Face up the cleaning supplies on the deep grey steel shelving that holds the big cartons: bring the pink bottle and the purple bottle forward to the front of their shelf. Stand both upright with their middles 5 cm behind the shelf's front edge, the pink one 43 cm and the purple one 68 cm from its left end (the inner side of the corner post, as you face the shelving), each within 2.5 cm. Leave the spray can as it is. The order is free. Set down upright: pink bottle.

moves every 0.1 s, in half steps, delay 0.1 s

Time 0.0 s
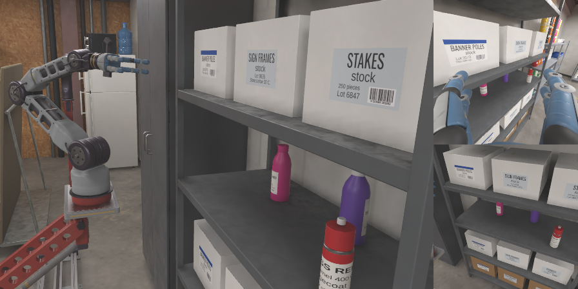C513 R424510592591506458459494409126t518426647i518574647m482574647r482426647e290545658

hold
B500498496
B500494484
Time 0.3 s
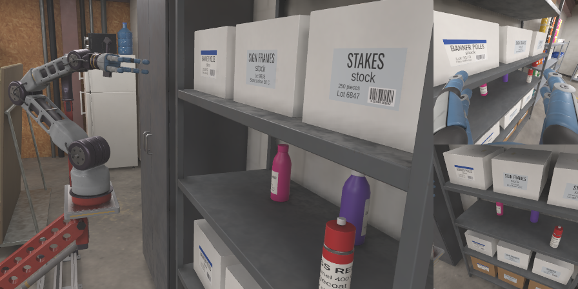C513 R424510592591506458459494409126t518426647i518574647m482574647r482426647e290545658

B500488467
B500482452
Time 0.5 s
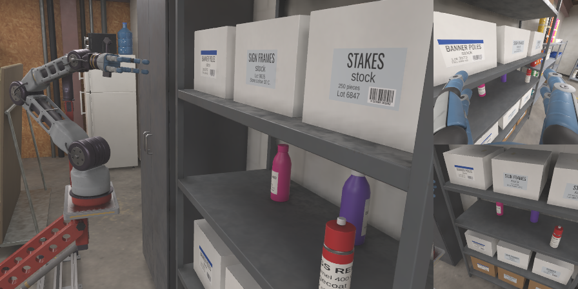C513 R424510588590506456456494410126t518426647i518574647m482574647r482426647e292545657

B501477440
B502474431
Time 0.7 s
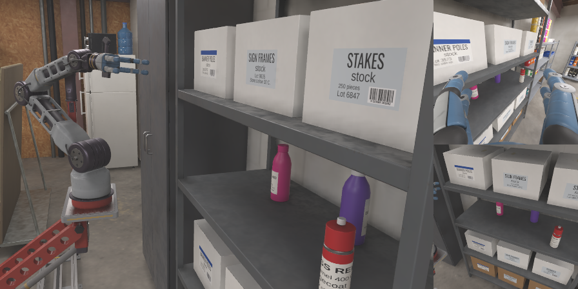C513 R425510577586506449450494414126t518426647i518574647m482574647r482426647e297545656

B503473427
B505474427
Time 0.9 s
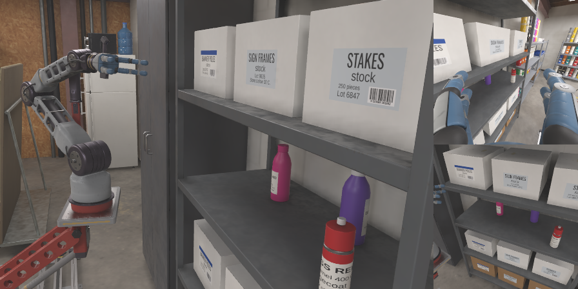C513 R425510561580506441441494419126t518426647i518574647m482574647r482426647e305545653

B506476431
B506479439
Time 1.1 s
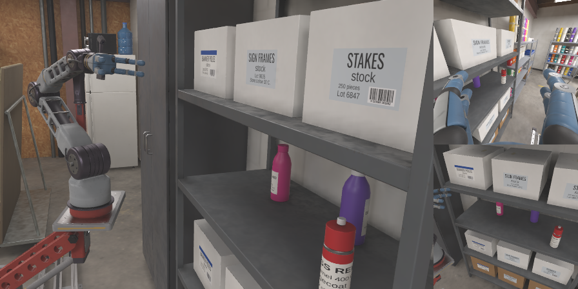C513 R424510545574506433433494426126t518426647i518574647m482574647r482426647e314545649

B506484452
B504490467
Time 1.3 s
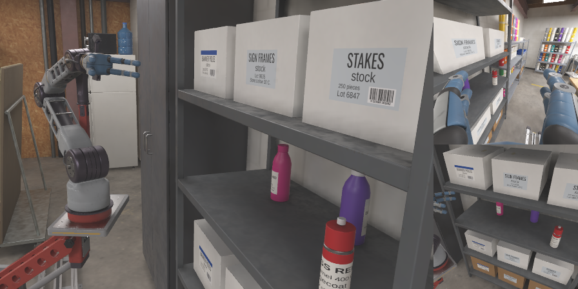C513 R422510533568506427427494432126t518426647i518574647m482574647r482426647e322545645

B502495483
hold
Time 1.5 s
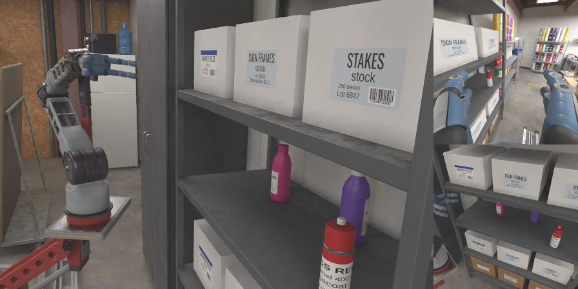C513 R421510527565506424424494435126t518426647i518574647m482574647r482426647e327545643

hold
hold
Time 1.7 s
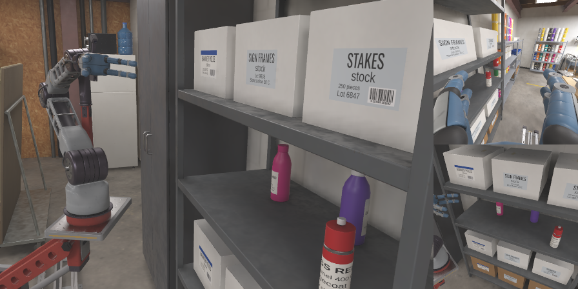C513 R421510526564506424424494435126t518426647i518574647m482574647r482426647e328545642

hold
hold
R517514503503492503500t500502500i500498500m500498500r500502500
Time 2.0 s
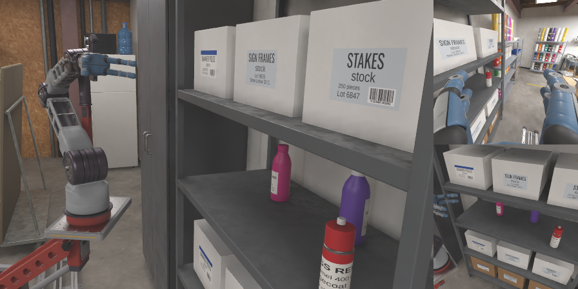C513 R421510527564506424424494435126t518426647i518574647m482574647r482426647e328545642

R535528504506484508500t500505500i500495500m500495500r500505500
R552542507509478511500
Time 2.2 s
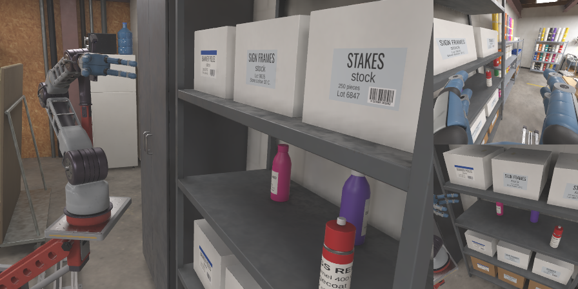C513 R422511527566507425425494434126t518427647i518573647m482573647r482427647e327545641

R565550514509472514500t500504500i500496500m500496500r500504500
R571556520510468516500t500503500i500497500m500497500r500503500e476460434
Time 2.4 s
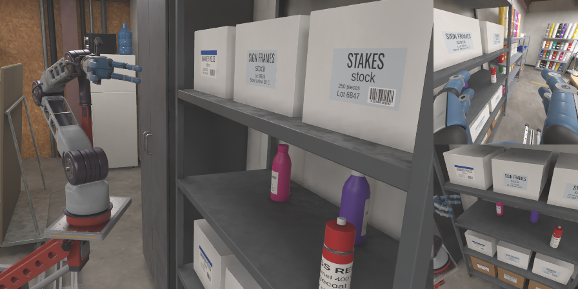C513 R427515528571512430431493428123t518431647i518569647m482569647r482431647e323542636

R574558525510468518500t500507502i500488503m500488503r500512503e489456438
R572558532509466517500t500499500i500500499m500500499r500500499e489456432
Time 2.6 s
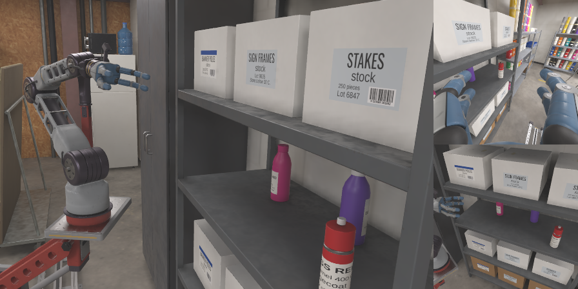C513 R435521529577518439439491421119t518433647i518567647m482567647r482433647e320538629

R572558538507466518500t500499500i500499500m500499500r500501500e490456425
R567556544507466518500t500509501i500486501m500486501r500514501e494454424
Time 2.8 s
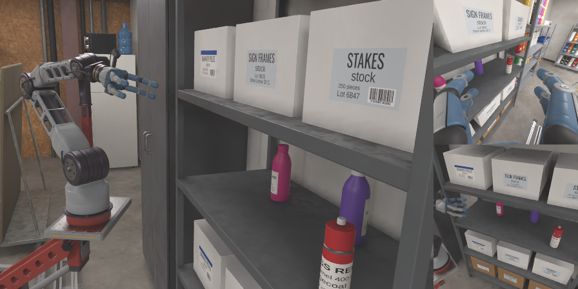C513 R443528532582525449449490414110t518436648i518562648m482562648r482438648e319533622

R568558545507466518500t500500499i500502499m500502499r500498499e505454426
R564556549507466518500t500498499
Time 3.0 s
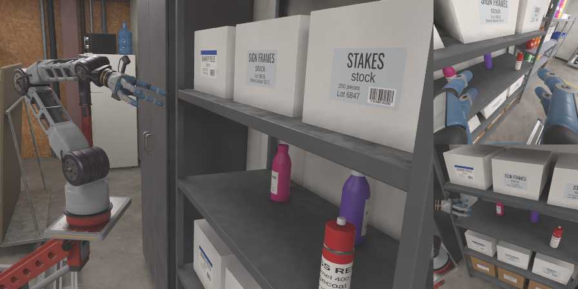C513 R450534537586532459461489409109t518436648i518561648m482561648r482439648e318529614

R564558552504466518500
R560556554504466518500
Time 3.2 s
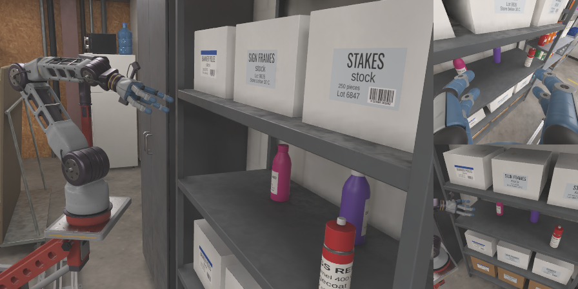C513 R457540542587538470472489405110t518436647i518562648m482562648r482438648e320523607

R558554555504466518500
R561554555503466520500
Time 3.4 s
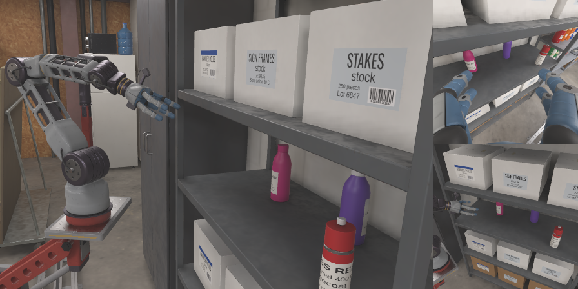C513 R463546547588545481484489402115t518434647i518565647m482565647r482435647e323518599

R562552551501466518500
R562548542501470516500
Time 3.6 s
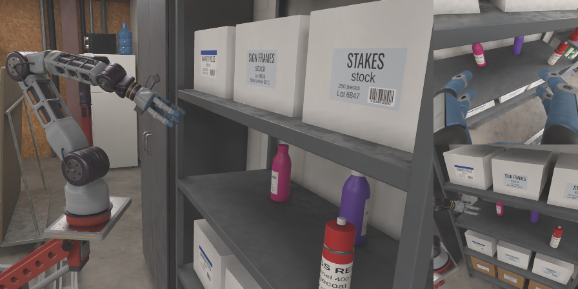C513 R469552553586551492497489401116t518434647i518566647m482566647r482434647e328513592

R559542534501474513500
R555534521500478511500
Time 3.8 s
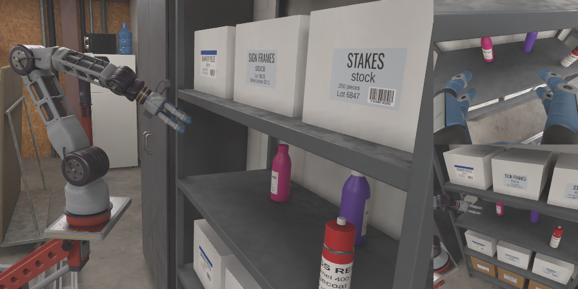C513 R476557558583556501509490401116t518434647i518566647m482566647r482434647e335507587

R548528511500482508500
R530516504501488504500
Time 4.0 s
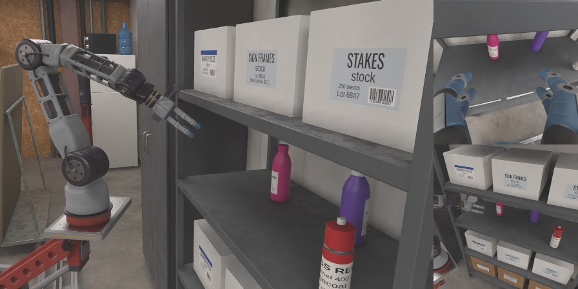C513 R482561561580560508517490402116t518434647i518566647m482566647r482434647e344503583

hold
R500498500500500500500
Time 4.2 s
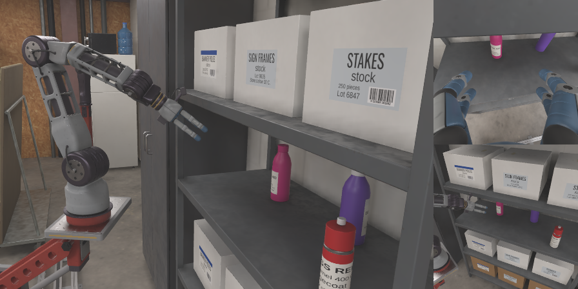C513 R485564561578561512522491403116t518434647i518566647m482566647r482434647e349501582

hold
hold
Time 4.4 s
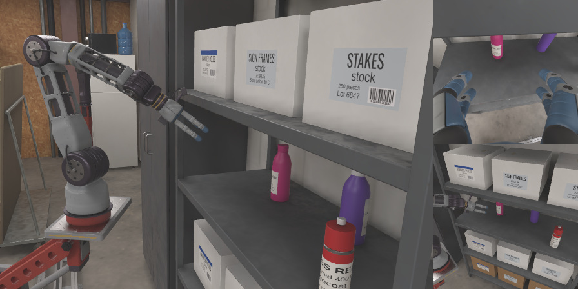C513 R485563561578561512522491403116t518434647i518566647m482566647r482434647e350501582

R500500500
R503506500e501508501
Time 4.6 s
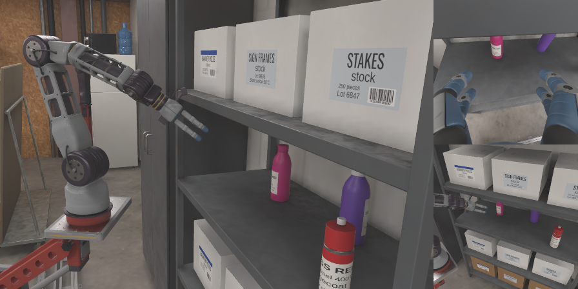C513 R485563561578561512522491403116t518434647i518566647m482566647r482434647e350501582

R503516500e503520503
R506530500e504536507
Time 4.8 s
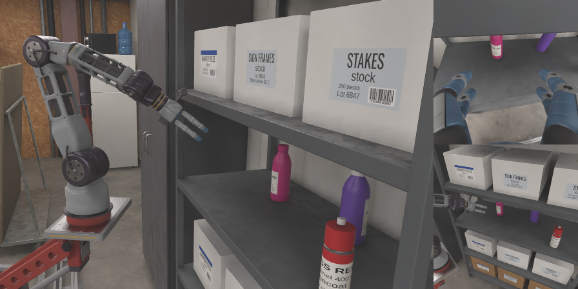C513 R486564562578561512522491403116t518434647i518566647m482566647r482434647e350501582

R503538500e503550511
R503550500e504556513
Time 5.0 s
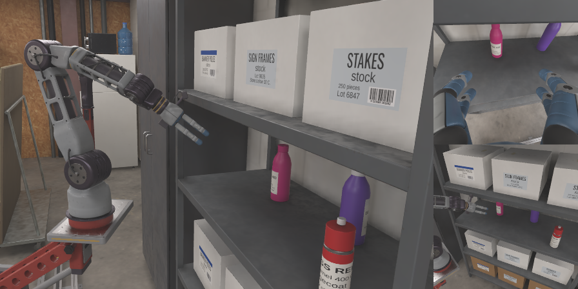C513 R486568561578561512522491403116t518434647i518566647m482566647r482434647e350504582

R500554500e504556513
R500552500e504554513
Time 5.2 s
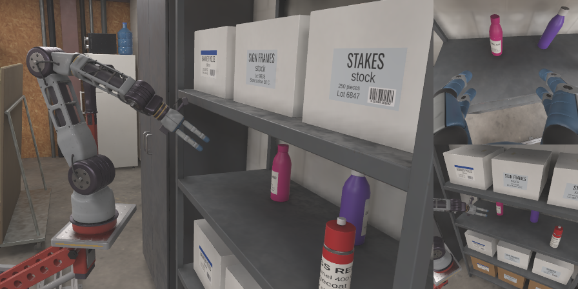C513 R486573561578561512522491403116t518434647i518566647m482566647r482434647e351510583

R500548500e503554511
R500540500e501554513
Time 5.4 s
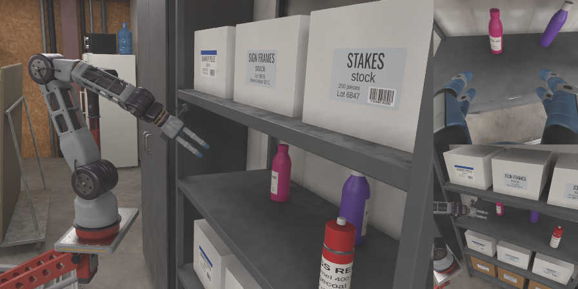C513 R486579561578561512522491403116t518434647i518566647m482566647r482434647e351516584

R500540500e501554513
R500544500e501554513
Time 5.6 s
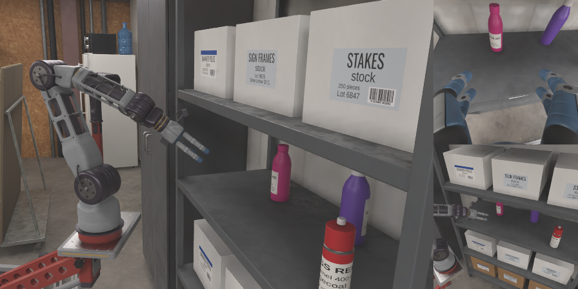C513 R487583561578561512522491403116t518434647i518566647m482566647r482434647e351521586

R499546499e501554513
R499542499e501554513
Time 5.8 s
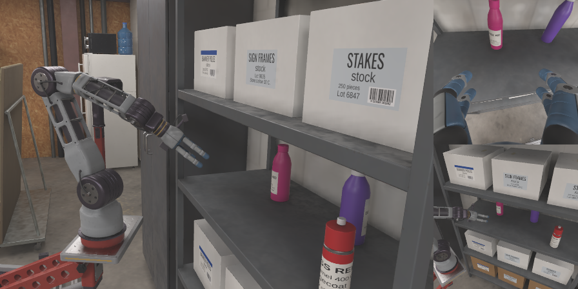C513 R486587561578561512522491403116t518434647i518566647m482566647r482434647e351527587

R497540500e500554514
R499542501e501554513
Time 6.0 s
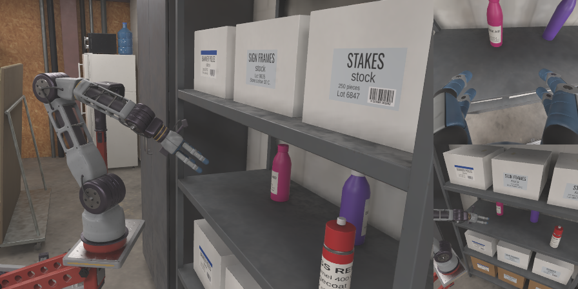C513 R486592561578561512522491403116t518434647i518566647m482566647r482434647e352532588

R499542501e501554513
R500544500e501554513
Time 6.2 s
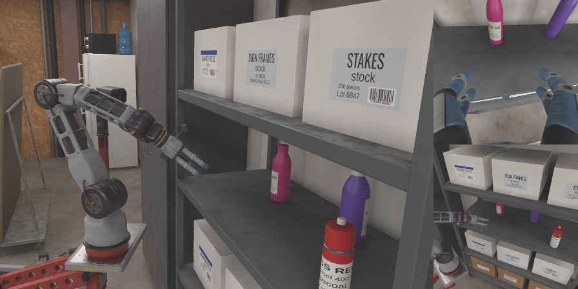C513 R486596562578561512522491403116t518434647i518566647m482566647r482434647e352538590

R499546499e503554514
R499544499e501554513
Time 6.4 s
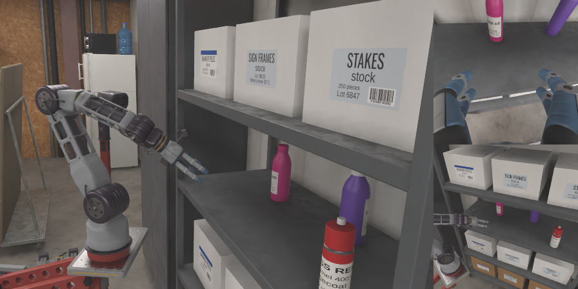C513 R486599562578561512522491403116t518434647i518566647m482566647r482434647e352544591

R497542500e501554513
R499538501e500554511
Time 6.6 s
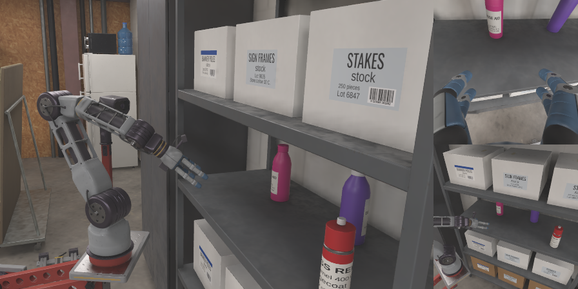C513 R486605561578561512522491403116t518434647i518566647m482566647r482434647e352549592

R499530501e500550511
R497516500e500530508
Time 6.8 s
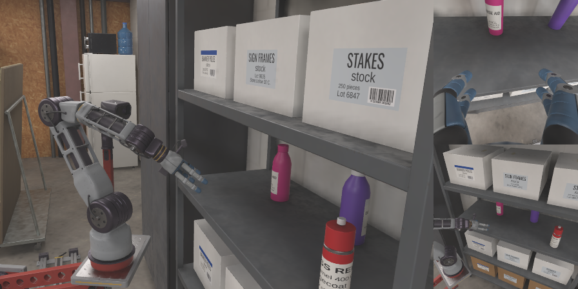C513 R486609562578561512522491403116t518434647i518566647m482566647r482434647e352555594

hold
hold
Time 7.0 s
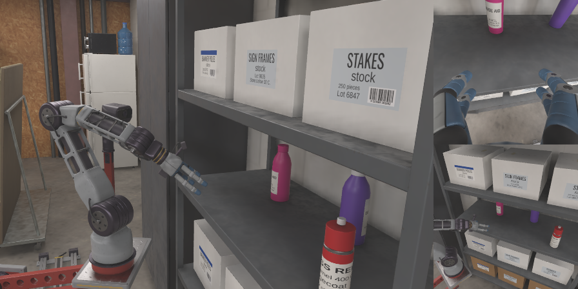C513 R485610561578561512522491403116t518434647i518566647m482566647r482434647e352559595

hold
hold
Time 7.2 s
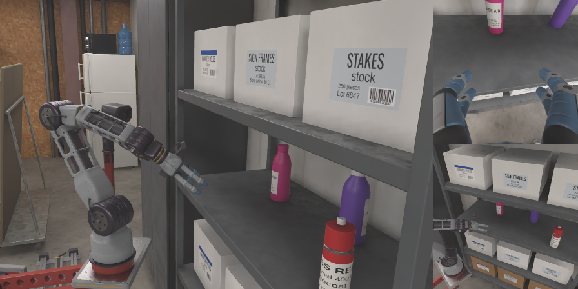C513 R485610561578561512522491403116t518434647i518566647m482566647r482434647e352559595

R521502504503496497500
R547502510507494493500
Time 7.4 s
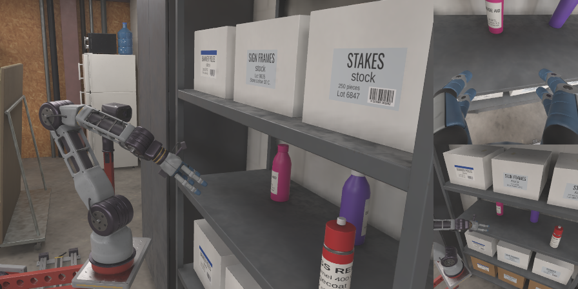C513 R485610562578561512522491403116t518434647i518566647m482566647r482434647e352559595

R572502515511490489500
R585500520513488487500
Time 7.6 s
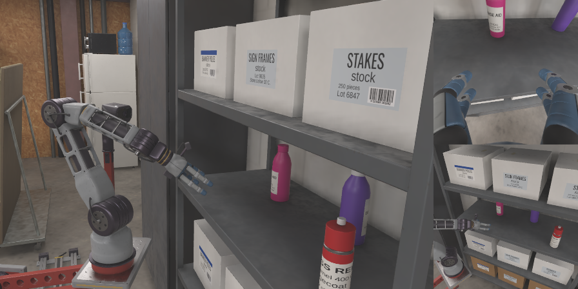C513 R491610563579559516525493403116t518434647i518566647m482566647r482434647e356556592

R596502522514486486500
R600502524513484484500
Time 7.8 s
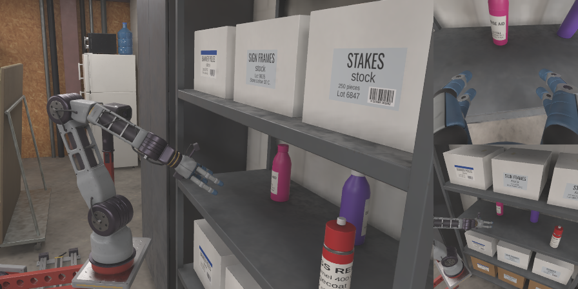C513 R501610565581554523529497404116t518434647i518566647m482566647r482434647e364551586

R603502527510486482500
R603502529511488480500
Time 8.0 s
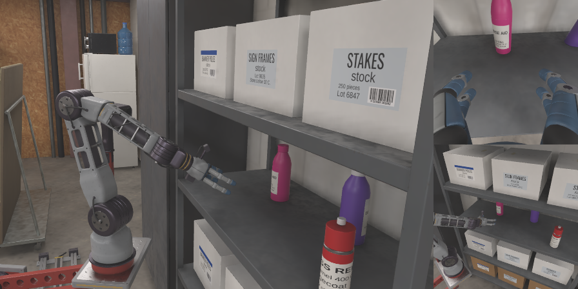C513 R512611568582549530534499406116t518434647i518566647m482566647r482434647e374546580

R598502529510488479500
R592502529510490479500
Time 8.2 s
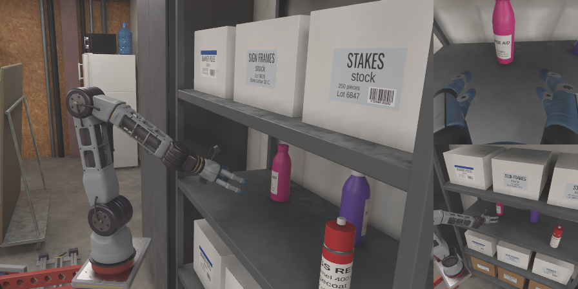C513 R522611571584542535538500408116t518434647i518566647m482566647r482434647e386543575

R581500529508494483500
R572502527506498489500
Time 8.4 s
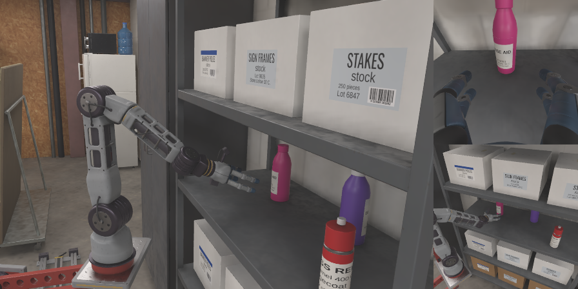C513 R531611575585535539541500409116t518434647i518566647m482566647r482434647e396542572

R557500522503500492500
R542502520
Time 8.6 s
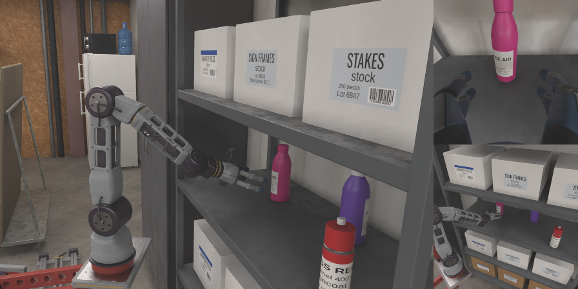C513 R539611577586532540542500409116t518434647i518566647m482566647r482434647e404541569

R524500513
hold
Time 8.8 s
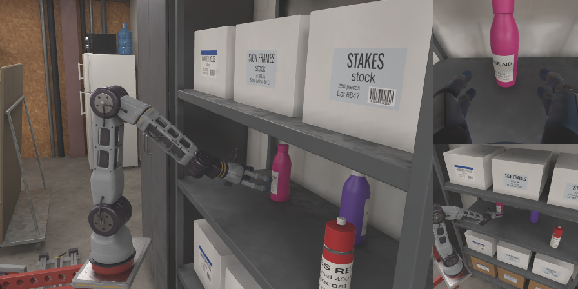C513 R542611579586531540542500409116t518434647i518566647m482566647r482434647e409542569

hold
hold
R521494510t500505500i500496500m500496500r500504500
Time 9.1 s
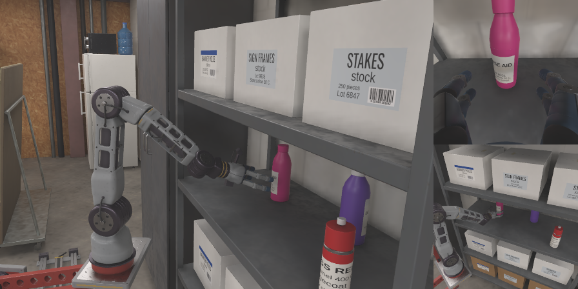C513 R543611579587531539541500409116t518434647i518566647m482566647r482434647e410542568

R545490520t500508500i500493500m500493500r500507500
R564490530t500510500i500490500m500490500r500510500
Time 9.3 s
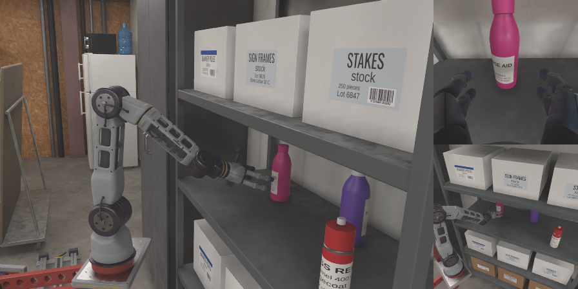C513 R544610580587531539541500409114t518435647i518565647m482565647r482435647e411542568

R568490531t500509500i500489500m500489500r500511500
R567494530t500507500i500495500m500495500r500505500
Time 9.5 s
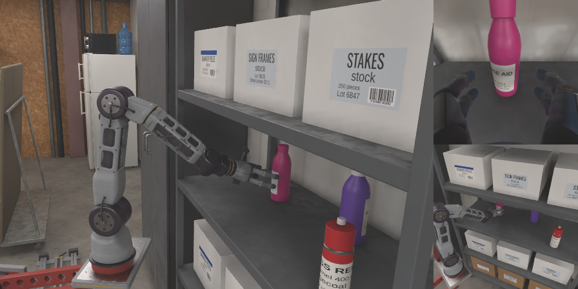C513 R551609583587531540542500409102t518441647i518559647m482559647r482441647e416542568

R558496527t500505500i500495500m500495500r500505500
R547498521t500498500i500495500m500495500r500505500
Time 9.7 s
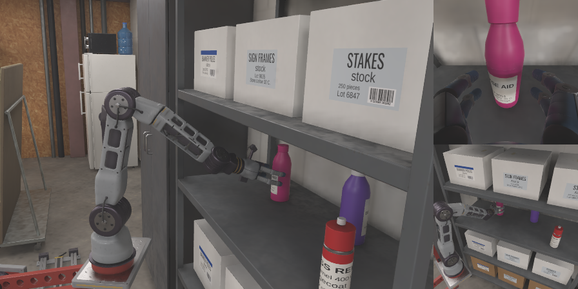C513 R558608586586531540542500409091t518447647i518553647m482553647r482447647e422543568

R534500517t500507501i500478500m500478500r500522500
R520500508t500498500i500498500m500498500r500502500
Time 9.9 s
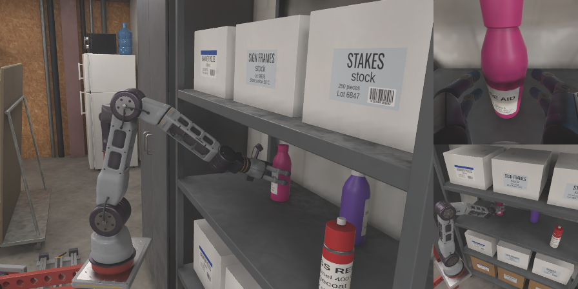C513 R563608588586531540542500409087t518448647i518551646m482551646r482449646e426544568

Rt500501500
Rt500501499
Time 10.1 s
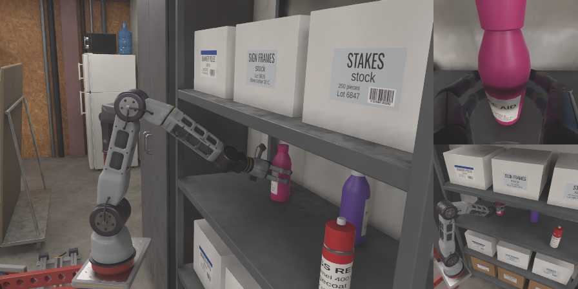C513 R565608589587531540542500409074t518451647i518541647m482542647r482457647e428544568

Rt500502500m500504500r500496500
Rt500501500
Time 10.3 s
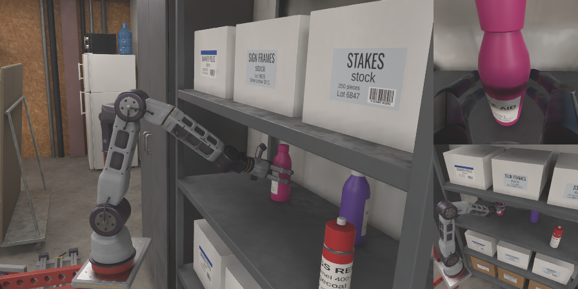C513 R566608590587531540541500409083t518449647i518548647m482548647r482452647e428544568

hold
Rt500505500i500496500m500496500r500504500
Rt500506500i500495500
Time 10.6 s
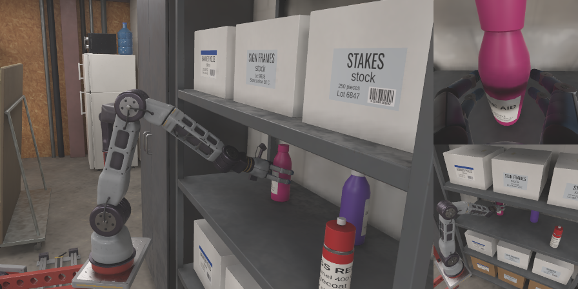C513 R566608590587531540541500409082t518450647i518549646m482549647r482450647e428544568

Ri500495500m500495500r500505500
Ri500495500m500495500r500505500
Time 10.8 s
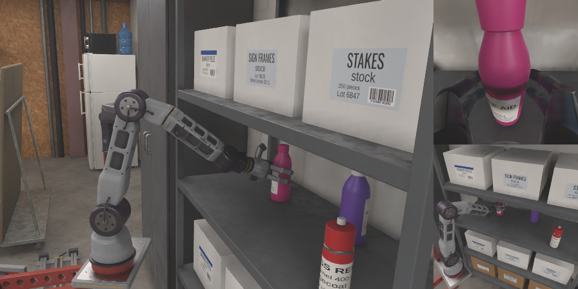C513 R566608590587531540541500409074t518455647i518545646m482546647r482454647e428544568

Ri500495500m500495500r500505500
Rt500501500i500495500m500495500r500505500
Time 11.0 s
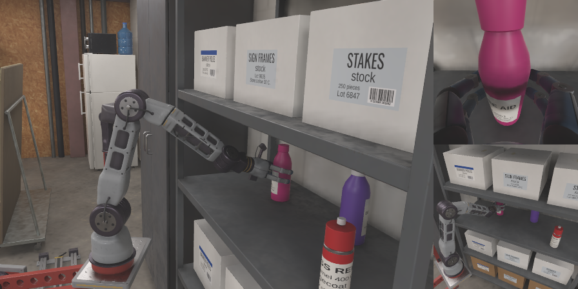C513 R566608590587531540541500409071t518456647i518543646m482543647r482456647e428544568

Rt500504500i500495500m500495500r500501500
Ri500499500m500500499r500499500
Rt500500499i500501500m500501500r500499500
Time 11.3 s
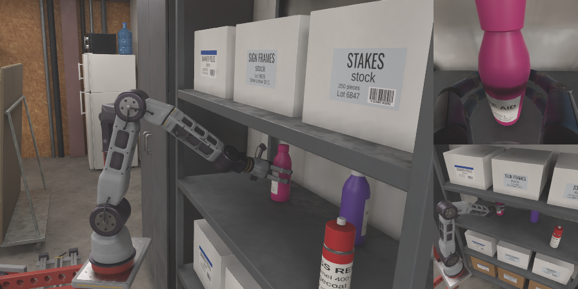C513 R566608589587531540541500409067t518457647i518541647m482542647r482457647e428544568

Rt500511499i500483498m500482498r500518498
Rt500524495i500465491m500464492r500536492
Rt500533491i500453483m500453484r500547484
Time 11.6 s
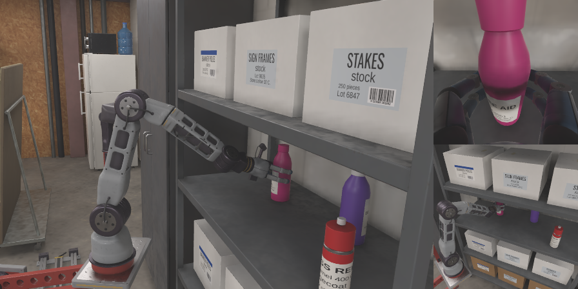C513 R566608590587531539541500409064t518459647i518539647m482541647r482458647e428544568

R500494500
R500484500
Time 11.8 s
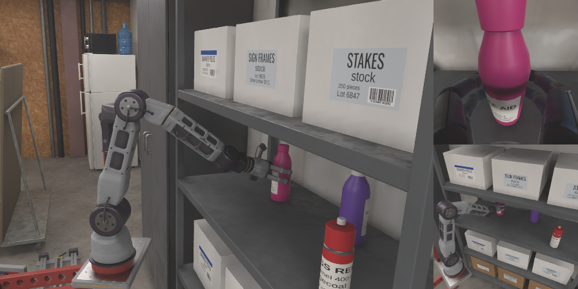C513 R566608590587531539541500409062t518460646i518538646m482540647r482459646e428544568

R500476500
R500474500
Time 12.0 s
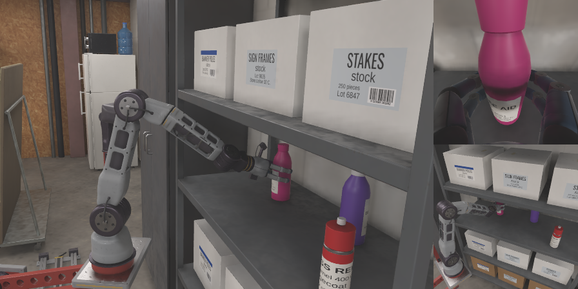C513 R566607590587531539541500409062t518461646i518539646m482540647r482460646e428544568

R500480500
hold
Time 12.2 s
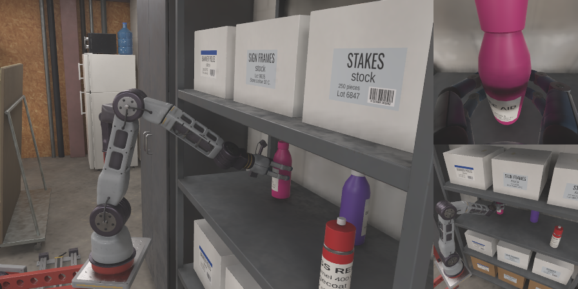C513 R566605590587531539541500409062t518461646i518539646m482540647r482460646e427544568

hold
hold
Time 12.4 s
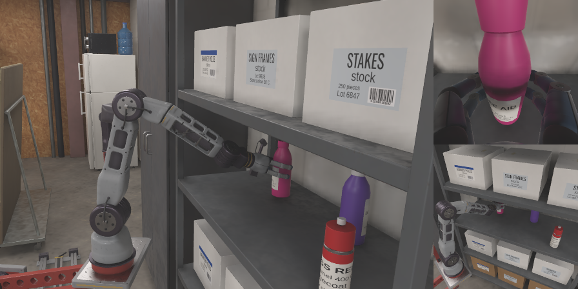C513 R566604590587531540542500409062t518461646i518539646m482540647r482460646e426544568

R499498499
hold
R490498490500498500500
R474498477500492500500
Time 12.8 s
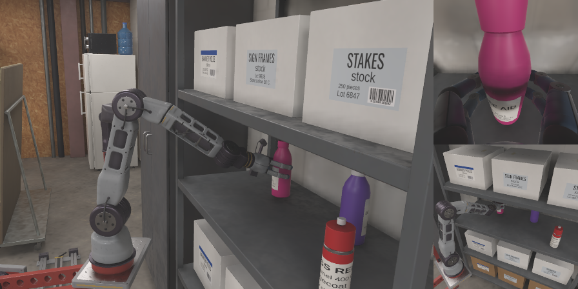C513 R565604589587531540542500409062t518461646i518539646m482540647r482460646e426544568

R452496461500486500500
R436496445500482500500
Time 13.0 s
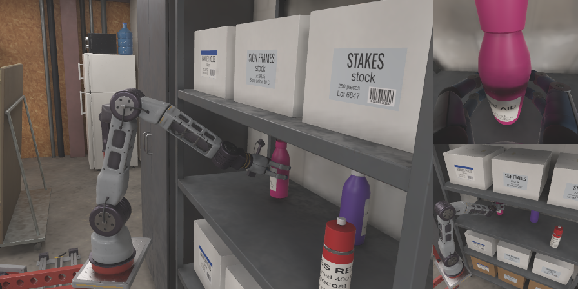C513 R562604587585531543545500411062t518461646i518539646m482540647r482460646e425543568

R425498437500480500500
R423500432500478500500
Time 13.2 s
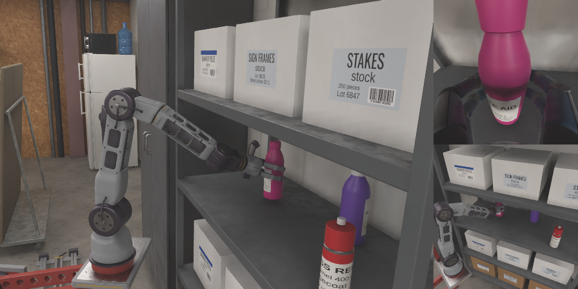C513 R555604581582531548551500414062t518461646i518539646m482540647r482460646e421543567

R421498432500476500500
R421498430500476500500
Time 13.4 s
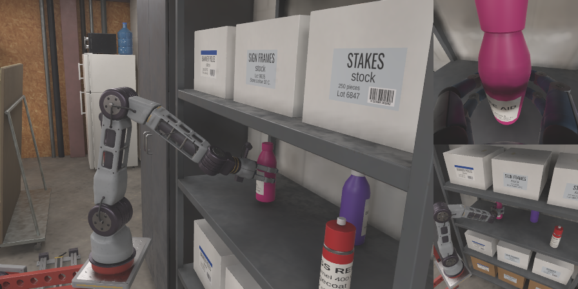C513 R547604574578531554557500418062t518461646i518539646m482540647r482460646e418542566

R421496430500478500500
R421498430500478500500
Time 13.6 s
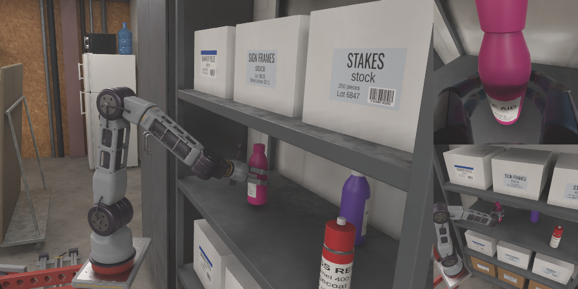C513 R538604567573531561564500423062t518461646i518539646m482540647r482460646e416542565

R422498431500476500500
R423498432500476500500
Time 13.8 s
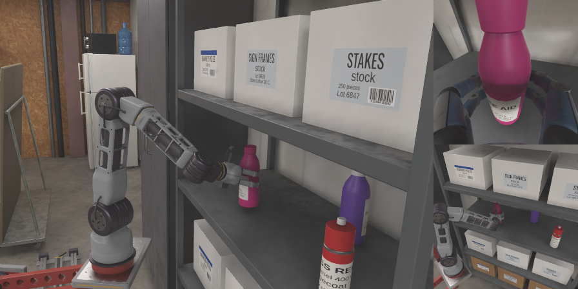C513 R529604560568531566570499428062t518461646i518539646m482540647r482460646e415542563

R431498437500478500500
R436498442500482500500
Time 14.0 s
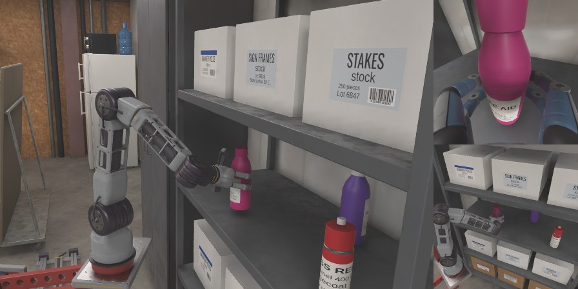C513 R521604553563531571575499434062t518461646i518539646m482540647r482460646e415542561

R449504452503484500500
R459510465501488499500
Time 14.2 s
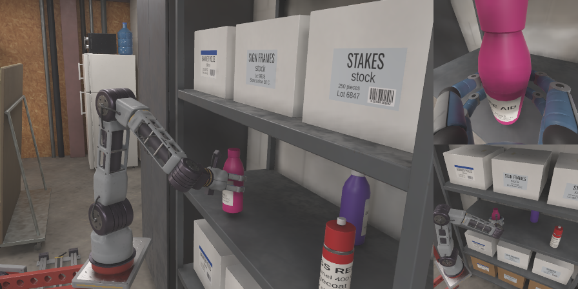C513 R515604548559531575579500438062t518461646i518539646m482540646r482460646e416543559

R476518479500492500500
R489522492
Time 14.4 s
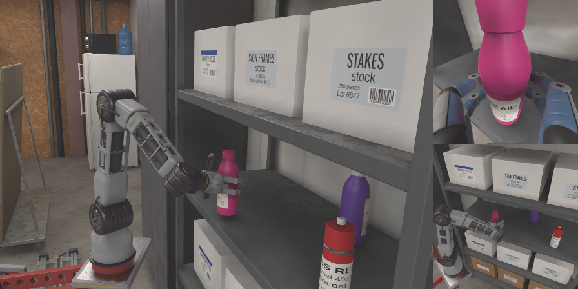C513 R511605545556531577581499442062t518461646i518539646m482540646r482460646e417543556

R500520497
hold
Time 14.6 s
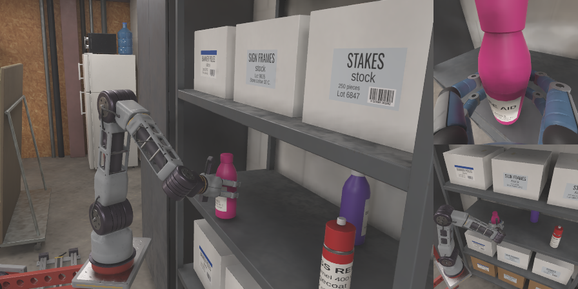C513 R510607544555531578582500442062t518461646i518539646m482540647r482460646e418543555

hold
hold
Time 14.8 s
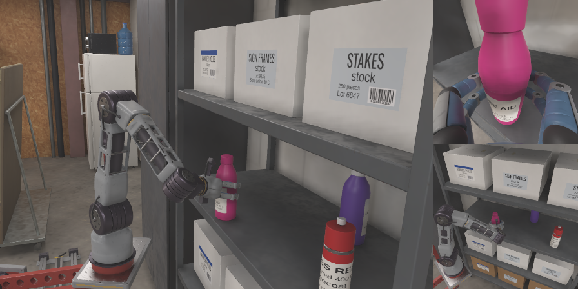C513 R511609544555531578582500442062t518461646i518539646m482540647r482460646e419543554

R500500500t500516498i500475495m500475495r500524496
Rt500499500i500499500m500499500r500501500
Ri500501500m500501500r500499500
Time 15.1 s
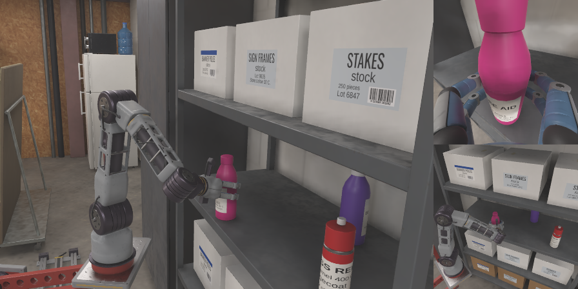C513 R511609544555531578582500442063t518460646i518539647m482540647r482459646e419543554

hold
Rt500501500
Rt500499500i500501500m500501500r500499500
Rt500496500i500504500m500504500r500496500
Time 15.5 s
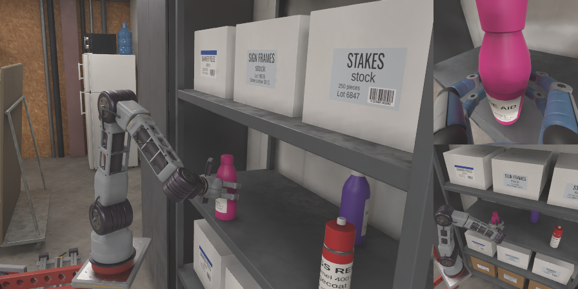C513 R511609544555531578582500442067t518458646i518541647m482542647r482457646e419543554

Rt500493500i500508500m500507500r500493500
Rm500505500r500495500
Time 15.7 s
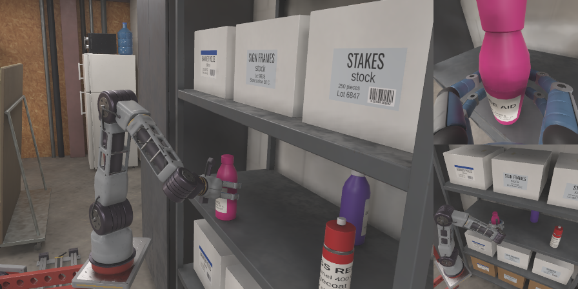C513 R511609544555531578582500442070t518457646i518542647m482543647r482456646e419543554

Rt500497500i500503500m500502500r500498500
R493500490t500499500i500502500m500501500r500499500
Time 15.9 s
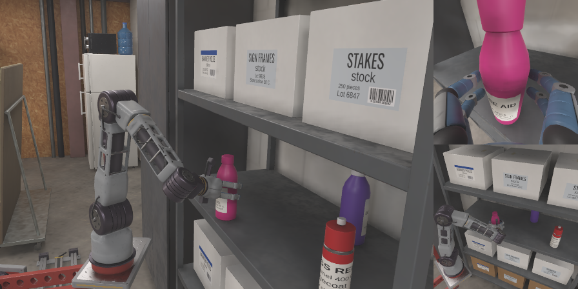C513 R511609544555531578582500442079t518452646i518548647m482548647r482452647e419543554

R479500470t500496500i500504500m500505500r500496500
R467500445t500492500i500508500m500508500r500492500
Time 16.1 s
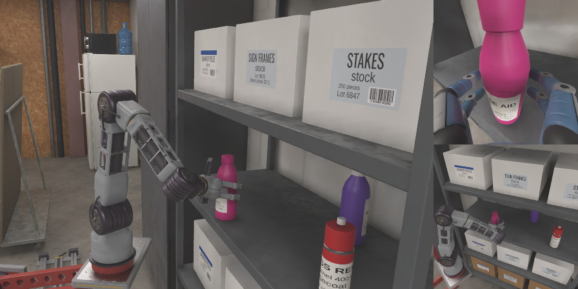C513 R510609543555531578582500442081t518452646i518548647m482548647r482452647e419543554

R460500424t500490500i500510500m500511500r500489500
R470500408500504500500t500489500i500511500m500511500r500489500
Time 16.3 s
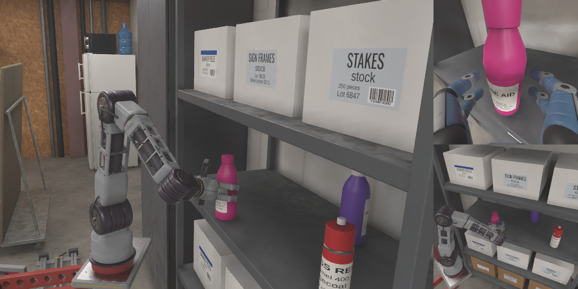C513 R507608538555531578582500442088t518448647i518552647m482552647r482448647e419544552

R495500400500512500500t500489500i500511500m500511500r500489500
R531502404500518500500r500493500
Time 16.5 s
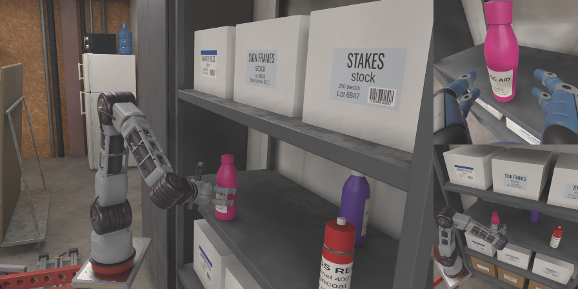C513 R503608529556531577581500441102t518441647i518559647m482559647r482441647e420545548

R565500418500520500500
R588500435500522500500t500500501
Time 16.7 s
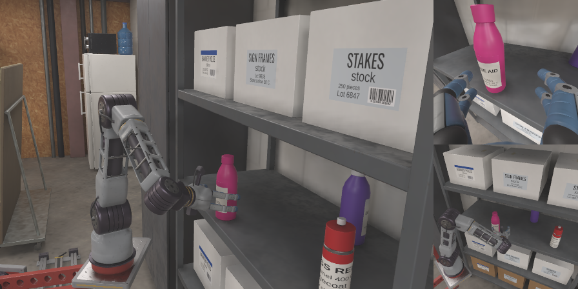C513 R504609521559531575578500438113t518435647i518564647m482564647r482436647e422546543

R600500447500524500500t500501500
R606500456500524500500
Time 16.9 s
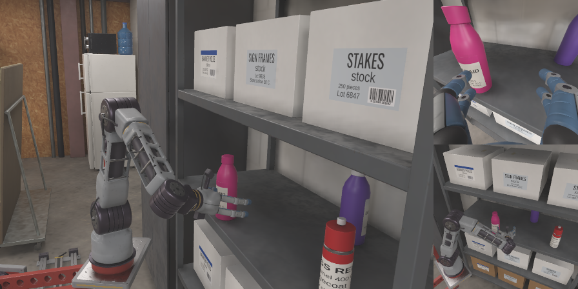C513 R514609511565531569573500431117t518433647i518566647m482566647r482434647e426548538

R607500460500524500500
R609500464500524500500
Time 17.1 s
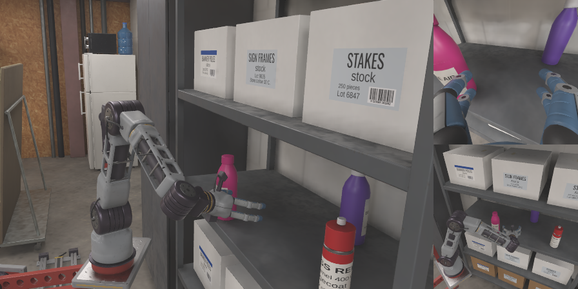C513 R525608506571531564567500426116t518434647i518566647m482566647r482434647e430550535

R610500469500524500500
R613500474500524500500
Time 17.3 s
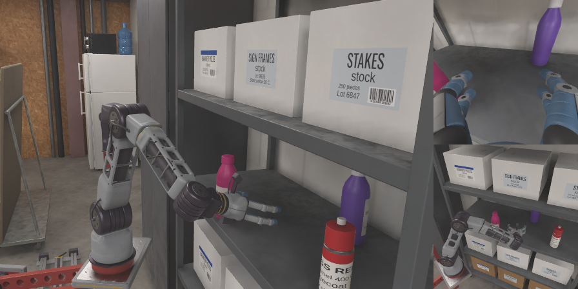C513 R536608502575531558561500421116t518434647i518566647m482566647r482434647e434552533

R613500477499522499500
R612500481499522499500
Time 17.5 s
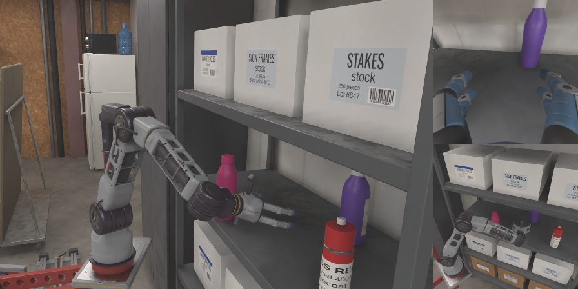C513 R548608499579531552555501416116t518434647i518566647m482566647r482434647e439555531

R609500487500520500500
R602498497500516500500
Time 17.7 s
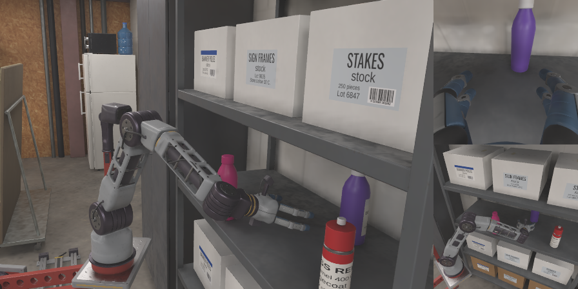C513 R559609496583531546549500413116t518434647i518566647m482566647r482434647e444557530

R592500504499512499500
R576498511500508497500
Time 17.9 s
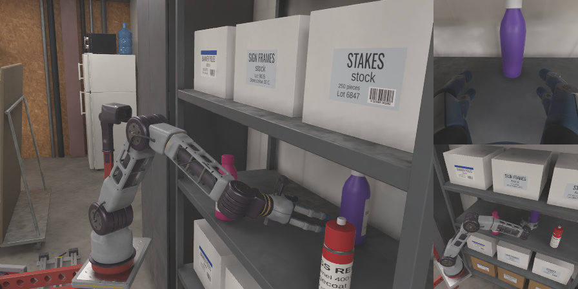C513 R570608495585531542544501410116t518434647i518566647m482566647r482434647e449560529

R561500515
R541500515500504500500
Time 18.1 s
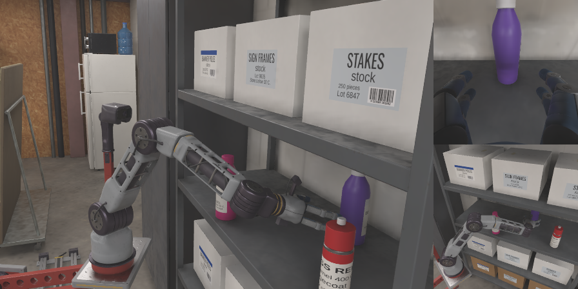C513 R578608496587531539541500409116t518434647i518566647m482566647r482434647e454563529

hold
R504498504
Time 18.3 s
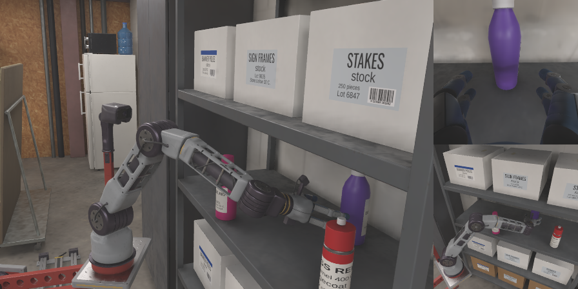C513 R583608497587531539541500409116t518434647i518566647m482566647r482434647e456564529

hold
hold
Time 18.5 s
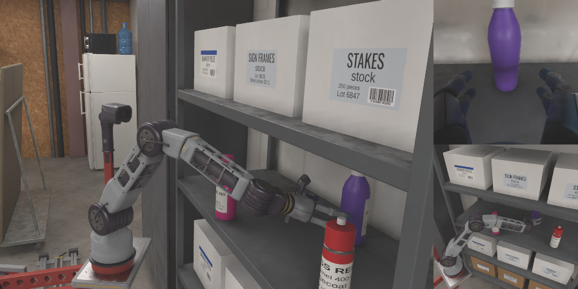C513 R583608498587531538540500408116t518434647i518566647m482566647r482434647e456564529

hold
R521500510t500502500i500499500m500499500r500501500
R545498520t500505500i500496500m500495500r500505500
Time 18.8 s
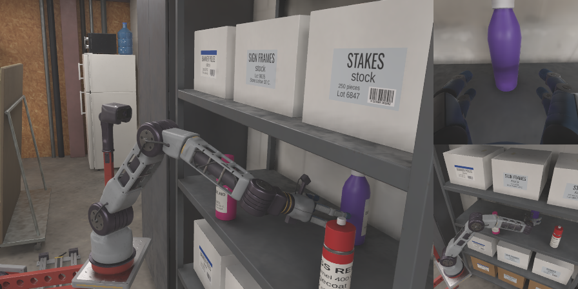C513 R583608498587531538540500408116t518434647i518566647m482566647r482434647e456564529

R564500527t500508500i500492500m500492500r500508500
R568498528t500510500i500490500m500490500r500510500
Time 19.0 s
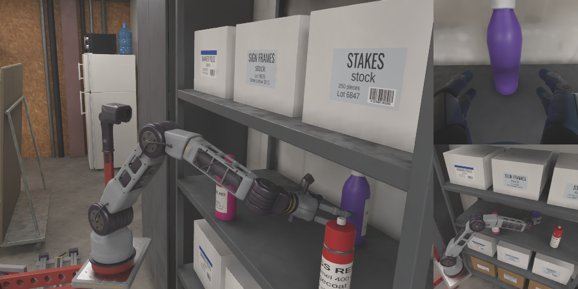C513 R588608500587531538540500408112t518437647i518565647m482564647r482436647e459566530

R567500530t500504501i500497501m500497501r500503501
R558500527t500510501i500482501m500482501r500519501
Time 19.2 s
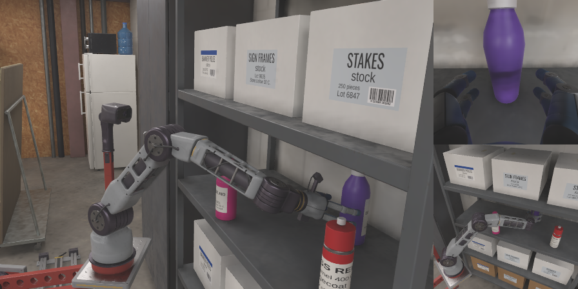C513 R595608503587531538540500408100t518443647i518559647m482559647r482442647e463569530

R547500521t500495500i500499500m500499500r500502500
R535500515t500498499i500499499m500499499r500501499
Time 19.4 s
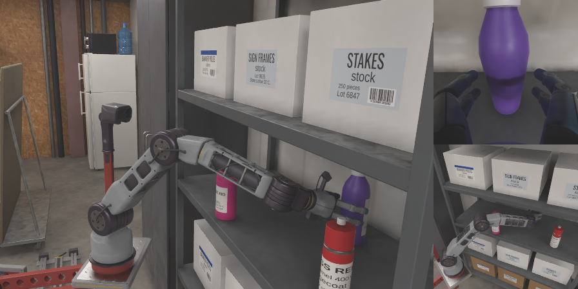C513 R601608505587531538540500408093t518446647i518555648m482555648r482446648e467571530

R520498508t500499499i500504499
Rt500509500i500487499m500487499r500513499
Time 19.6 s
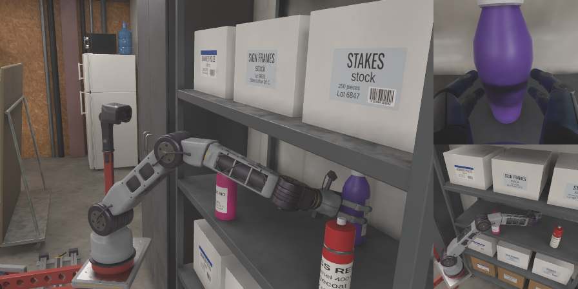C513 R605608507587531538540500408093t518443647i518552648m482552648r482449647e470574531

Rt500521500i500469497m500469497r500530497
R500502500t500503500i500498500m500498500r500501500
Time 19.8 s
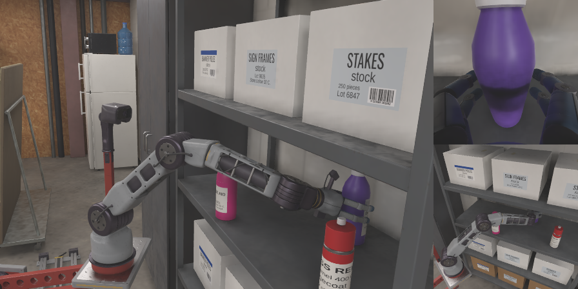C513 R606608507587531538540500408088t518447647i518550647m482550647r482450647e471574531

Rt500494500i500510500m500510500r500492500
Rt500492499i500512499m500512499r500491499
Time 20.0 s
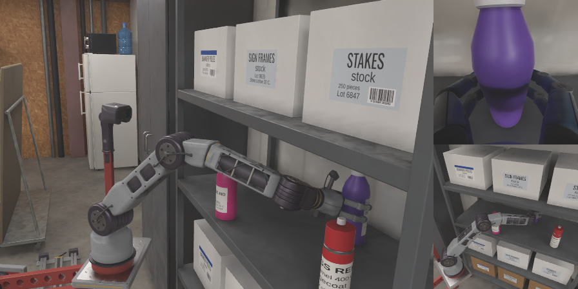C513 R606608507587531538540500408075t518453647i518544647m482544647r482454647e471574531

Rt500495499i500508499m500508499r500493499
R500500503t500499500i500502500m500502500r500498500
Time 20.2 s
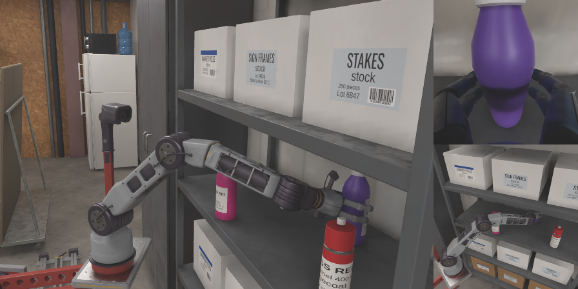C513 R606608507587531538540500408088t518448647i518551647m482552647r482448647e471574531

Rm500499500
Rt500501500i500499500r500501500
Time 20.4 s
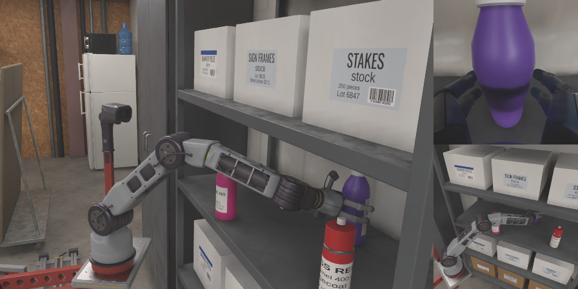C513 R606608508587531538540500408092t518446646i518554646m482555646r482446646e471574531

Rr500501500
hold
Rt500503500i500497500m500496500r500503500
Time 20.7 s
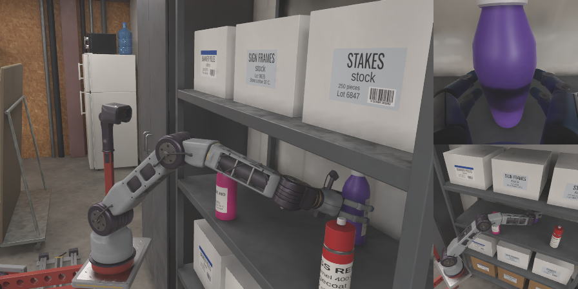C513 R606608508587531538540500408090t518447646i518553647m482553646r482447646e471574531

Rt500504500i500495500m500495500r500505500
Rt500504500i500495500m500494500r500505500
Ri500495500m500494500r500506500
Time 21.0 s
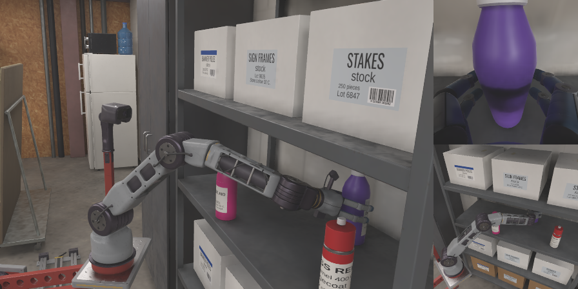C513 R606608508587531538540500408086t518449647i518551647m482551646r482449646e471574531

Rt500502500i500495500m500494500r500505500
Rt500502500i500495500m500495500r500505500
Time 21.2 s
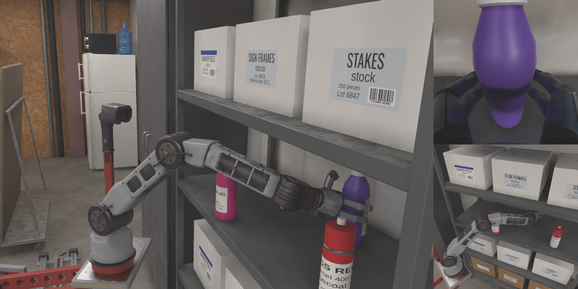C513 R606608508587531538540500408081t518451646i518548646m482547646r482452646e471574531

Rt500503500i500495500m500500501r500505500
Rt500503500i500500501m500501500r500501500
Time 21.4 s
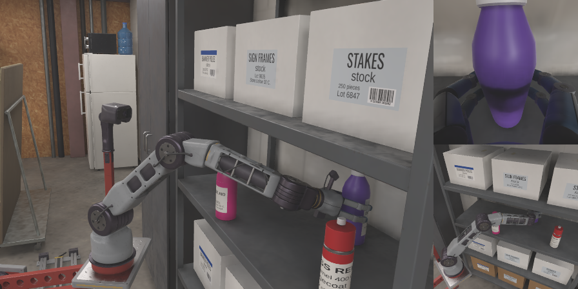C513 R606608508587531538540500408078t518452646i518546646m482546646r482454646e471574531

Rt500504500
Rt500504500i500492500m500492500r500508500
Rt500516498i500471495m500473496r500527496
Rt500528495i500455488m500457490r500543489
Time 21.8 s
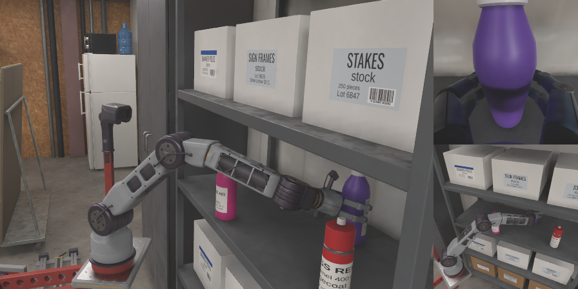C513 R606608508587531538540500408075t518455646i518546647m482546647r482456646e471574531

R500494500t500533493i500452485m500453486r500548485
R500484500m500454487
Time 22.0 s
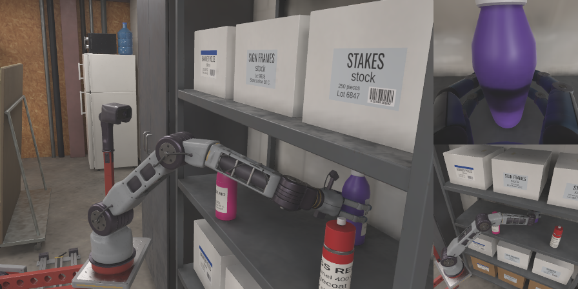C513 R606608508587531538540500408072t518456646i518544647m482544646r482456646e471574531

R499476499
R497472500
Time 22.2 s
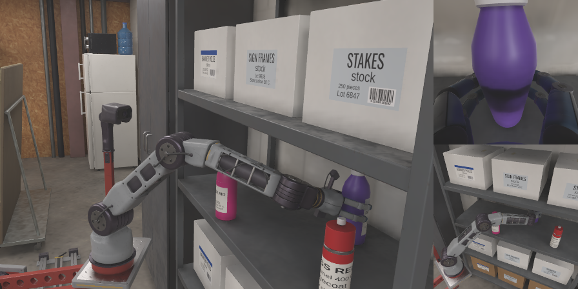C513 R606607508587531538540500408071t518456646i518544647m482544646r482457646e471574531

R499480499
R500486500
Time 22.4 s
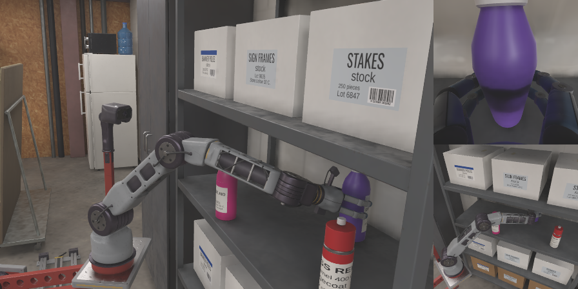C513 R606605508587531538540500408071t518456646i518544647m482544646r482457646e470573531

hold
hold
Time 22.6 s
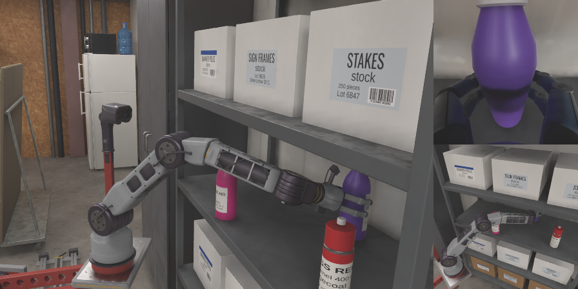C513 R606604508587531538540500408071t518456646i518544647m482544646r482457646e470573531

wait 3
R497494500
hold
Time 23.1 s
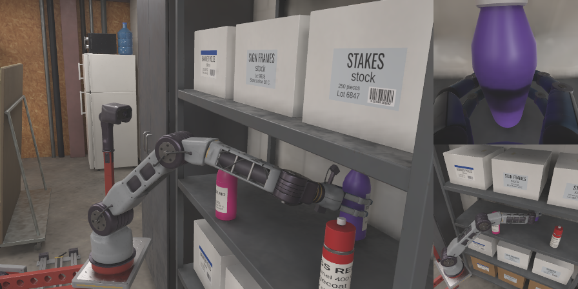C513 R606604508587531538540500408071t518456646i518544647m482544646r482457646e470573531

hold
hold
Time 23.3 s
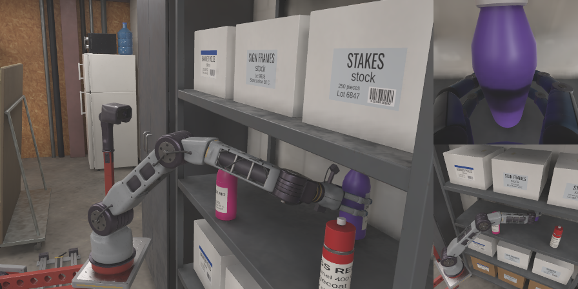C513 R606603508587531538540500408071t518456646i518544647m482544646r482457646e470573531

hold
R476496490500498500500
R450496482500496500500
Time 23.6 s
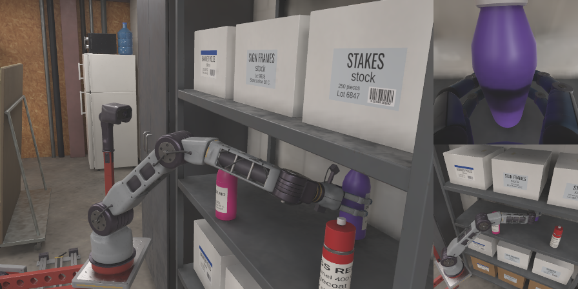C513 R606603508587531538540500408071t518456646i518544647m482544646r482457646e470573531

R422494471500496500500
R409498469500494500500
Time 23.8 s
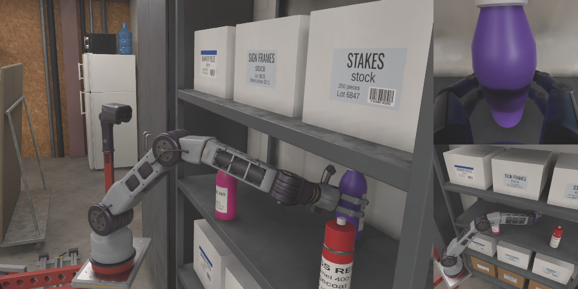C513 R601603506587531539541500409071t518456646i518544647m482544646r482457646e467571531

R399496465500494500500
R397498465500494500500
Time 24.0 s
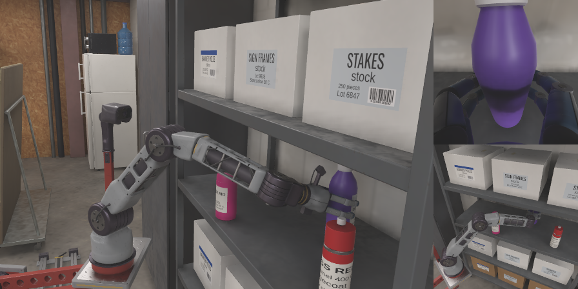C513 R592603503586531540542500409071t518456646i518544647m482544646r482457646e461567530

R392496466500494500500
R392498466500494500500
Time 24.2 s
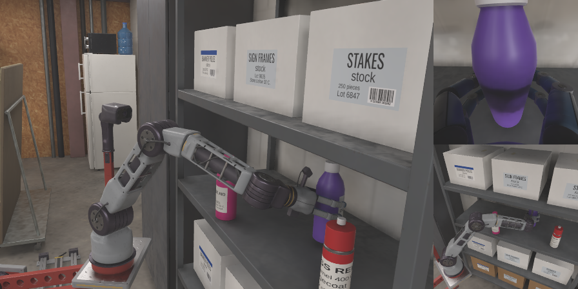C513 R581603499585531542544500410071t518456646i518544647m482544646r482457646e455563530

R394498468500494500500
R392498469500492500500
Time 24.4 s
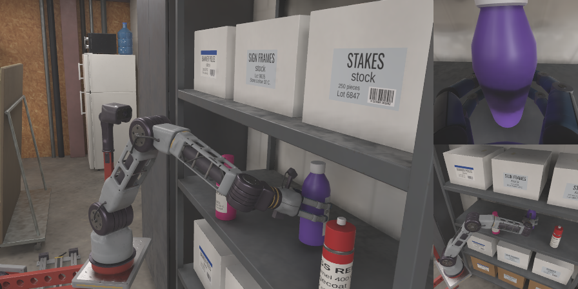C513 R570603496585530544546500411071t518456646i518544647m482544646r482457646e449560529

R392496469500492500500
R395496472500494500500
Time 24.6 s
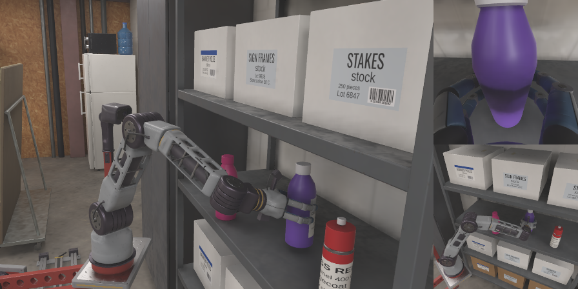C513 R559603493584530545548500412071t518457646i518544647m482544646r482457646e443557529

R405498476499494501500
R417500479
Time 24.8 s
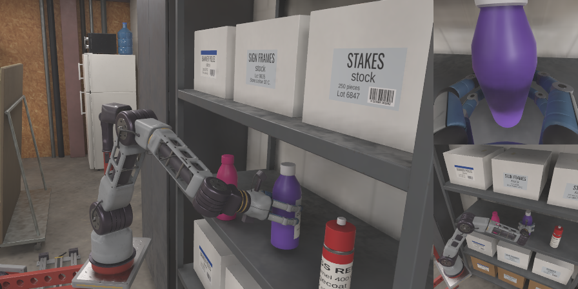C513 R548603490583530547549500413071t518457646i518544647m482544646r482457646e438555529

R435506483501496501500
R450512487501496501500
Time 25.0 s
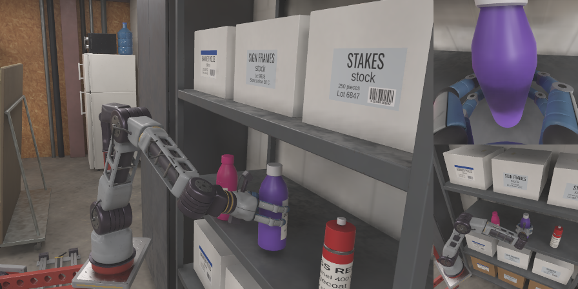C513 R539603488582531548551499414071t518457646i518544647m482544646r482457646e434554529

R473520493
R490522499500498500500
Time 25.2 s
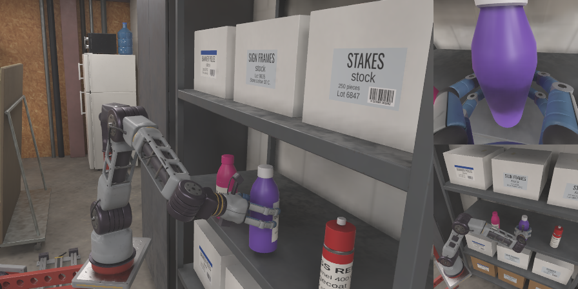C513 R535604487582531549551500414071t518456646i518544647m482544646r482457646e432553529

R500516500
hold
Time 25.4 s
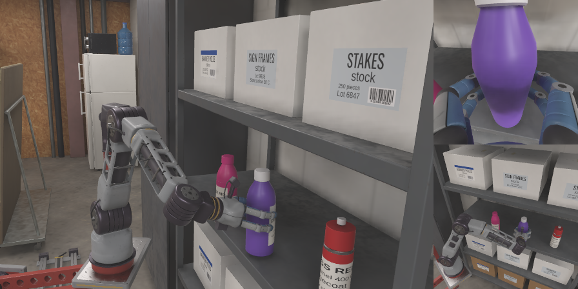C513 R533607486581531549552500415071t518456646i518544647m482544646r482457646e432554528

hold
R500500500t500524496i500464492m500464493r500536492
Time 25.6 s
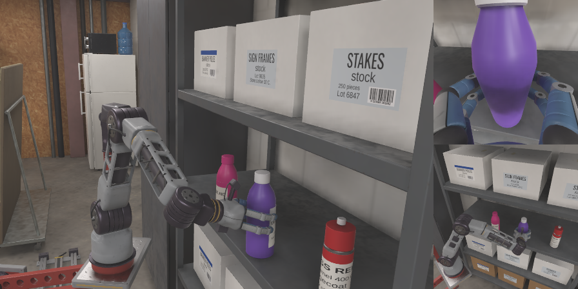C513 R533608486581531550552500415071t518456646i518544647m482544646r482457646e433554528

Rt500508499i500487499m500487499r500513499
Rt500499500i500500501m500500501r500500501
Ri500501500m500501500r500499500
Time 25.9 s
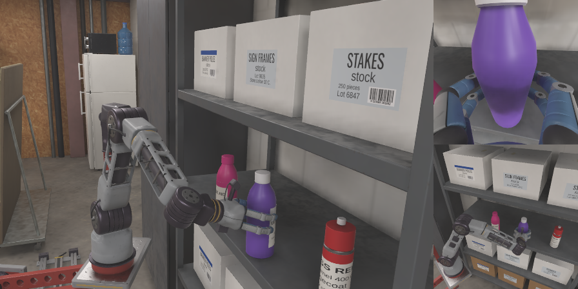C513 R533608486581531550552500415072t518456646i518544647m482545646r482456647e433554528

hold
Rt500499500i500500499m500500499r500500499
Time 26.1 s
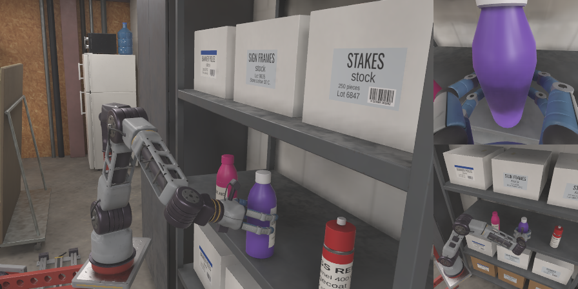C513 R533608486581531550552500415076t518454646i518546647m482546647r482454647e433554528

Rt500497500i500501500m500502500r500498500
Rt500493500i500505500m500505500r500494500
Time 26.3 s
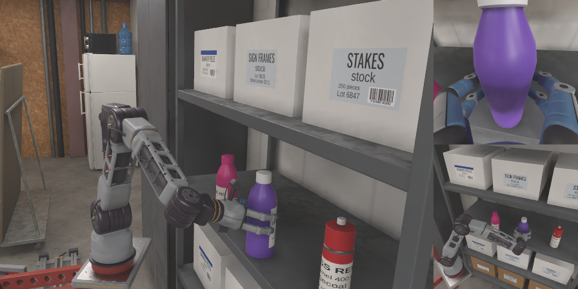C513 R533608486581531550552500415077t518454646i518547647m482547646r482454646e433554528

Rt500495500i500505500m500505500
Rt500498500i500503500m500502500
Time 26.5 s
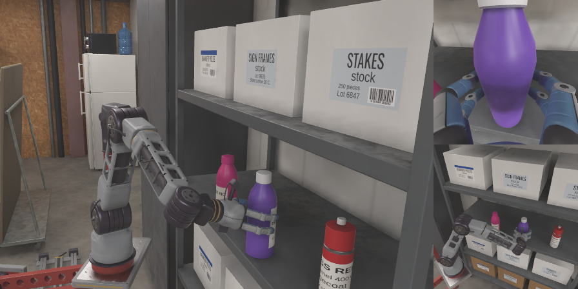C513 R533608486581531550552500415084t518450646i518549647m482550646r482451647e433554528

Rr500499500
hold
R499500499t500499500m500501500r500499500
R484500490t500496500i500504500m500504500r500496500
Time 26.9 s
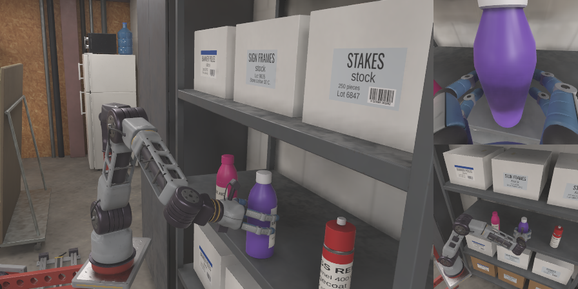C513 R533608486581531550552500415086t518449646i518551647m482551646r482449647e433554528

R465500479t500492500i500507500m500507500r500493500
R448500468t500490500i500510500m500510500r500490500
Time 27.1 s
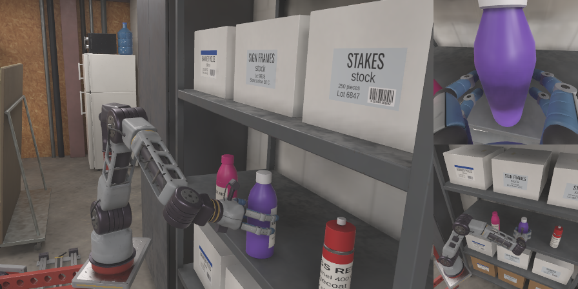C513 R532608485581531550552500415088t518448646i518552647m482552646r482448647e432554527

R438500461t500489500i500511500m500511500r500489500
R435500458
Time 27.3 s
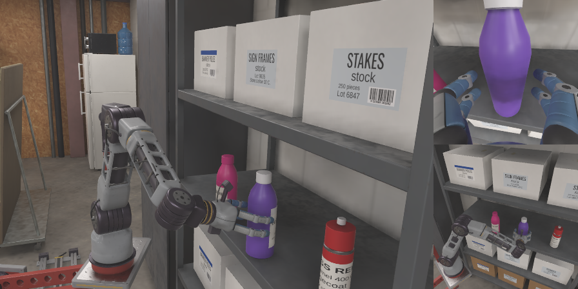C513 R528608483581531550552500415097t518443647i518556647m482556646r482444647e430554526

R435500461
R443500466
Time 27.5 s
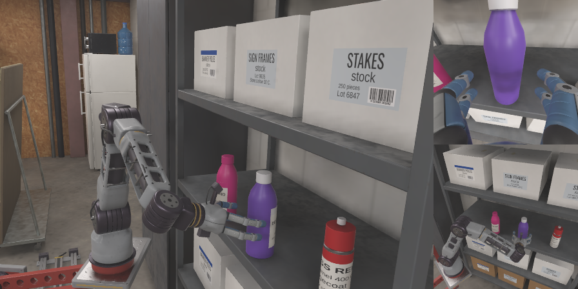C513 R520608478581531549552500415113t518435647i518564647m482564647r482436647e428554525

R453500470m500501500r500499500
R465500476
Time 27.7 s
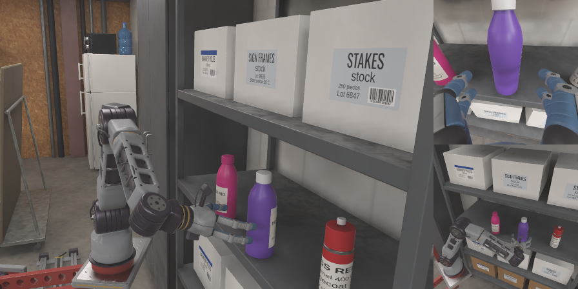C513 R513608474581531550552500415115t518434646i518565647m482565647r482435647e426554523

R472500483
R484500490
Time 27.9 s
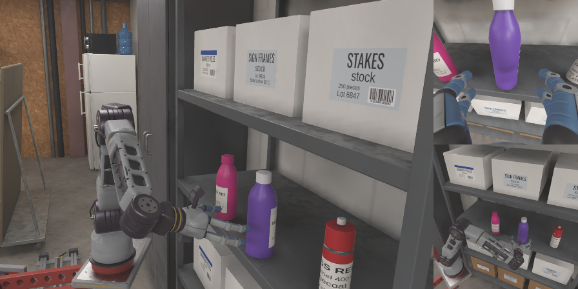C513 R510608472581531550552500415115t518434646i518565647m482566646r482434647e424555522

hold
hold
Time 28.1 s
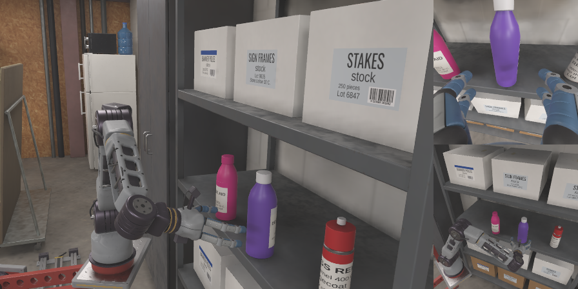C513 R507608471581531550552500415115t518434646i518565647m482566646r482434647e424555521

hold
hold
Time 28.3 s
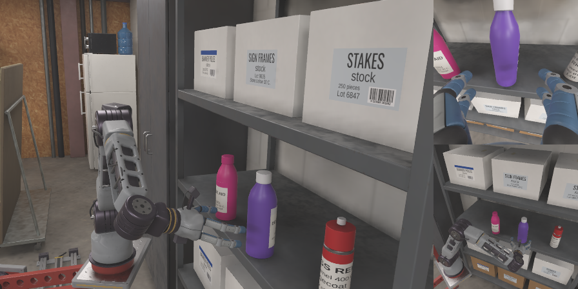C513 R507608470581531550552500415115t518434646i518565647m482566646r482434647e424555521

hold
hold
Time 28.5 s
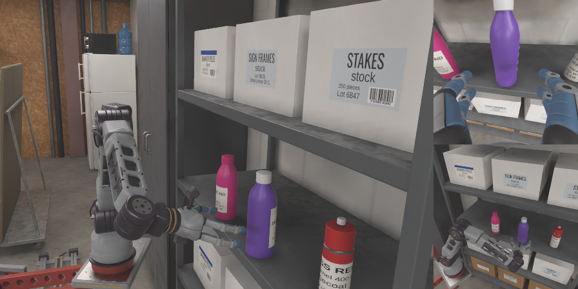C513 R507608470581531550552500415115t518434646i518565647m482566646r482434647e424555521

hold
hold
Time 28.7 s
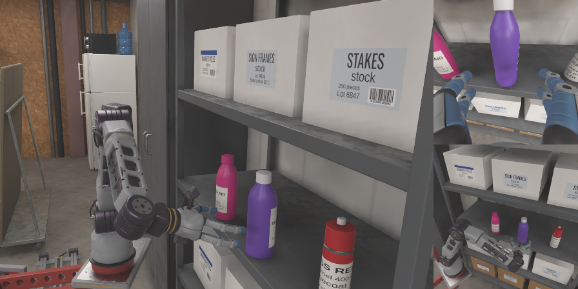C513 R507608470581531550552500415115t518434646i518565647m482566646r482434647e424555521

hold
hold
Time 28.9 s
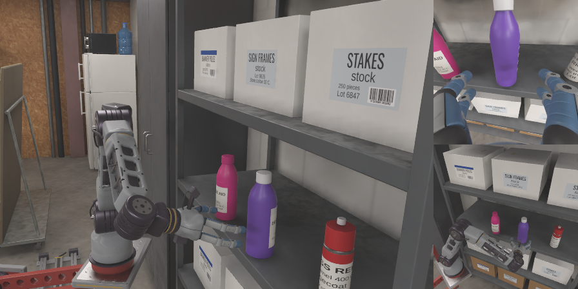C513 R507608470581531550552500415115t518434646i518565647m482566646r482434647e424555521

done
